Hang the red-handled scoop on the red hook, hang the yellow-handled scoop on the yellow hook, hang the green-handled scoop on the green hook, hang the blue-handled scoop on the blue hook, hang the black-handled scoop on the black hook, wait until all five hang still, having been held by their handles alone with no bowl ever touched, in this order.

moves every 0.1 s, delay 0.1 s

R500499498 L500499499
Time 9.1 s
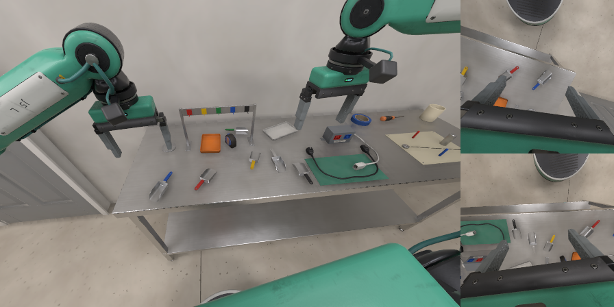C544 R559562336499600500403499476110e632496278 L449573325500600500403500476110e373557288

R500497499 L500497499
R499491499e498492502 L499492498e500493500
R499484498e498483502 L499485498e500486500
R499478498e498478502 L499478498e500480500
R500474498e498478501 L500473498e501477501
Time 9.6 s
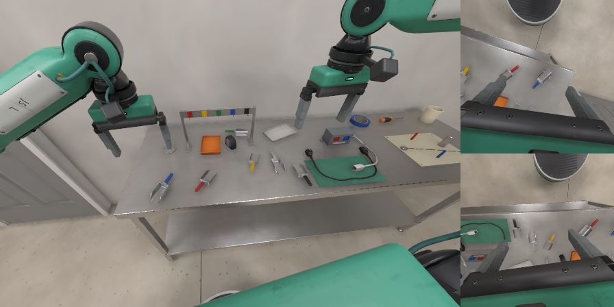C544 R559561336499600500403499476110e632497278 L449573325500600500403500476110e373558288

R500475499e498479502 L500475499e501479501
R500478499e498479502 L500478499e501480501
R499479499e498479502 L499480499e500481500
R499480498e498480502 L499480499e500481500
R499481498e499480502 L499481498e500482500
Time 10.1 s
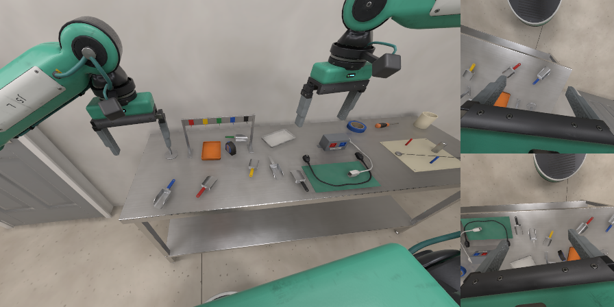C544 R559559336499600500403499476110e632497278 L449571325500600500403500476110e373557288

R500480498e499480503 L500480498e500482500
R500479498e499479503 L500479498e500481500
R500479498e498478503 L500479499e500480500
R499482499e498479503 L499482499e499482500
R499488499e499484504 L499489498e499487499
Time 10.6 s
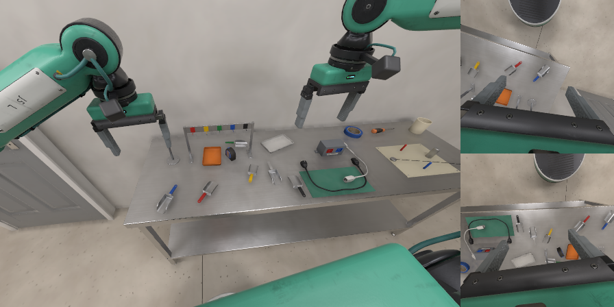C544 R559560336499600500403499476110e632497278 L449572325500600500403500476110e373557288

L499496498
hold
L500499499
hold
hold
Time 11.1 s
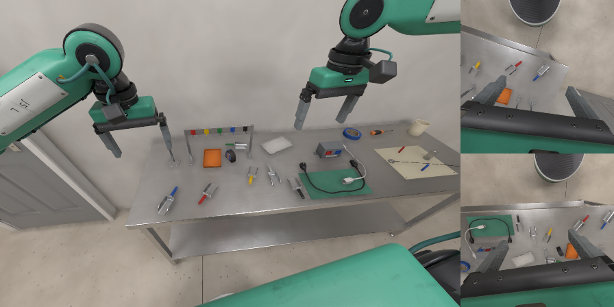C544 R559562336499600500403499476110e632496278 L449573325500600500403500476110e373557288

B500500501
B500499506
B500498514
B501496522
B501495531
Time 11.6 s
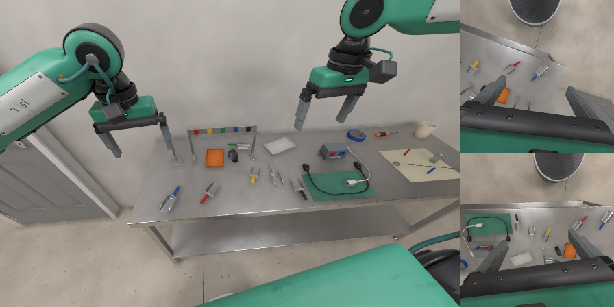C544 R559562336499600500403499476110e632496277 L449573325500600500403500476110e373557289

B501494539
B502493547
B502491554
B502490560
B502490565
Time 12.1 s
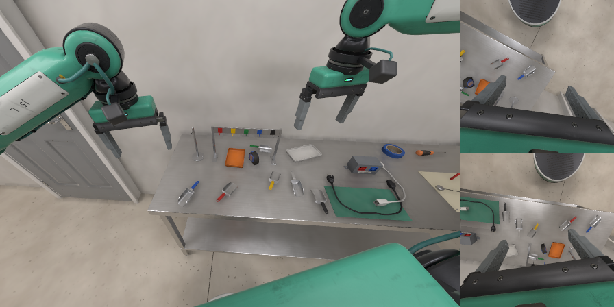C544 R559562336499600500403499476110e633496275 L449573325500600500403500476110e374557291

B503489571
B503488575
B503488577
B503488579
B503488581
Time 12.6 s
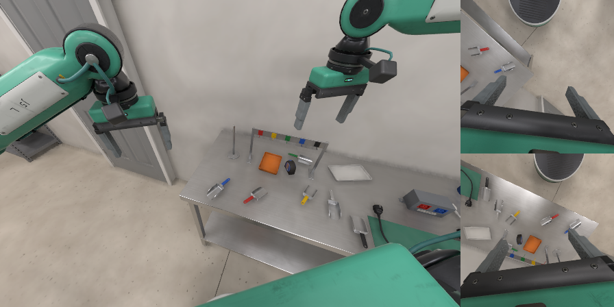C544 R559562336499600500403499476110e633496274 L449573325500600500403500476110e375557292

B503487581
B503487580
B503488578
B503489575
B502489572
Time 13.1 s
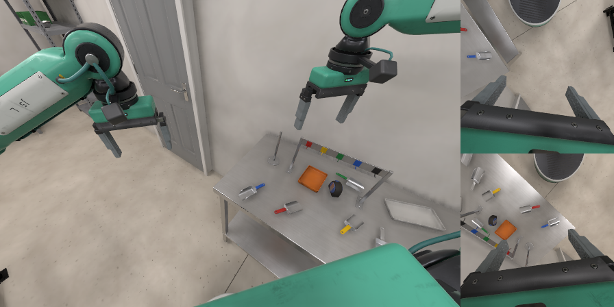C544 R559562336499600500403499476110e633496274 L449573325500600500403500476110e375557292

B502489567
B502490562
B502491556
B502492549
B502494542
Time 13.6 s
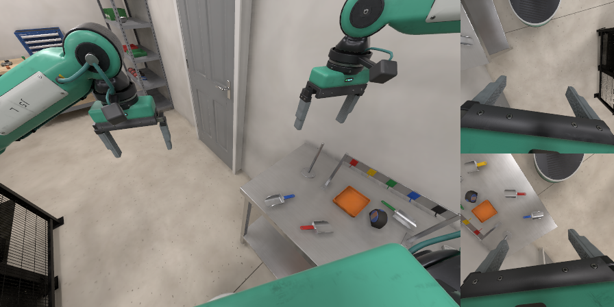C544 R559561336499600500403499476110e633496276 L449573325500600500403500476110e374557290

B501495534
B501496525
B500497517
B500499508
hold
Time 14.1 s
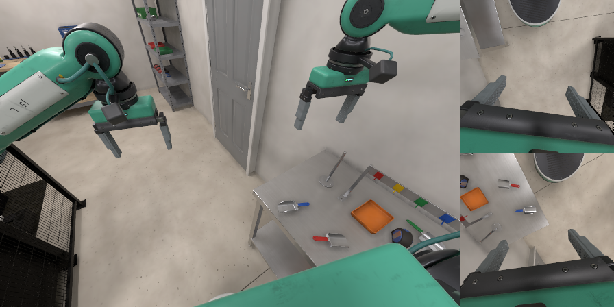C544 R559561336499600500403499476110e632496278 L450573325500600500403500476110e373556288

hold
hold
R502506497500504500460
R505515494500508500460
R511528491500515500460
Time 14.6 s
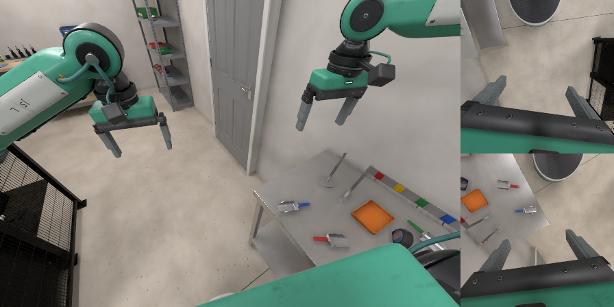C544 R560564336499600500402499480091e633496278 L449573325500600500403500476110e373557288

R516540489500522500465
R520549487500527500500
R521553486500529500500
R520554485500529499500
R520554485500529499500
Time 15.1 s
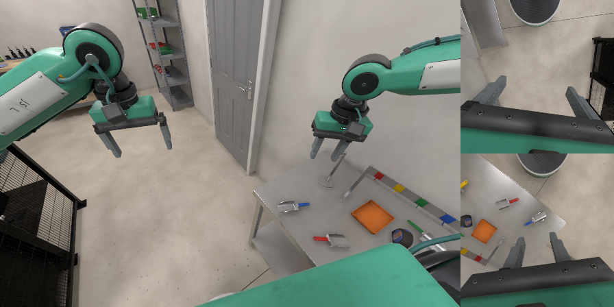C544 R570589330499600500403499526045e639503275 L449573325500600500403500476110e373557288

R520554485501530500500
R520554485501530500500
R521554485500530499500
R520554485500529499500
R519554485501528500500
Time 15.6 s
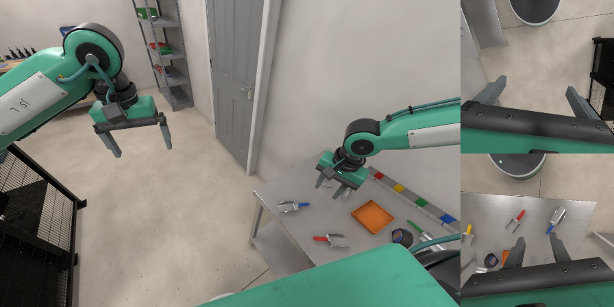C544 R581620323500600500433500574045e642509278 L449573325500600500403500476110e373557288

R519554485501528500500
R519555484500528499500
R519555484500528499500
R518555485501527500500
R516555486501524500500e521560490
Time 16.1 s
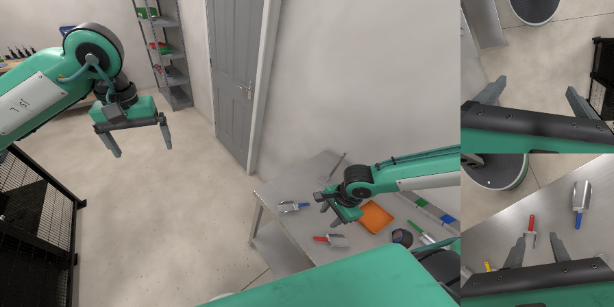C544 R592652314500600500480500598045e649528283 L449573325500600500403500476110e373557288

R513553487501520499500e519566483
R509549490500515499500e518568476
R505535495500508500500
R502521497
R499508499501501499500
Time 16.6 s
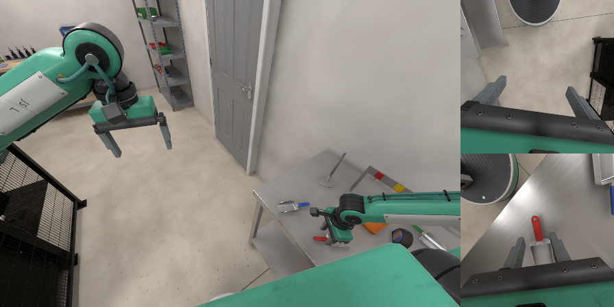C544 R597677310499600500508500600045e658560274 L449573325500600500403500476110e373557288

R499501499
hold
hold
hold
hold
R499498498
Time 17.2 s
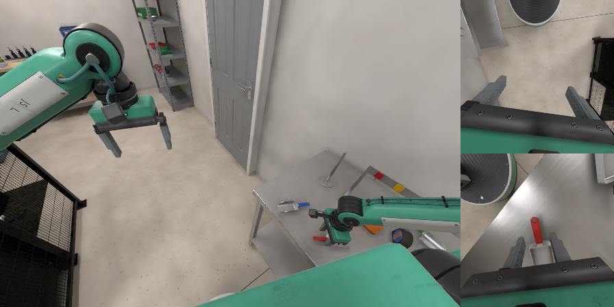C544 R597679310500600500508500600045e659565272 L449573325500600500403500476110e373557288

R499497498
hold
hold
hold
R499503499
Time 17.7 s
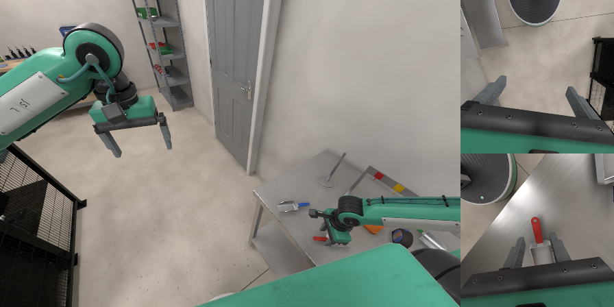C544 R597678310500600500508500600045e659564272 L449573325500600500403500476110e373557288

R497507499500499501500
R497513499
R498516499500499500500
R499514499
R500509499
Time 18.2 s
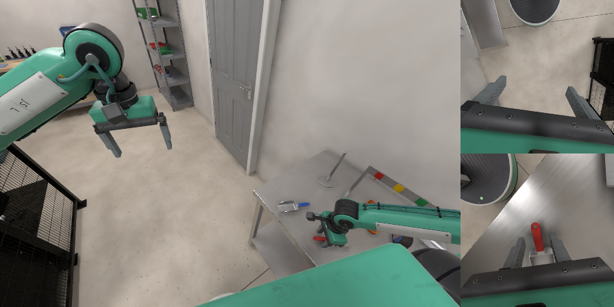C544 R596685310499600500507500600045e659575267 L449573325500600500403500476110e373557288

R500505499
hold
hold
hold
R499498498500500500460
R499498498500500500460
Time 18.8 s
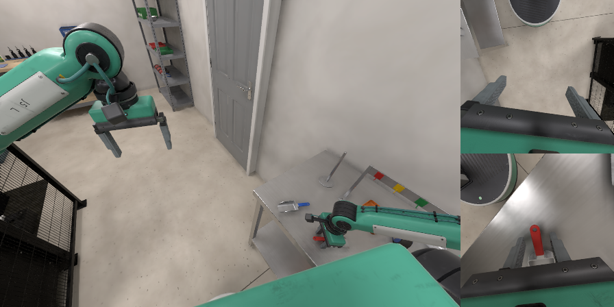C544 R596687310500600500507500600045e659580264 L449573325500600500403500476110e373557288

R500499499500500500460
R500499499500500500478
hold
hold
R499496499
R500490499
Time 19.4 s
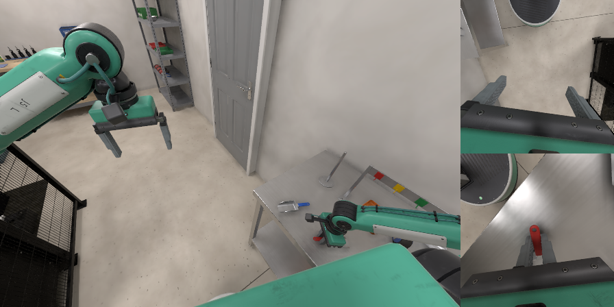C544 R596687310500600500507501600015e659579265 L449573325500600500403500476110e373557288

R500482499501499499500
R501473499501496498500
R505469503502485495500
R510470508503469489500
R514475511503457485500
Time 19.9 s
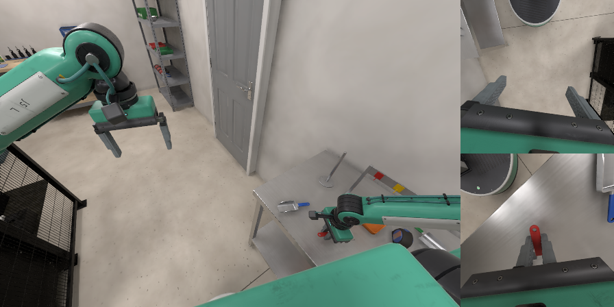C544 R598675311505600503489498599015e659563273 L449573325500600500403500476110e373557288

R517478512502453482500
R518480513500453479500
R517481513497454477500
R517482512494455476500
R517482512491455474500
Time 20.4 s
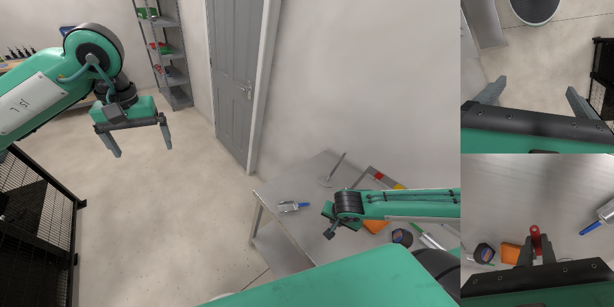C544 R607664319533593519418518554015e658559275 L449573325500600500403500476110e373557288

R517482512488456472500
R517483512486458471500
R517483512484461470500
R517482512482463468500
R516482512480464467500
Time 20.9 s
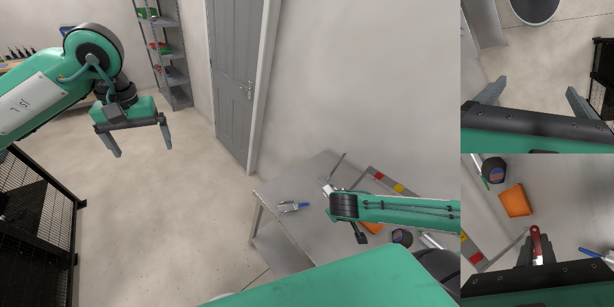C544 R617655327557575533429566473015e659571270 L449573325500600500403500476110e373557288

R516483513478467466500
R516483513476470464500
R516483512474472463500
R517483513472475463500
R517483513471479462500
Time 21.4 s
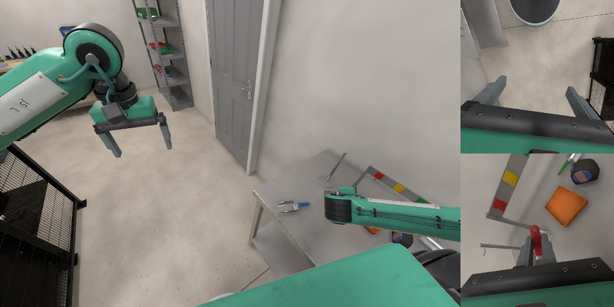C544 R626646334575548545509560420015e658578269 L449573325500600500403500476110e373557288

R517484513473483464500
R518487513475487469500
R516491511481491477500
R513496507489495486500
R508499504496498494500
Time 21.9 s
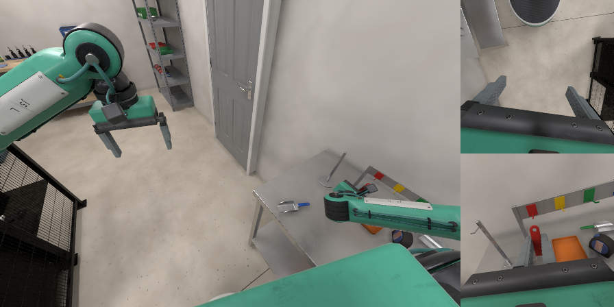C544 R636640342583524550550503414015e657579271 L449573325500600500403500476110e373557288

hold
R500499499500500500500
R499498498
hold
R501499500
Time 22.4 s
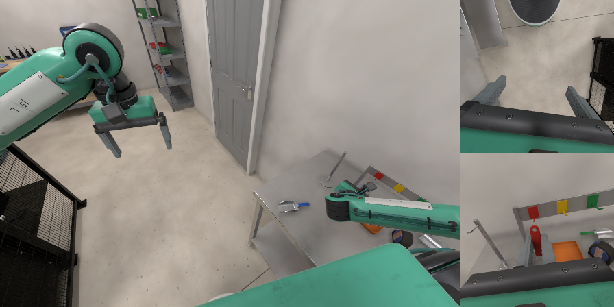C544 R637640343584522550551500414015e657579271 L449573325500600500403500476110e373557288

R504500502
R508500505500499500500
R512500508
R512500508
R509499506
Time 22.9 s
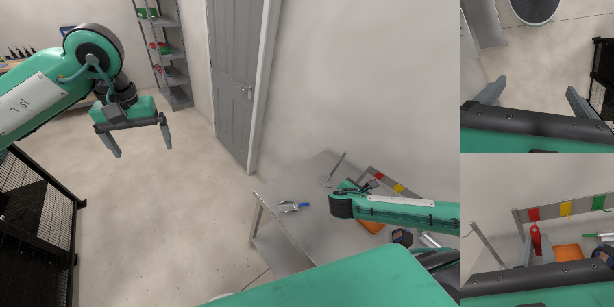C544 R642641346583522551552500415015e658576271 L449573325500600500403500476110e373557288

R505499503
R502499501
hold
hold
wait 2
R500499499500499500500
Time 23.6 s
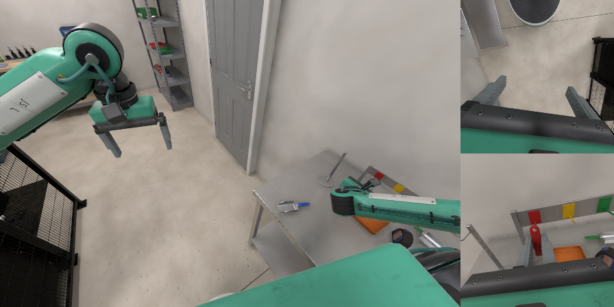C544 R644641348583523551552500415015e658575271 L449573325500600500403500476110e373557288

R502500500
R504502501
R505503502
R506503503
R506503503
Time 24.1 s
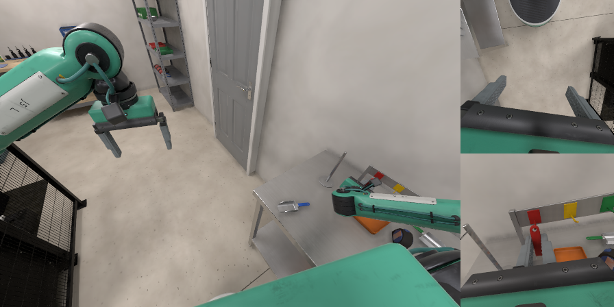C544 R646642349583523551553500415015e658575271 L449573325500600500403500476110e373557288

R506503503
R507502503501500498500
R507500503503500496500
R506499504504500495500
R505499503503500496500
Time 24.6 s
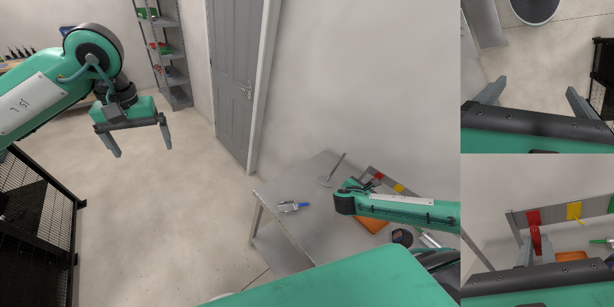C544 R650644351584518552553500415015e658577271 L449573325500600500403500476110e373557288

R504499501502500497500
R502499500501499498500
hold
hold
hold
hold
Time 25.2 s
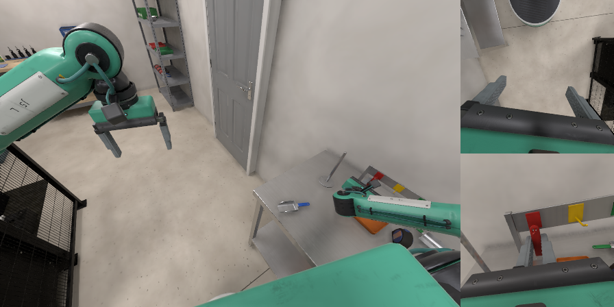C544 R652644353584513553553500415015e657579271 L449573325500600500403500476110e373557288

R499499499500501500531
hold
hold
hold
R496498497
R491497493
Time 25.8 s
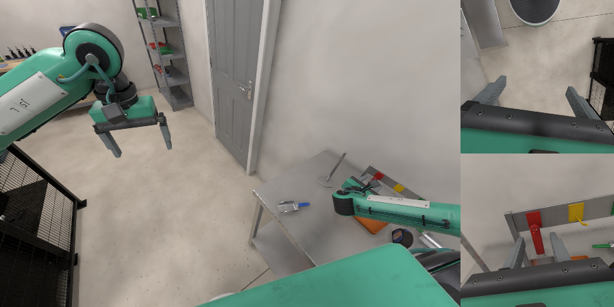C544 R652644353584513552553500415046e657580271 L449573325500600500403500476110e373557288

R483496487499499500500
R476496480497499500500
R477500472487498499500
R485507463472495498500
R494512458462491497500
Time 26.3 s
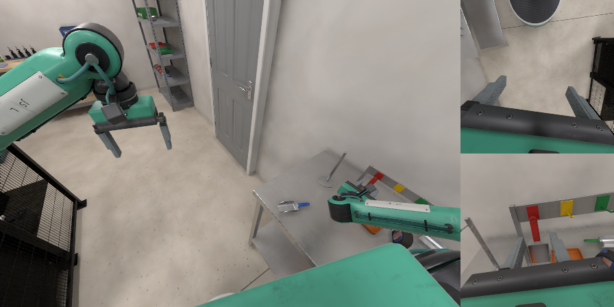C544 R643644344583518552554492416046e657579271 L449573325500600500403500476110e373557288

R499514457457487497500
R502515457457484498500
R504515458458481499500
R505515458459478499500
R505515458460475500500
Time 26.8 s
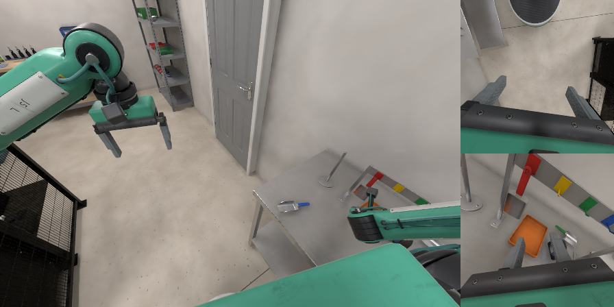C544 R642652322571553546570439462046e658551274 L449573325500600500403500476110e373557288

R505515459462473502500
R505515459464471503500
R505515459467468504500
R505515459469466506500
R505515459471465508500
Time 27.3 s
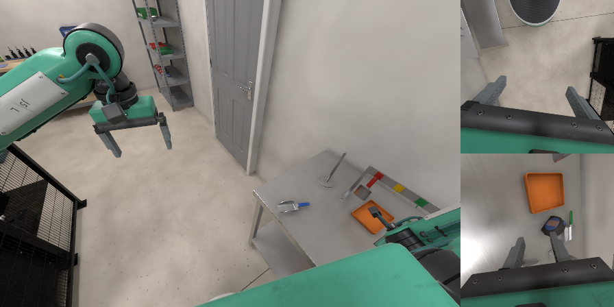C544 R645661300548582531568443546046e649528284 L449573325500600500403500476110e373557288

R505515460474464509500
R505516460477462510500
R505517460480461512500
R505518461483464513500
R504519467488469512500
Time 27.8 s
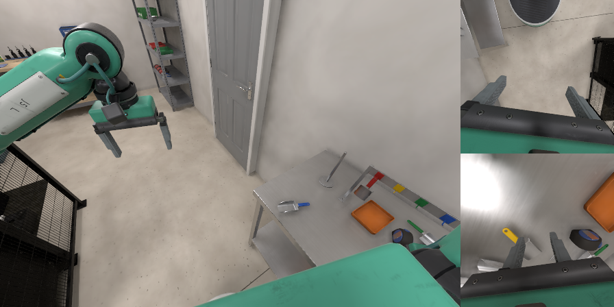C544 R648670278516598511518486597046e645525289 L449573325500600500403500476110e373557288

R502518476492477509500
R500514488496488505500
R499508496
hold
R499499499500500500500
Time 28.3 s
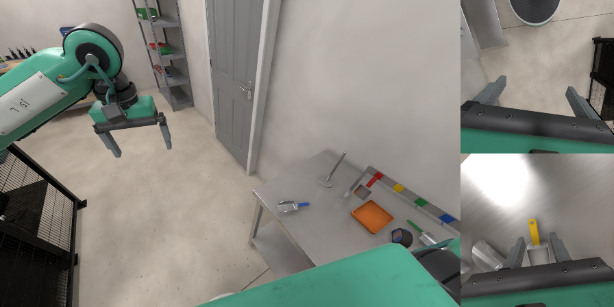C544 R649679268500600500484500599046e651532281 L449573325500600500403500476110e372557288

hold
hold
R500502496500501500500
R500506494500502500500
R500511495
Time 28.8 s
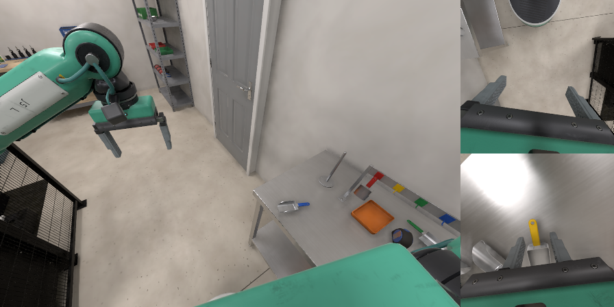C544 R649679267500600500484500599046e652532281 L449573325500600500403500476110e373557288

R500515497
R499513499
R499509499
hold
hold
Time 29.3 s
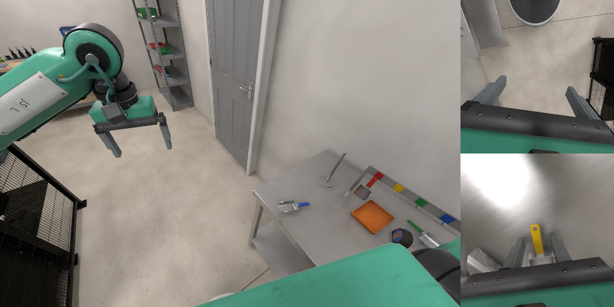C544 R649686266500600500485500599046e653540281 L449573325500600500403500476110e373557288

R499499498
hold
hold
R500499499
R500499499500501500460
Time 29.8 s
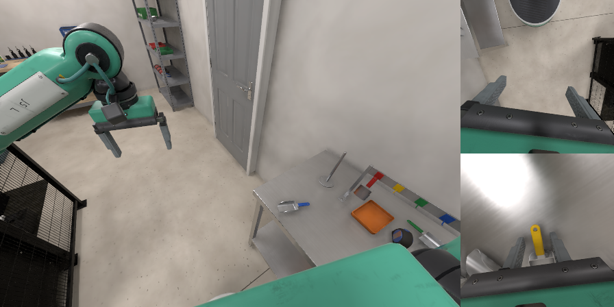C544 R649687266500600500485500599046e654540281 L449573325500600500403500476110e373557288

R500499499500501500460
R499499499500500500465
hold
hold
hold
R500495498
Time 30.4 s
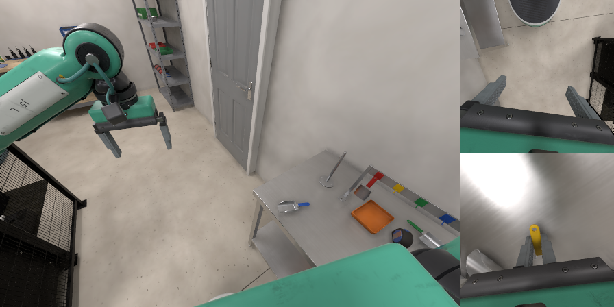C544 R649687266500600500486500599015e654540281 L449573325500600500403500476110e373557288

R500488498
R499479501501502499500
R499469505502507497500
R499465513506518493500e486468508
R499468524511531489500
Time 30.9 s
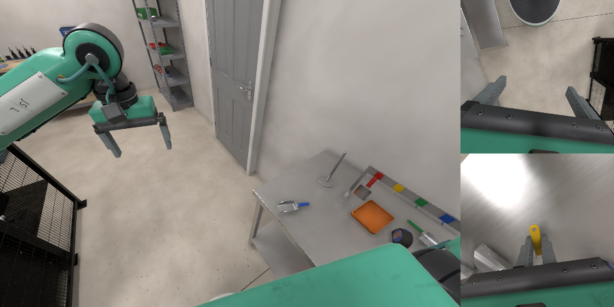C544 R649678267502600501491499600015e651532282 L449573325500600500403500476110e372557288

R499473532516540487500
R499476534520543487500
R499478533523542489500
R499478533526540490500
R498479534529539492500
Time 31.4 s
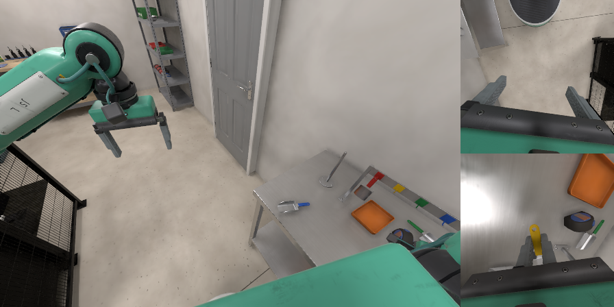C544 R649664284531593520555465576015e646522285 L449573325500600500403500476110e373557288

R498479533532537494500
R498479534535535496500
R498480534537533497500
R498480535539530498500
R499479536542527499500
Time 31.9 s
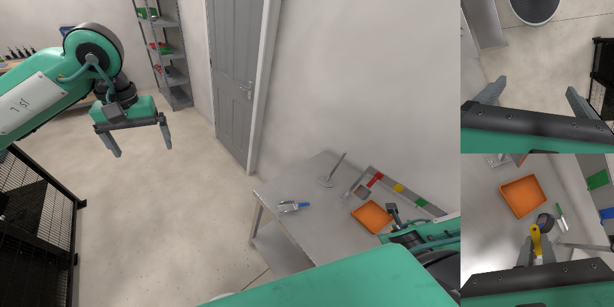C544 R648653304561570538577437493015e653530275 L449573325500600500403500476110e373557288

R500479536544524500500
R501480536545521501500
R503482535543516502500
R507485533538512502500
R509490525528507502500
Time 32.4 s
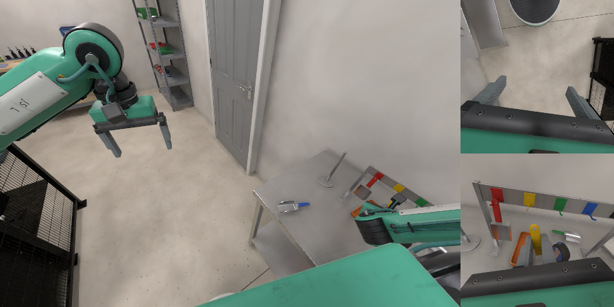C544 R649642324580535549558477422015e659552271 L449573325500600500403500476110e373557288

R508495515515503501500
R505498507505501500500
R502499501
hold
hold
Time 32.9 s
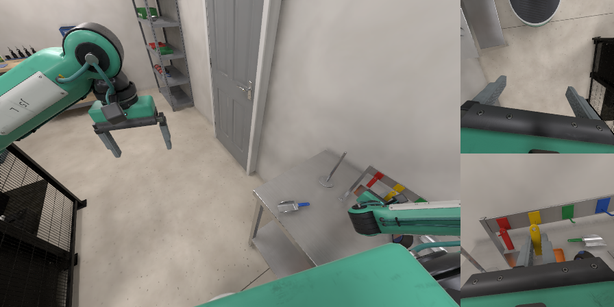C544 R653640332583523550552500414015e659558272 L449573325500600500403500476110e373557288

hold
hold
R502502501
R505505503500499500500
R505505503
R505504502
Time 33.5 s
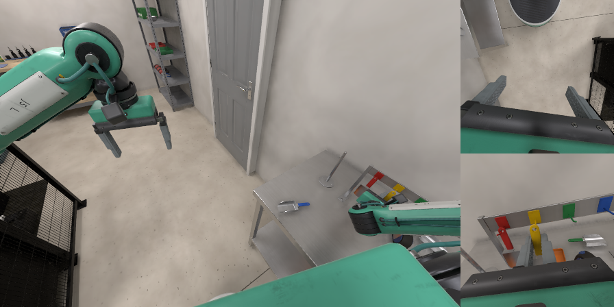C544 R654641333583523551552500415015e659558272 L449573325500600500403500476110e373557288

R505503502
R506503503
R506503503501500499500
R507502504502500498500
R508500504503500496500
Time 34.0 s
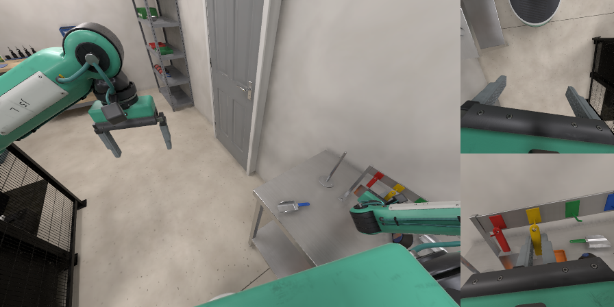C544 R657644335583522551553500415015e659560272 L449573325500600500403500476110e373557288

R507499503503500495500
R505499502502500496500
R504500501502500497500
R502500501
hold
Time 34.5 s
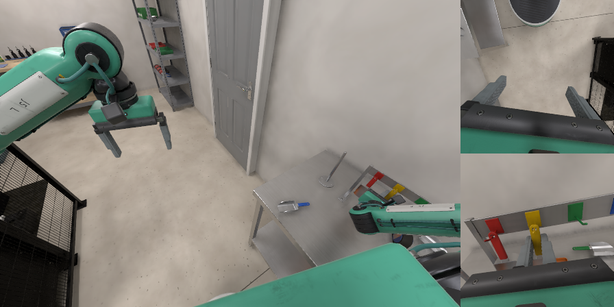C544 R661644338584513552553500415015e659564272 L449573325500600500403500476110e373557288

hold
R499500499500500500531
hold
hold
hold
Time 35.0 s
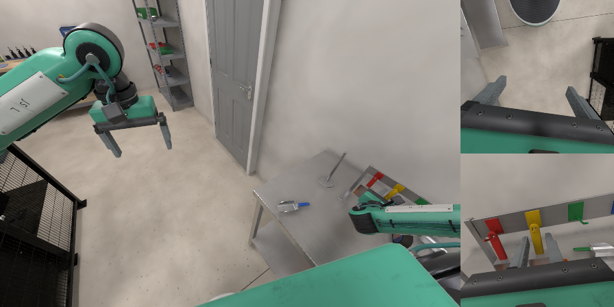C544 R661645338584513552553500415041e659564272 L449573325500600500403500476110e373557288

R496497496
R491497493
R483495488501500501500
R475492483502500503500
R476485480509502511500
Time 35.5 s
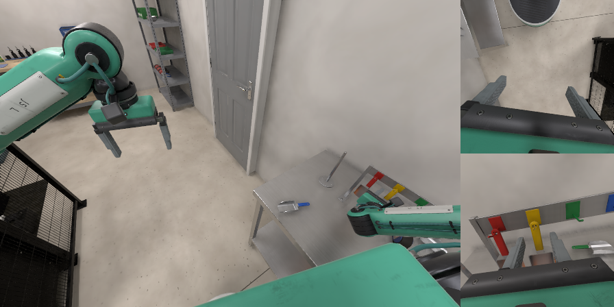C544 R657644335584513552553501415046e659564272 L449573325500600500403500476110e373557288

R483475480519506524500
R491468483526509533500
R498466485529512536500
R504469488529516537500
R509471491528519538500e489437467
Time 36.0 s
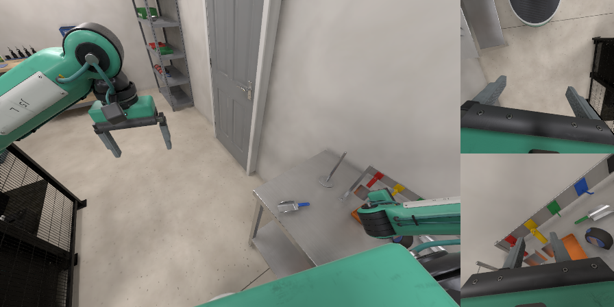C544 R650631326580533550529552420046e657541270 L449573325500600500403500476110e373557288

R513475493527521537500e489447457
R518478494526525536500e488457454
R521483497524527535500
R523486500523529534500
R525490501522531533500
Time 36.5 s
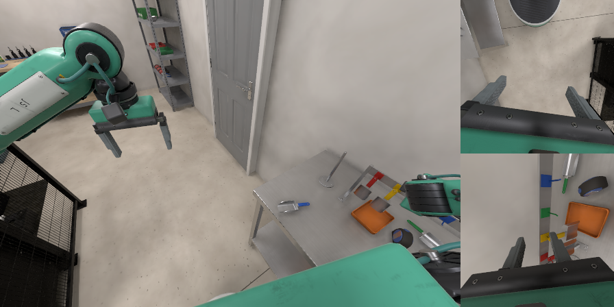C544 R658619323567561542452579461046e651514248 L449573325500600500403500476110e373557289

R527495502520533532500
R529499503517536531500
R529503504515537529500
R529508504514539528500
R529512504512541527500
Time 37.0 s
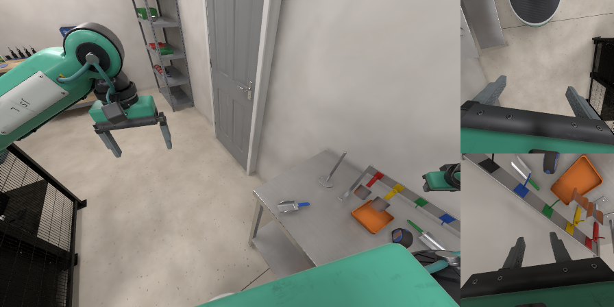C544 R674617326547583530413537534046e651514235 L449573325500600500403500476110e373557289

R529516503509541525500
R528520502507542524500e514530513
R525523501504543522500
R523527501502544520500
R521531500500545518500
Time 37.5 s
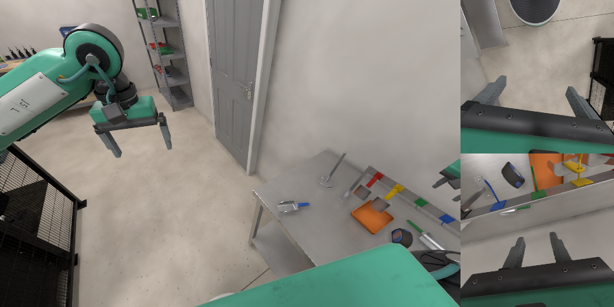C544 R690628328523596516462493592046e657528240 L449573325500600500403500476110e372557288

R519534498498546517500
R516537495496546516500
R513540493494545514500
R509544492492543511500
R506547491490542509500
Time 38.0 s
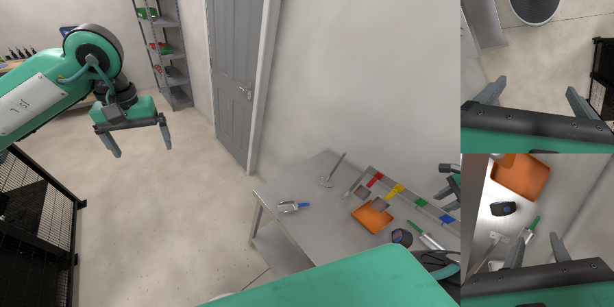C544 R700648327498600502549500587046e660545256 L449573325500600500403500476110e372557288

R503550490490537507500
R501550491492528505500
R500542494495518503500
R499528496498508501500
R499514497499502499500
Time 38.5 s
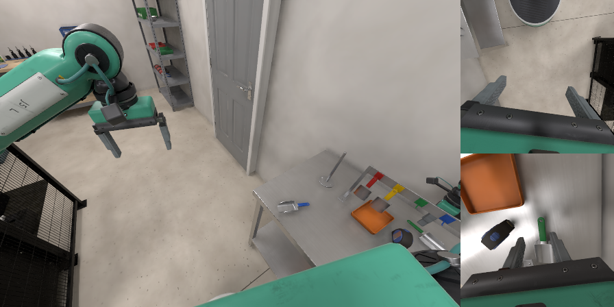C544 R702675323482598492589520542046e658566273 L449573325500600500403500476110e372557288

R499504498
hold
hold
hold
hold
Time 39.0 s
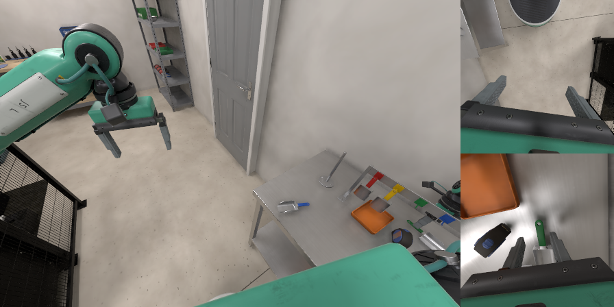C544 R703679322483598491589519540046e657570275 L449573325500600500403500476110e372557288

hold
R499499499
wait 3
R499502498501501500500
R500506497501502500500
R500510497
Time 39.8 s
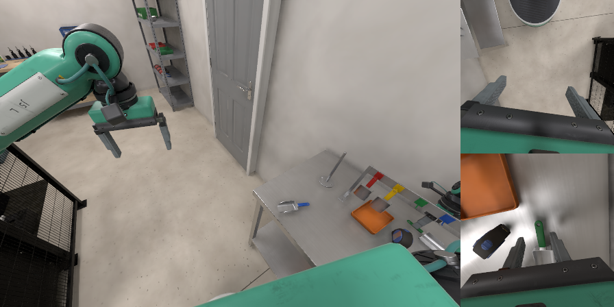C544 R702680322482598492590519540046e657570275 L449573325500600500403500476110e372557288

R500513498
R499512499
R499508499
R500503499
hold
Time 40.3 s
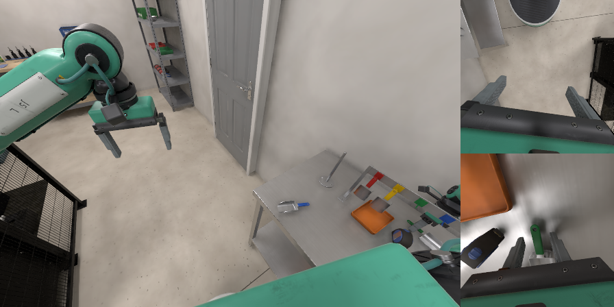C544 R703686322482598492590519539046e655575278 L449573325500600500403500476110e372557288

hold
hold
R499498499500500500460
R499498499500500500460
R499499499500500500463
hold
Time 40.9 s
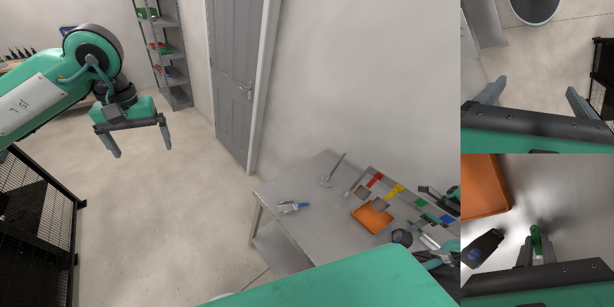C544 R703686322482598492590519539015e655576278 L449573325500600500403500476110e372557288

hold
hold
R499494498
R499487498
R499473499501499499500
R499456500502496499500
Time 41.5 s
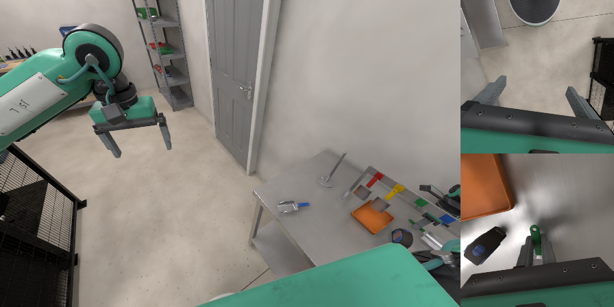C544 R703683322482598492590519539014e656574277 L449573325500600500403500476110e372557288

R499444500504488498500
R498440501508477497500
R497441502510468495500e505459466
R496445503511461493500e502465463
R493450502511457490500
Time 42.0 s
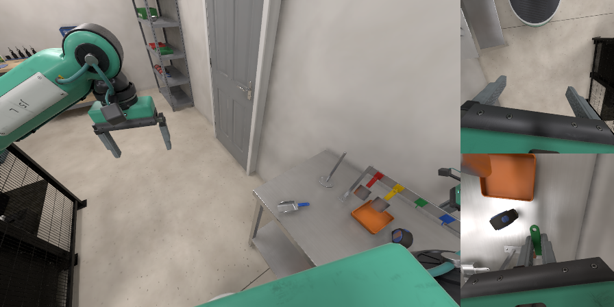C544 R702653323492600500568505573014e660550261 L449573325500600500403500476110e372557288

R491453500510455488500
R487457499509455487500
R484461497507455485500
R482465495505454482500
R479468493503454480500
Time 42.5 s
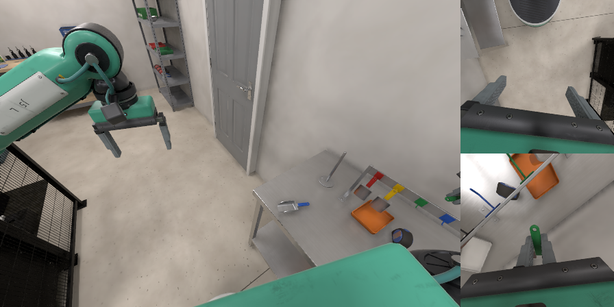C544 R696630324511598517486484598014e658532241 L449573325500600500403500476110e372557288

R477473492501454478500
R475478491499455477500
R473483490497456475500
R472487489496457473500e486479484
R472490489494459472500e489486485
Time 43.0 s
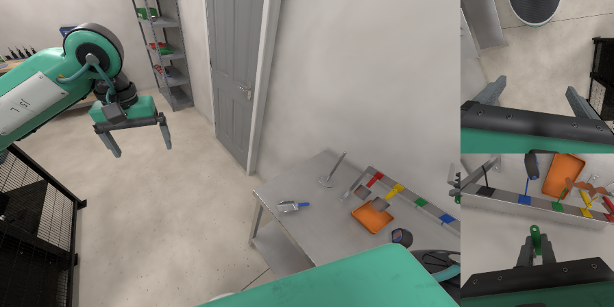C544 R682618320531588535414511550014e650517226 L449573325500600500403500476110e373557288

R472493489492460470500e493494485
R472497489490461468500e497502487
R474501490488464467500e501507491
R475504491487465465500
R477506493486467464500
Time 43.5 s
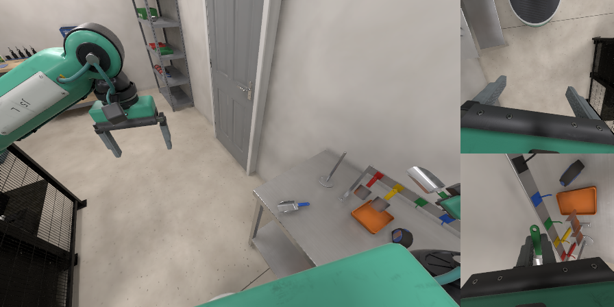C544 R667616314549572549427564477014e647514218 L449573325500600500403500476110e373557289

R479509494484469462500
R481512495482471461500
R484515498481473460500
R488519500480476460500
R492522501479479459500
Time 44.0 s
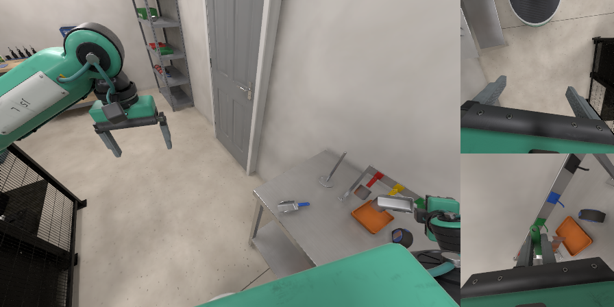C544 R657624312563550560510571431014e653519233 L449573326500600500403500476110e373557289

R497524504479481458500e515546553
R502525506480485460500e512549544
R507524508482489465500
R509519508486493475500
R508510506493497486500
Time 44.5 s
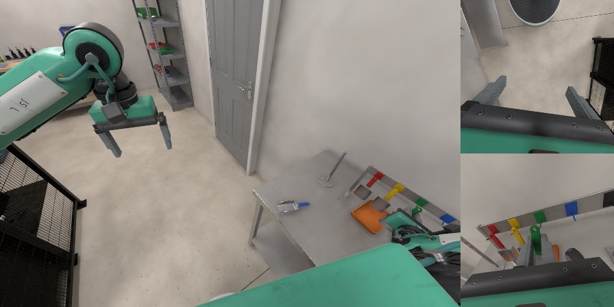C544 R658638316571525566565513425014e659541258 L449573325500600500403500476110e373556288

R506504503497499494500
hold
hold
hold
hold
R503501501
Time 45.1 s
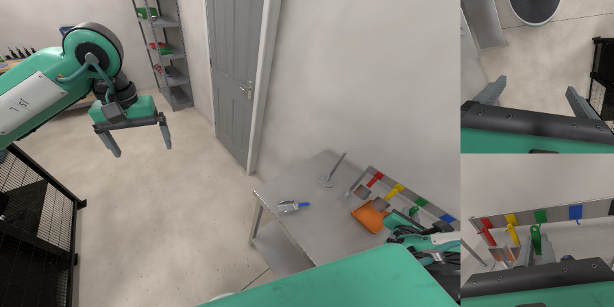C544 R660640318571522566567504426014e660545262 L449573325500600500403500476110e373557288

R507504503
R507504503
R506503503
R505503502
R505503502
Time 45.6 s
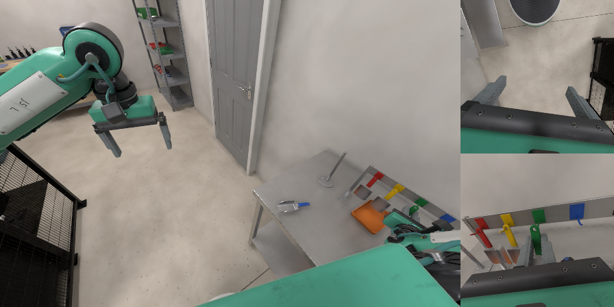C544 R664642319571522566567504426014e660546262 L449573325500600500403500476110e373557288

R506503503501501500500
R507502504502500499500
R507501504502500496500
R507500503503500495500
R506499503503500496500
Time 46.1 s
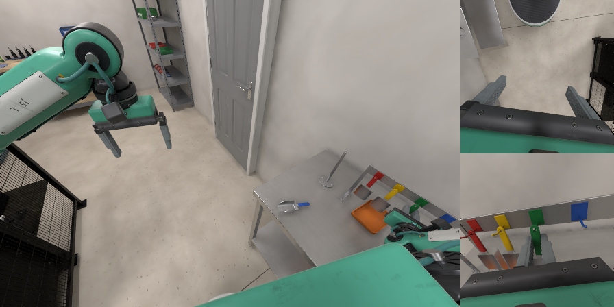C544 R668644322572519566567504426014e660549263 L449573325500600500403500476110e373557288

R504499502502500497500
hold
hold
hold
R499500499500500500531
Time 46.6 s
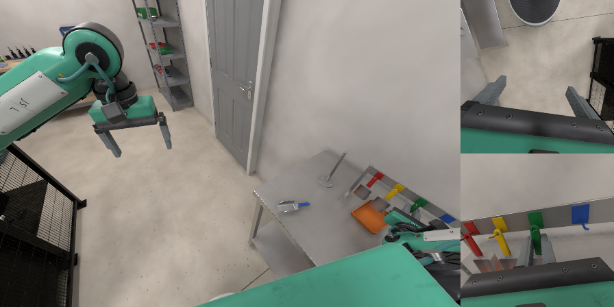C544 R670644323573513567567503426014e660551265 L449573325500600500403500476110e373557288

hold
hold
hold
R497497496
R492497491
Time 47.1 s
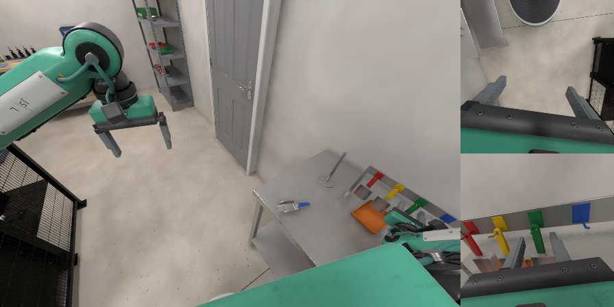C544 R669644323573513567567503426045e660552265 L449573325500600500403500476110e373556288

R484497484
R477497477499499500500
R476506470497497502500
R482521464493494505500
R491535463489491508500
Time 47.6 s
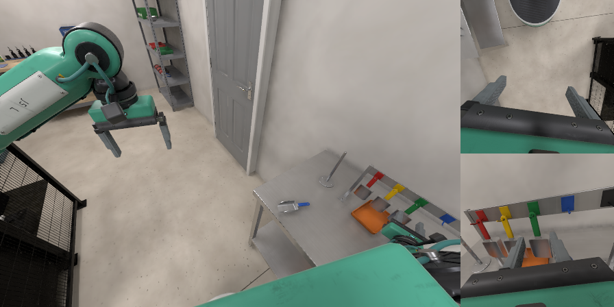C544 R660646312570518569570502428045e660552265 L449573325500600500403500476110e373556288

R501544466487490509500
R509549471487489509500
R514551475486488510500
R517548483488490509500
R518542494491492506500
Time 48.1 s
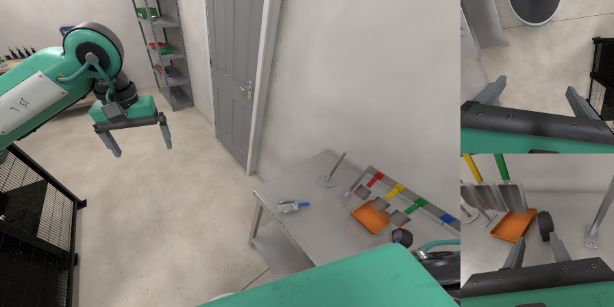C544 R663672296550546574583499444045e660557267 L449573325500600500403500476110e373556288

R515532502494495504500
R511517505
R505507504
hold
hold
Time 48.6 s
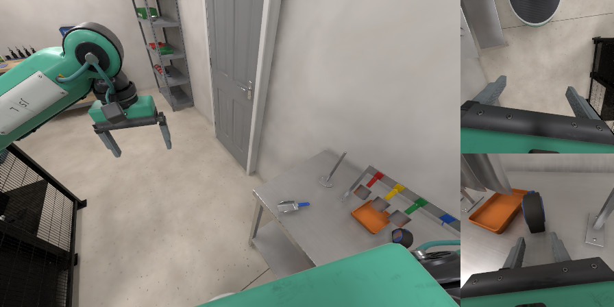C544 R669685297543553573586500449045e659564269 L449573325500600500403500476110e373557288

hold
hold
R500499499500500500462
hold
hold
R499498499
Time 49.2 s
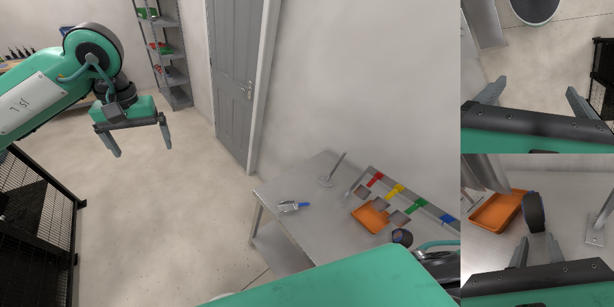C544 R670685297543553573586500449022e659564269 L449573325500600500403500476110e373557288

hold
hold
R500499501
R502499503
R505499507
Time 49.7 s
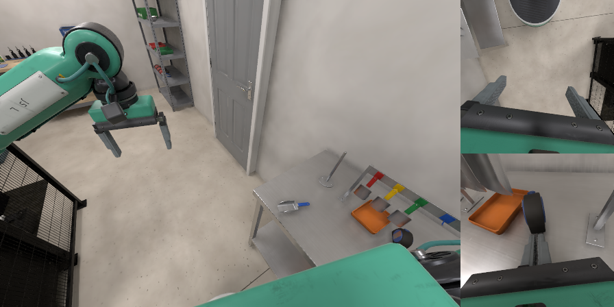C544 R670685298543553573586500449005e659564269 L449573325500600500403500476110e373557288

R508498511
R509498513
R509498514
R509499515
R509499514
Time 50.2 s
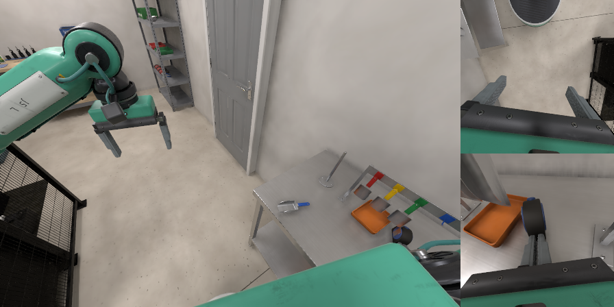C544 R675684305543553573586500449005e660563269 L449573325500600500403500476110e373557288

R508499512
R506498509
R503498505
hold
hold
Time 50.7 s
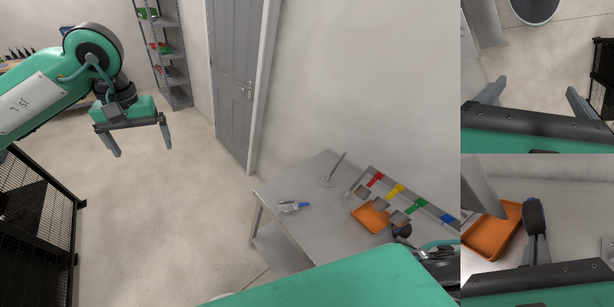C544 R678684310543553573586500449005e659562269 L449573325500600500403500476110e373557288

hold
R495497492500500500540
R490495485500500500540
R484493476500500500528
R479490470
R473484478499501503500
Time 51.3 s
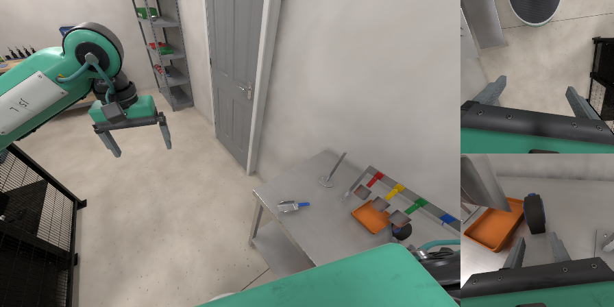C544 R674683304543554573586500449045e660561268 L449573325500600500403500476110e373557288

R468478492497503508500
R460474509494506513500e501462485
R453474522492508517500e499462484
R450481529491511519500e498474489
R449489532490512519500
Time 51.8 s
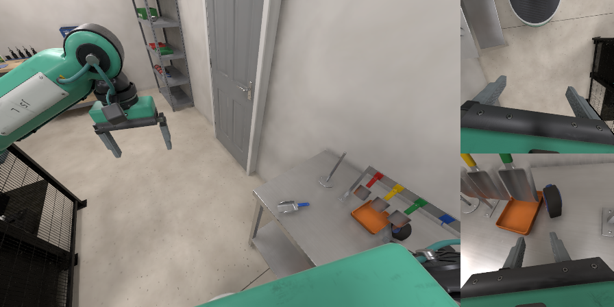C544 R655672304539566564580510441045e660546263 L449573325500600500403500476110e373557288

R448494534490513520500
R449497533489514519500
R450499533488514518500
R450500533488515517500
R449501532488517516500
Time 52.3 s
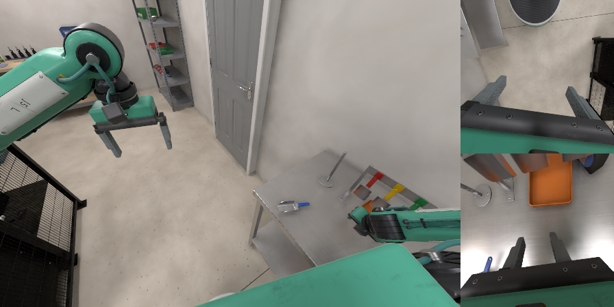C544 R627669322524588540556521420045e660547265 L449573325500600500403500476110e373557288

R448502532487517515500
R449505532486517513500
R449509532485517512500
R457514527487515510500
R467516521490512507500e480537530
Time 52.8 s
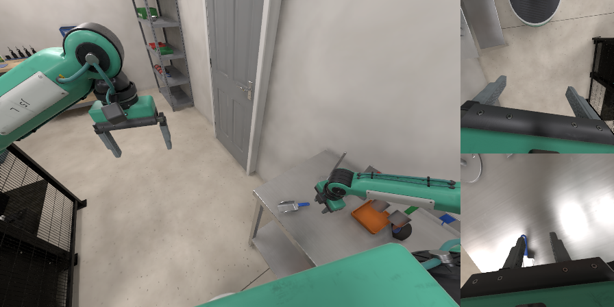C544 R599672342507599511522509403045e656573279 L449573325500600500403500476110e373557288

R480514512495507504500
R491510504498503502500
R498505498
hold
R500499499
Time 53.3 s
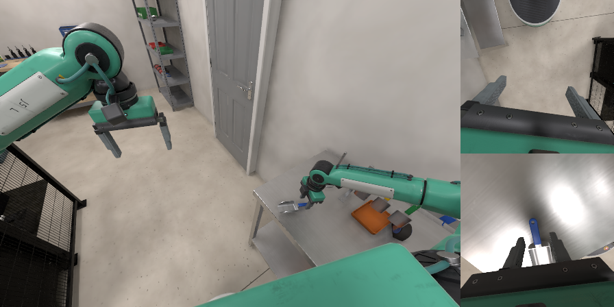C544 R590679348500600499510499400045e650585288 L449573325500600500403500476110e373557288

hold
hold
R500502501
R500507502501499500500
R499513501
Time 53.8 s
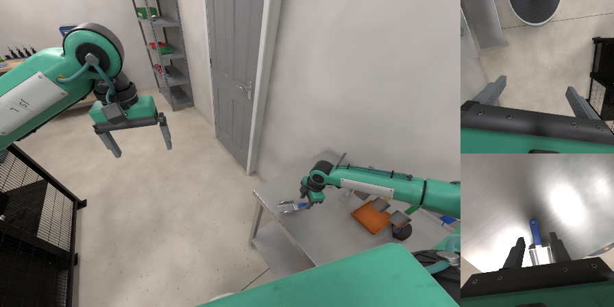C544 R590679348500600500510500400045e649585288 L449573325500600500403500476110e373557288

R500516500
R500513500
R499509499
R499504499
hold
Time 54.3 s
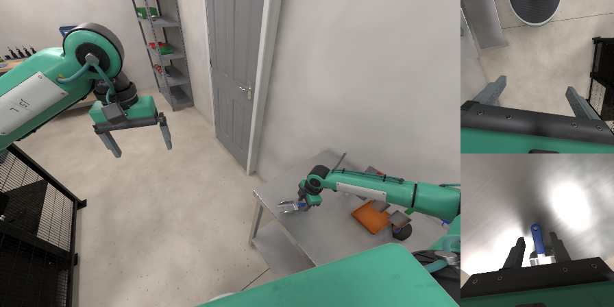C544 R590687349500600500511500401045e648589289 L449573325500600500403500476110e373557288

hold
R500499498500500500460
R500499499500500500460
R500499499500500500460
hold
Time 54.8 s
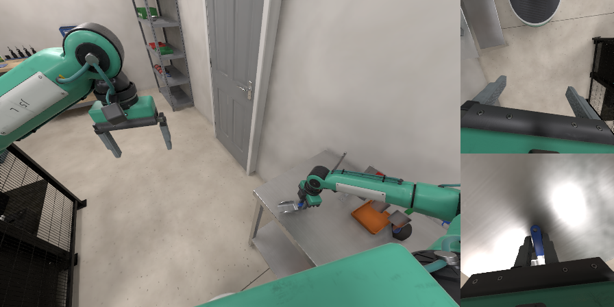C544 R590687349500600500511500401016e648589289 L449573325500600500403500476110e373557288

R499497499
R499492499
R500484498
R502473496501499498500
R506463494502499497500
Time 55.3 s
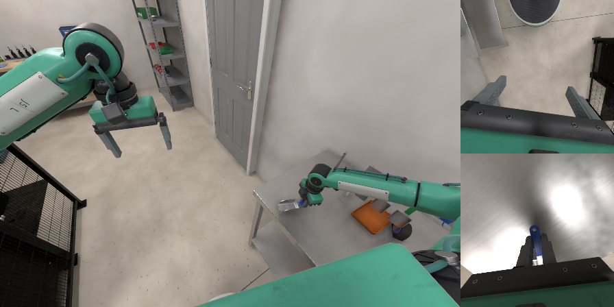C544 R590682349500600500511500401015e648587288 L449573325500600500403500476110e373557288

R519459486504497492500
R532460478507495487500
R539466472509494483500
R542471470510493481500
R543474471510493480500
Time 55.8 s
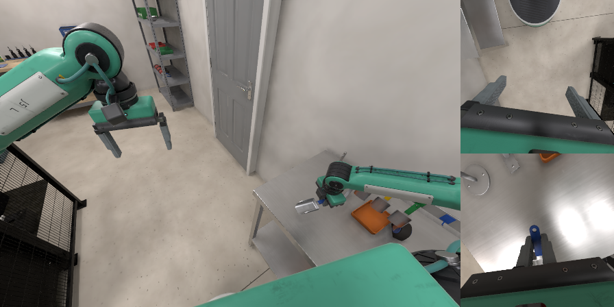C544 R605663339522597514520509403015e656570278 L449573325500600500403500476110e373557288

R544477470509493479500
R544480470509494478500
R545482469508494477500
R544482469508494477500
R544482470508495477500
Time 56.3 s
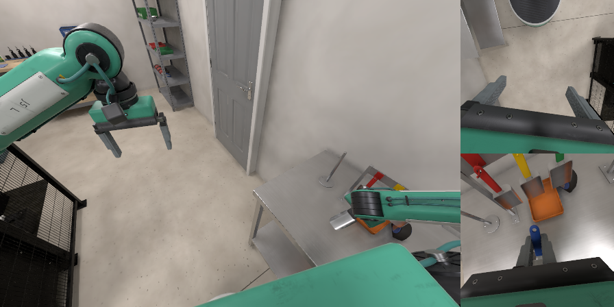C544 R630652323555577534538513408015e660551266 L449573325500600500403500476110e373557288

R545482470508495477500
R544483470507495476500
R545483471507496476500e499495499
R546484473507497477500e500499499
R542487479506498480500
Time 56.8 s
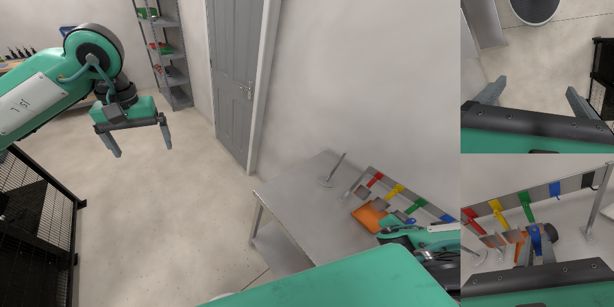C544 R655642307577541548551506414015e659541263 L449573325500600500403500476110e373557288

R536491485504499484500
R525496493502500490500
R513499499
R505499500
hold
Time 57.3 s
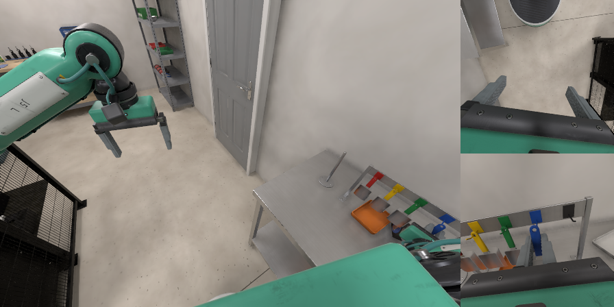C544 R670640302583523551553500415015e659542264 L449573325500600500403500476110e373557288

hold
hold
R503502501
R507505503501500500500
R507505503
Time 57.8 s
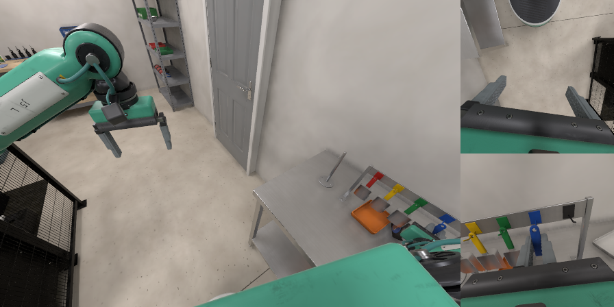C544 R671641303583523551552500415015e659542264 L449573325500600500403500476110e373557288

R505503502
R504503502
R505503503
R507503503500500499500
R507503503501500498500
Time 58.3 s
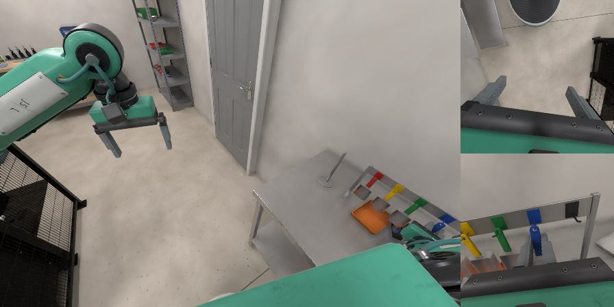C544 R675643305583522551552500415015e659544265 L449573325500600500403500476110e373557288

R507501504502500496500
R507499504503500495500
R506499502503500496500
R503499501502500497500
R501499500501500498500
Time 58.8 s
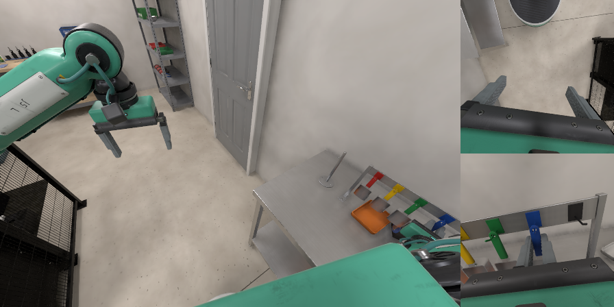C544 R679644307584514552552500415015e659548266 L449573325500600500403500476110e373557288

hold
hold
R500499499500500500531
hold
hold
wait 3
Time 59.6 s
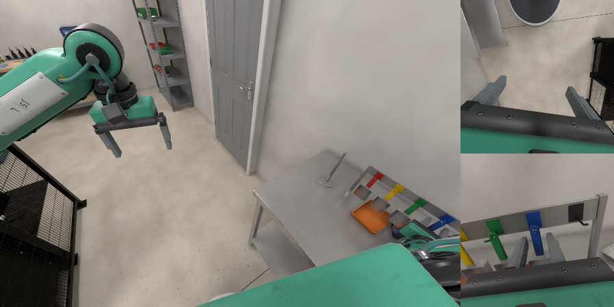C544 R679644308584513552552500415045e660549266 L449573325500600500403500476110e373557288

R496498496
R490497493
R482497487498500500500
R474497479495500499500
R473500469486498498500
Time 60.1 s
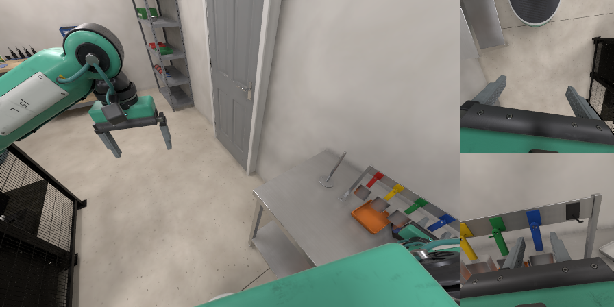C544 R675644305584514552552499415046e659549266 L449573325500600500403500476110e373557288

R480506460471494496500
R487511455461490495500
R491513453458487495500
R492514453457485496500
R493514455458482496500
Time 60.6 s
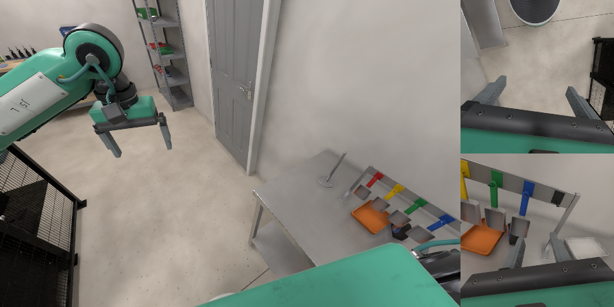C544 R665648284579536549561452437046e659544267 L449573325500600500403500476110e373557288

R494513455460479497500
R493513454461477498500
R493514454462474498500
R494514454463471499500e498495506
R495514454465469501500
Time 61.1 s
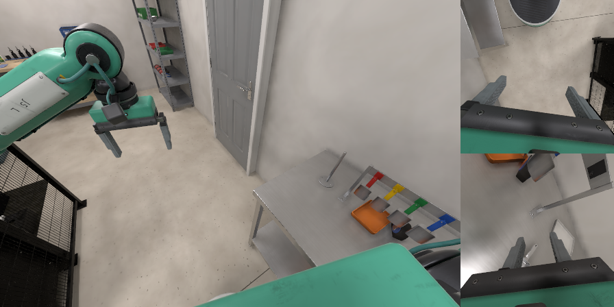C544 R662656259563567539567428516046e656539272 L449573325500600500403500476110e373557288

R494513454467467503500
R494513454470466504500
R493514454472464505500
R493515454474462506500
R493514455477461507500
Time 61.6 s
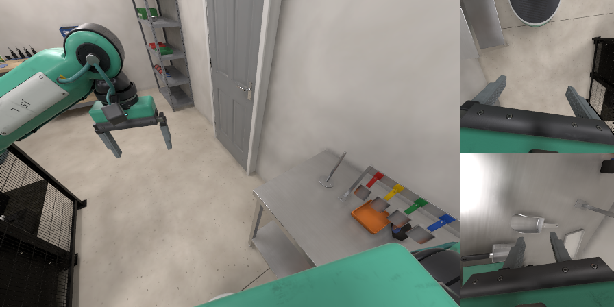C544 R659664234538590524534463587046e656542275 L449573325500600500403500476110e373557288

R493515455480461509500
R493516454482460511500
R494516457485462511500
R495517463489467510500
R496516474493477508500
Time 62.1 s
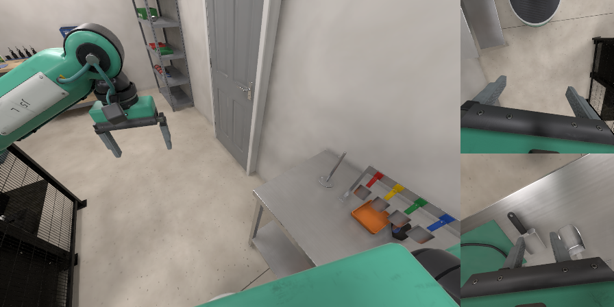C544 R655673210509599506464497593046e659553272 L449573325500600500403500476110e373557288

R497513487496489504500
R499508495498496501500
hold
hold
hold
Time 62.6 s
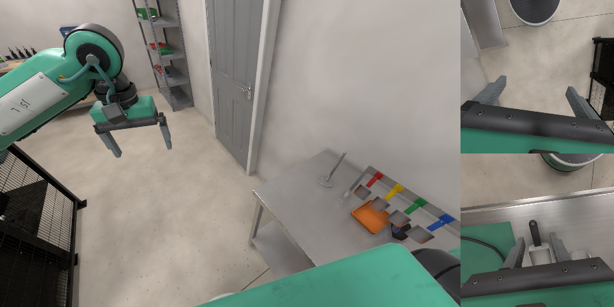C544 R654679203500600500444500583046e660559269 L449573325500600500403500476110e373557288

hold
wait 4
R500503497500499500500
R501507496500498500500
R501512497
R500515498
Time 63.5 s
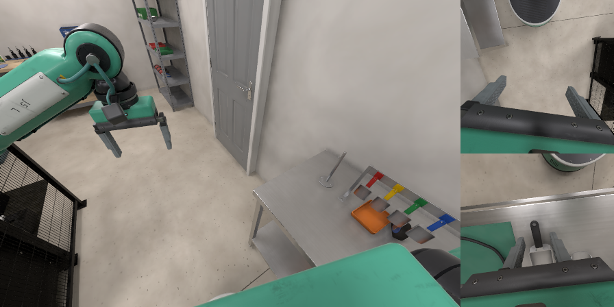C544 R655681202500600500442500582046e660561268 L449573325500600500403500476110e373557288

R499513499
R499508499
R499504499
hold
hold
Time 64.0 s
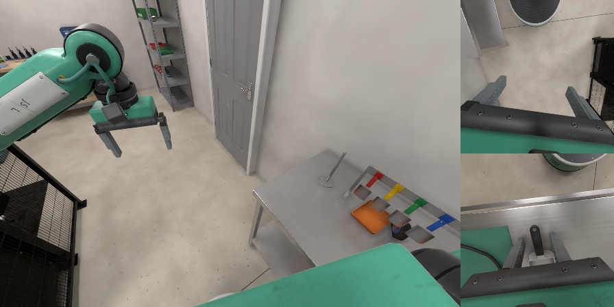C544 R655687202500600500442500582046e660565266 L449573325500600500403500476110e373557289

hold
R500499499501499500460
R500499499501499500460
R499499499500500500460
R499499499500500500480
hold
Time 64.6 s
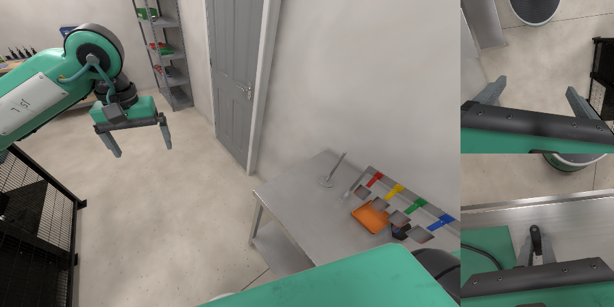C544 R655687202500600500442500581015e660565266 L449573325500600500403500476110e373557289

hold
R500496499
R500490499
R500481500500502499500
R500473502501504498500
R502470511504513496500
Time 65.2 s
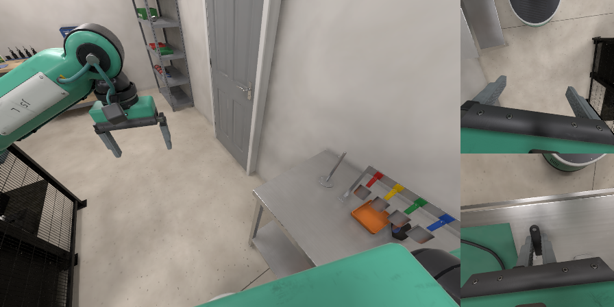C544 R655682202500600500443500582015e660562267 L449573325500600500403500476110e372557289

R505472523508527492500
R507476532512537490500
R508479536515541489500
R509481537518541490500
R509483537521539492500
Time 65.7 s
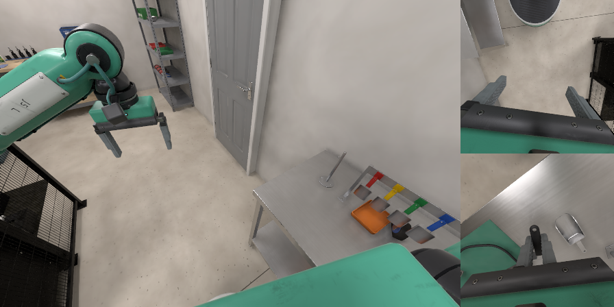C544 R658668216519597512492490599015e658549274 L449573325500600500403500476110e373557288

R509483537523539494500
R509482537525538495500e497480498
R508482536527536496500e498482495
R508483535529535497500e498488497
R508483536531534498500e499489494
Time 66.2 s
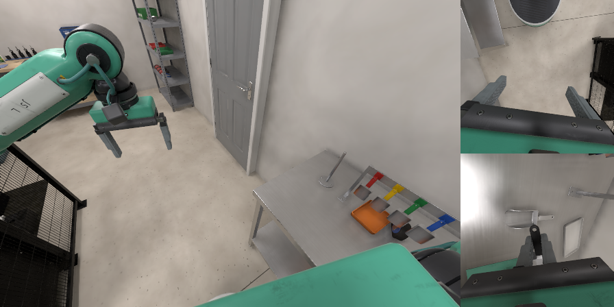C544 R664659237545585529555448566015e656539274 L449573325500600500403500476110e373557288

R508483537533532500500e500489491
R508483537535529501500e501493491
R508483536537527502500
R509482537539526503500
R509482537539523503500
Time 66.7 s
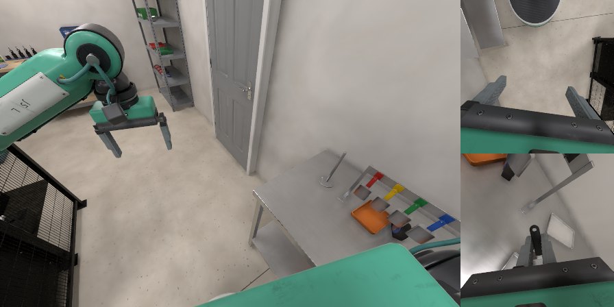C544 R669650258567562542572433485015e656534270 L449573325500600500403500476110e373557288

R509483537540520504500
R509483537542518505500
R511485535540515505500
R512488532534511505500
R511492524525506503500
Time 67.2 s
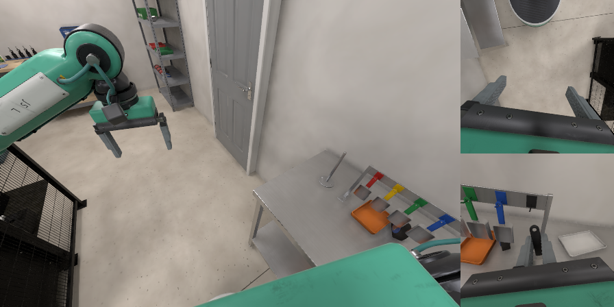C544 R675642279581532550558478421015e658536265 L449573325500600500403500476110e373557288

R509496514513503501500
R505499506505501501500
R502499501
hold
hold
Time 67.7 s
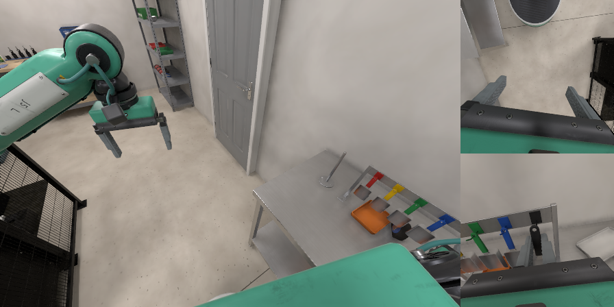C544 R679640287583522551553500415015e658538264 L449573325500600500403500476110e373557288

hold
hold
R503502501
R507504503500501500500
R507504503
R506503502
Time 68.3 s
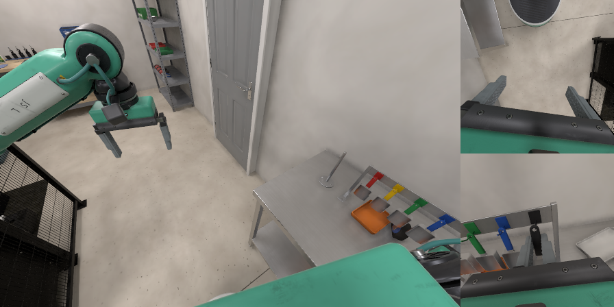C544 R681642288583523551552500415015e658539264 L449573325500600500403500476110e373557288

R505503502
R505503503
R506503503501500499500
R507503503501500498500
R508501504502500496500
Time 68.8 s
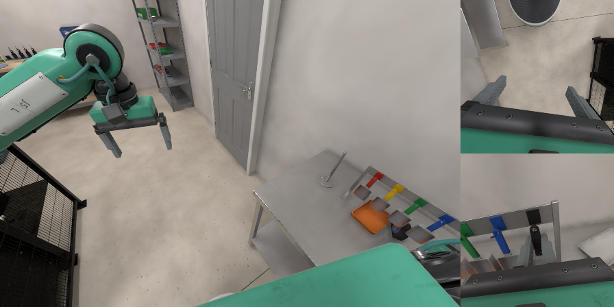C544 R685644290583521551552500415015e659541265 L449573325500600500403500476110e373557288

R507499504503500495500
R505499502503500495500
R503500501502500497500
hold
R500499499500500500500
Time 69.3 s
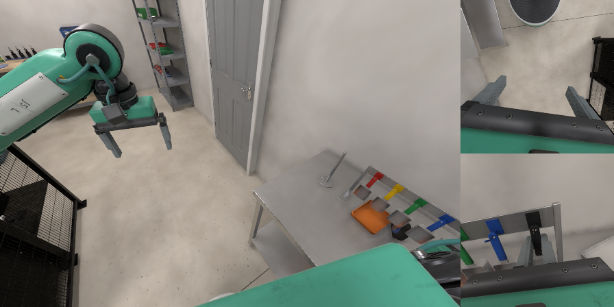C544 R688644293585513551552500415015e659546266 L449573325500600500403500476110e373557288

hold
hold
R499499499500500500531
hold
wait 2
R498499498
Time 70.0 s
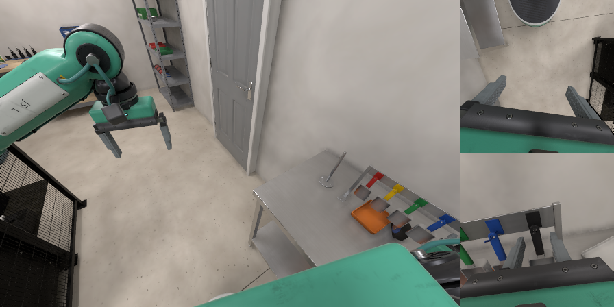C544 R688644293585513551552500414046e659546266 L449573325500600500403500476110e373557288

R494498495
R488497491
R480496487
R475495484
R472494482
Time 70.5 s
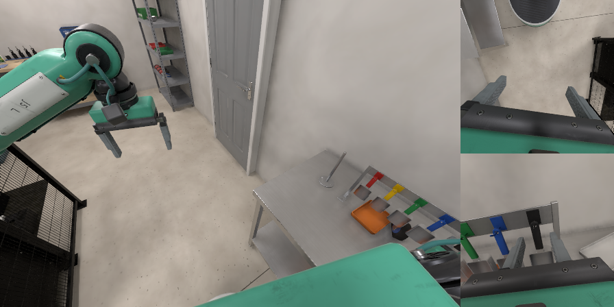C544 R683644289585514551552500415046e659546266 L449573325500600500403500476110e373557288

R472494481
R474494483
R479495486
R485496490
R492497494
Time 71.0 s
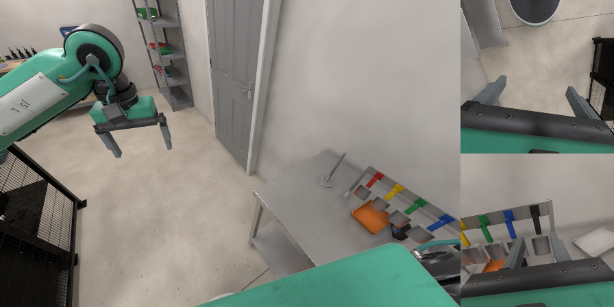C544 R669641281585514551552500414046e660550267 L449573325500600500403500476110e373557288

hold
R499499499
R499499499
hold
hold
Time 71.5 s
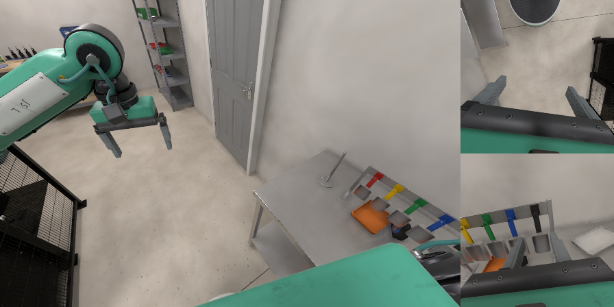C544 R667641280585513551552500415046e660551267 L449573325500600500403500476110e373557288

hold
hold
hold
hold
hold
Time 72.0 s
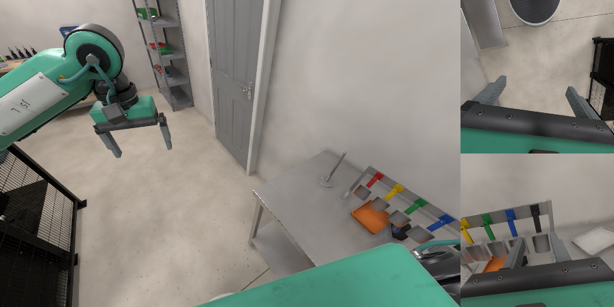C544 R667641280585513551552500415046e660551267 L449573325500600500403500476110e373557288

hold
hold
hold
hold
hold
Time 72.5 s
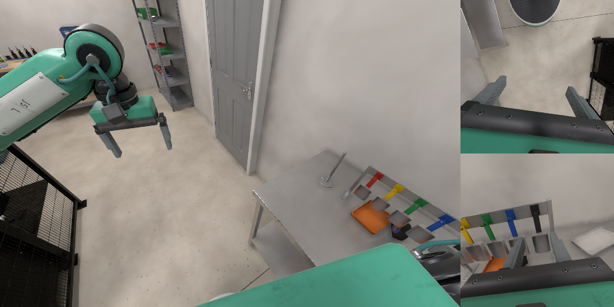C544 R667641280585513551552500415046e660551267 L449573325500600500403500476110e373557288

hold
hold
hold
hold
hold
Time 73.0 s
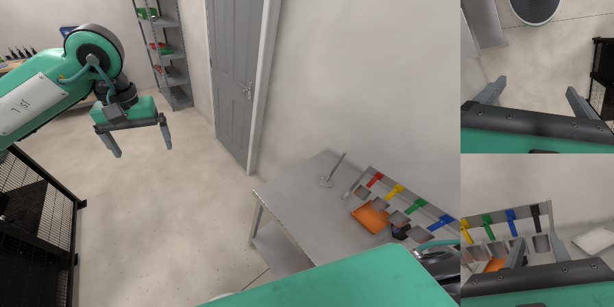C544 R667641280585513551552500415046e660551267 L449573325500600500403500476110e373557288

hold
hold
hold
hold
hold
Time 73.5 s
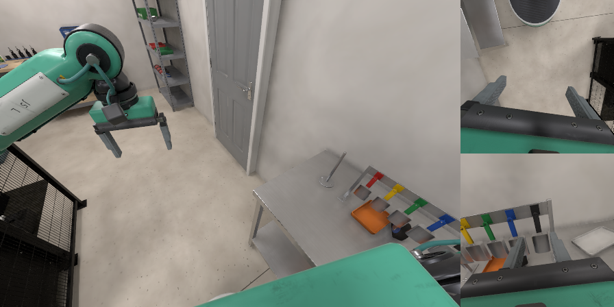C544 R667641280585513551552500415046e660551267 L449573325500600500403500476110e373557288

hold
hold
hold
hold
hold
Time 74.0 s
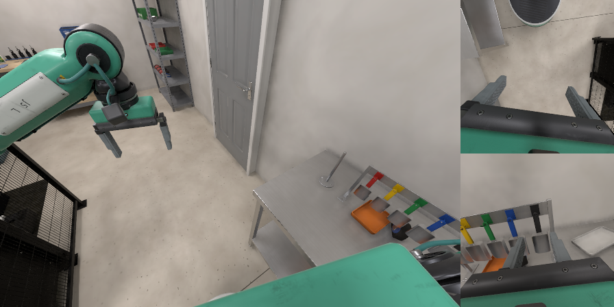C544 R667641280585513551552500415046e660551267 L449573325500600500403500476110e373557288

hold
hold
hold
hold
hold
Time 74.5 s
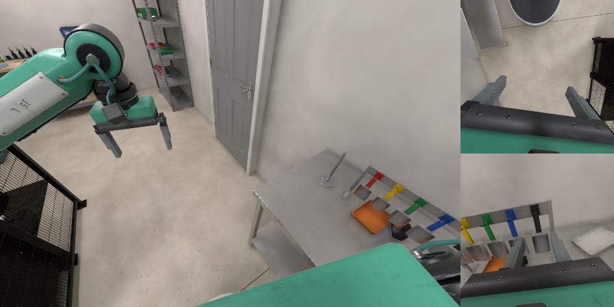C544 R667641280585513551552500415046e660551267 L449573325500600500403500476110e373557288

hold
hold
hold
hold
hold
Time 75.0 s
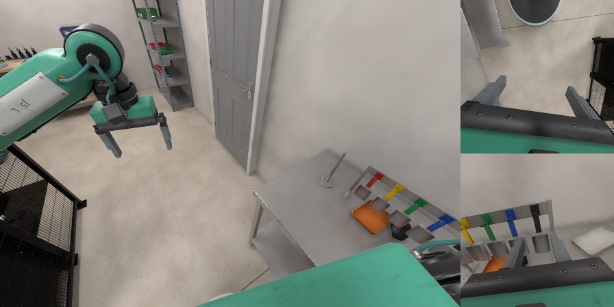C544 R667641280585513551552500415046e660551267 L449573325500600500403500476110e373557288

hold
hold
hold
hold
hold
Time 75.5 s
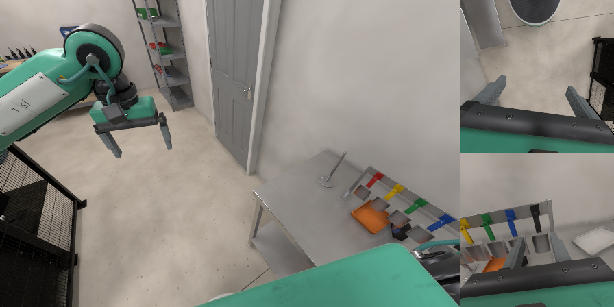C544 R667641280585513551552500415046e660551267 L449573325500600500403500476110e373557288

done
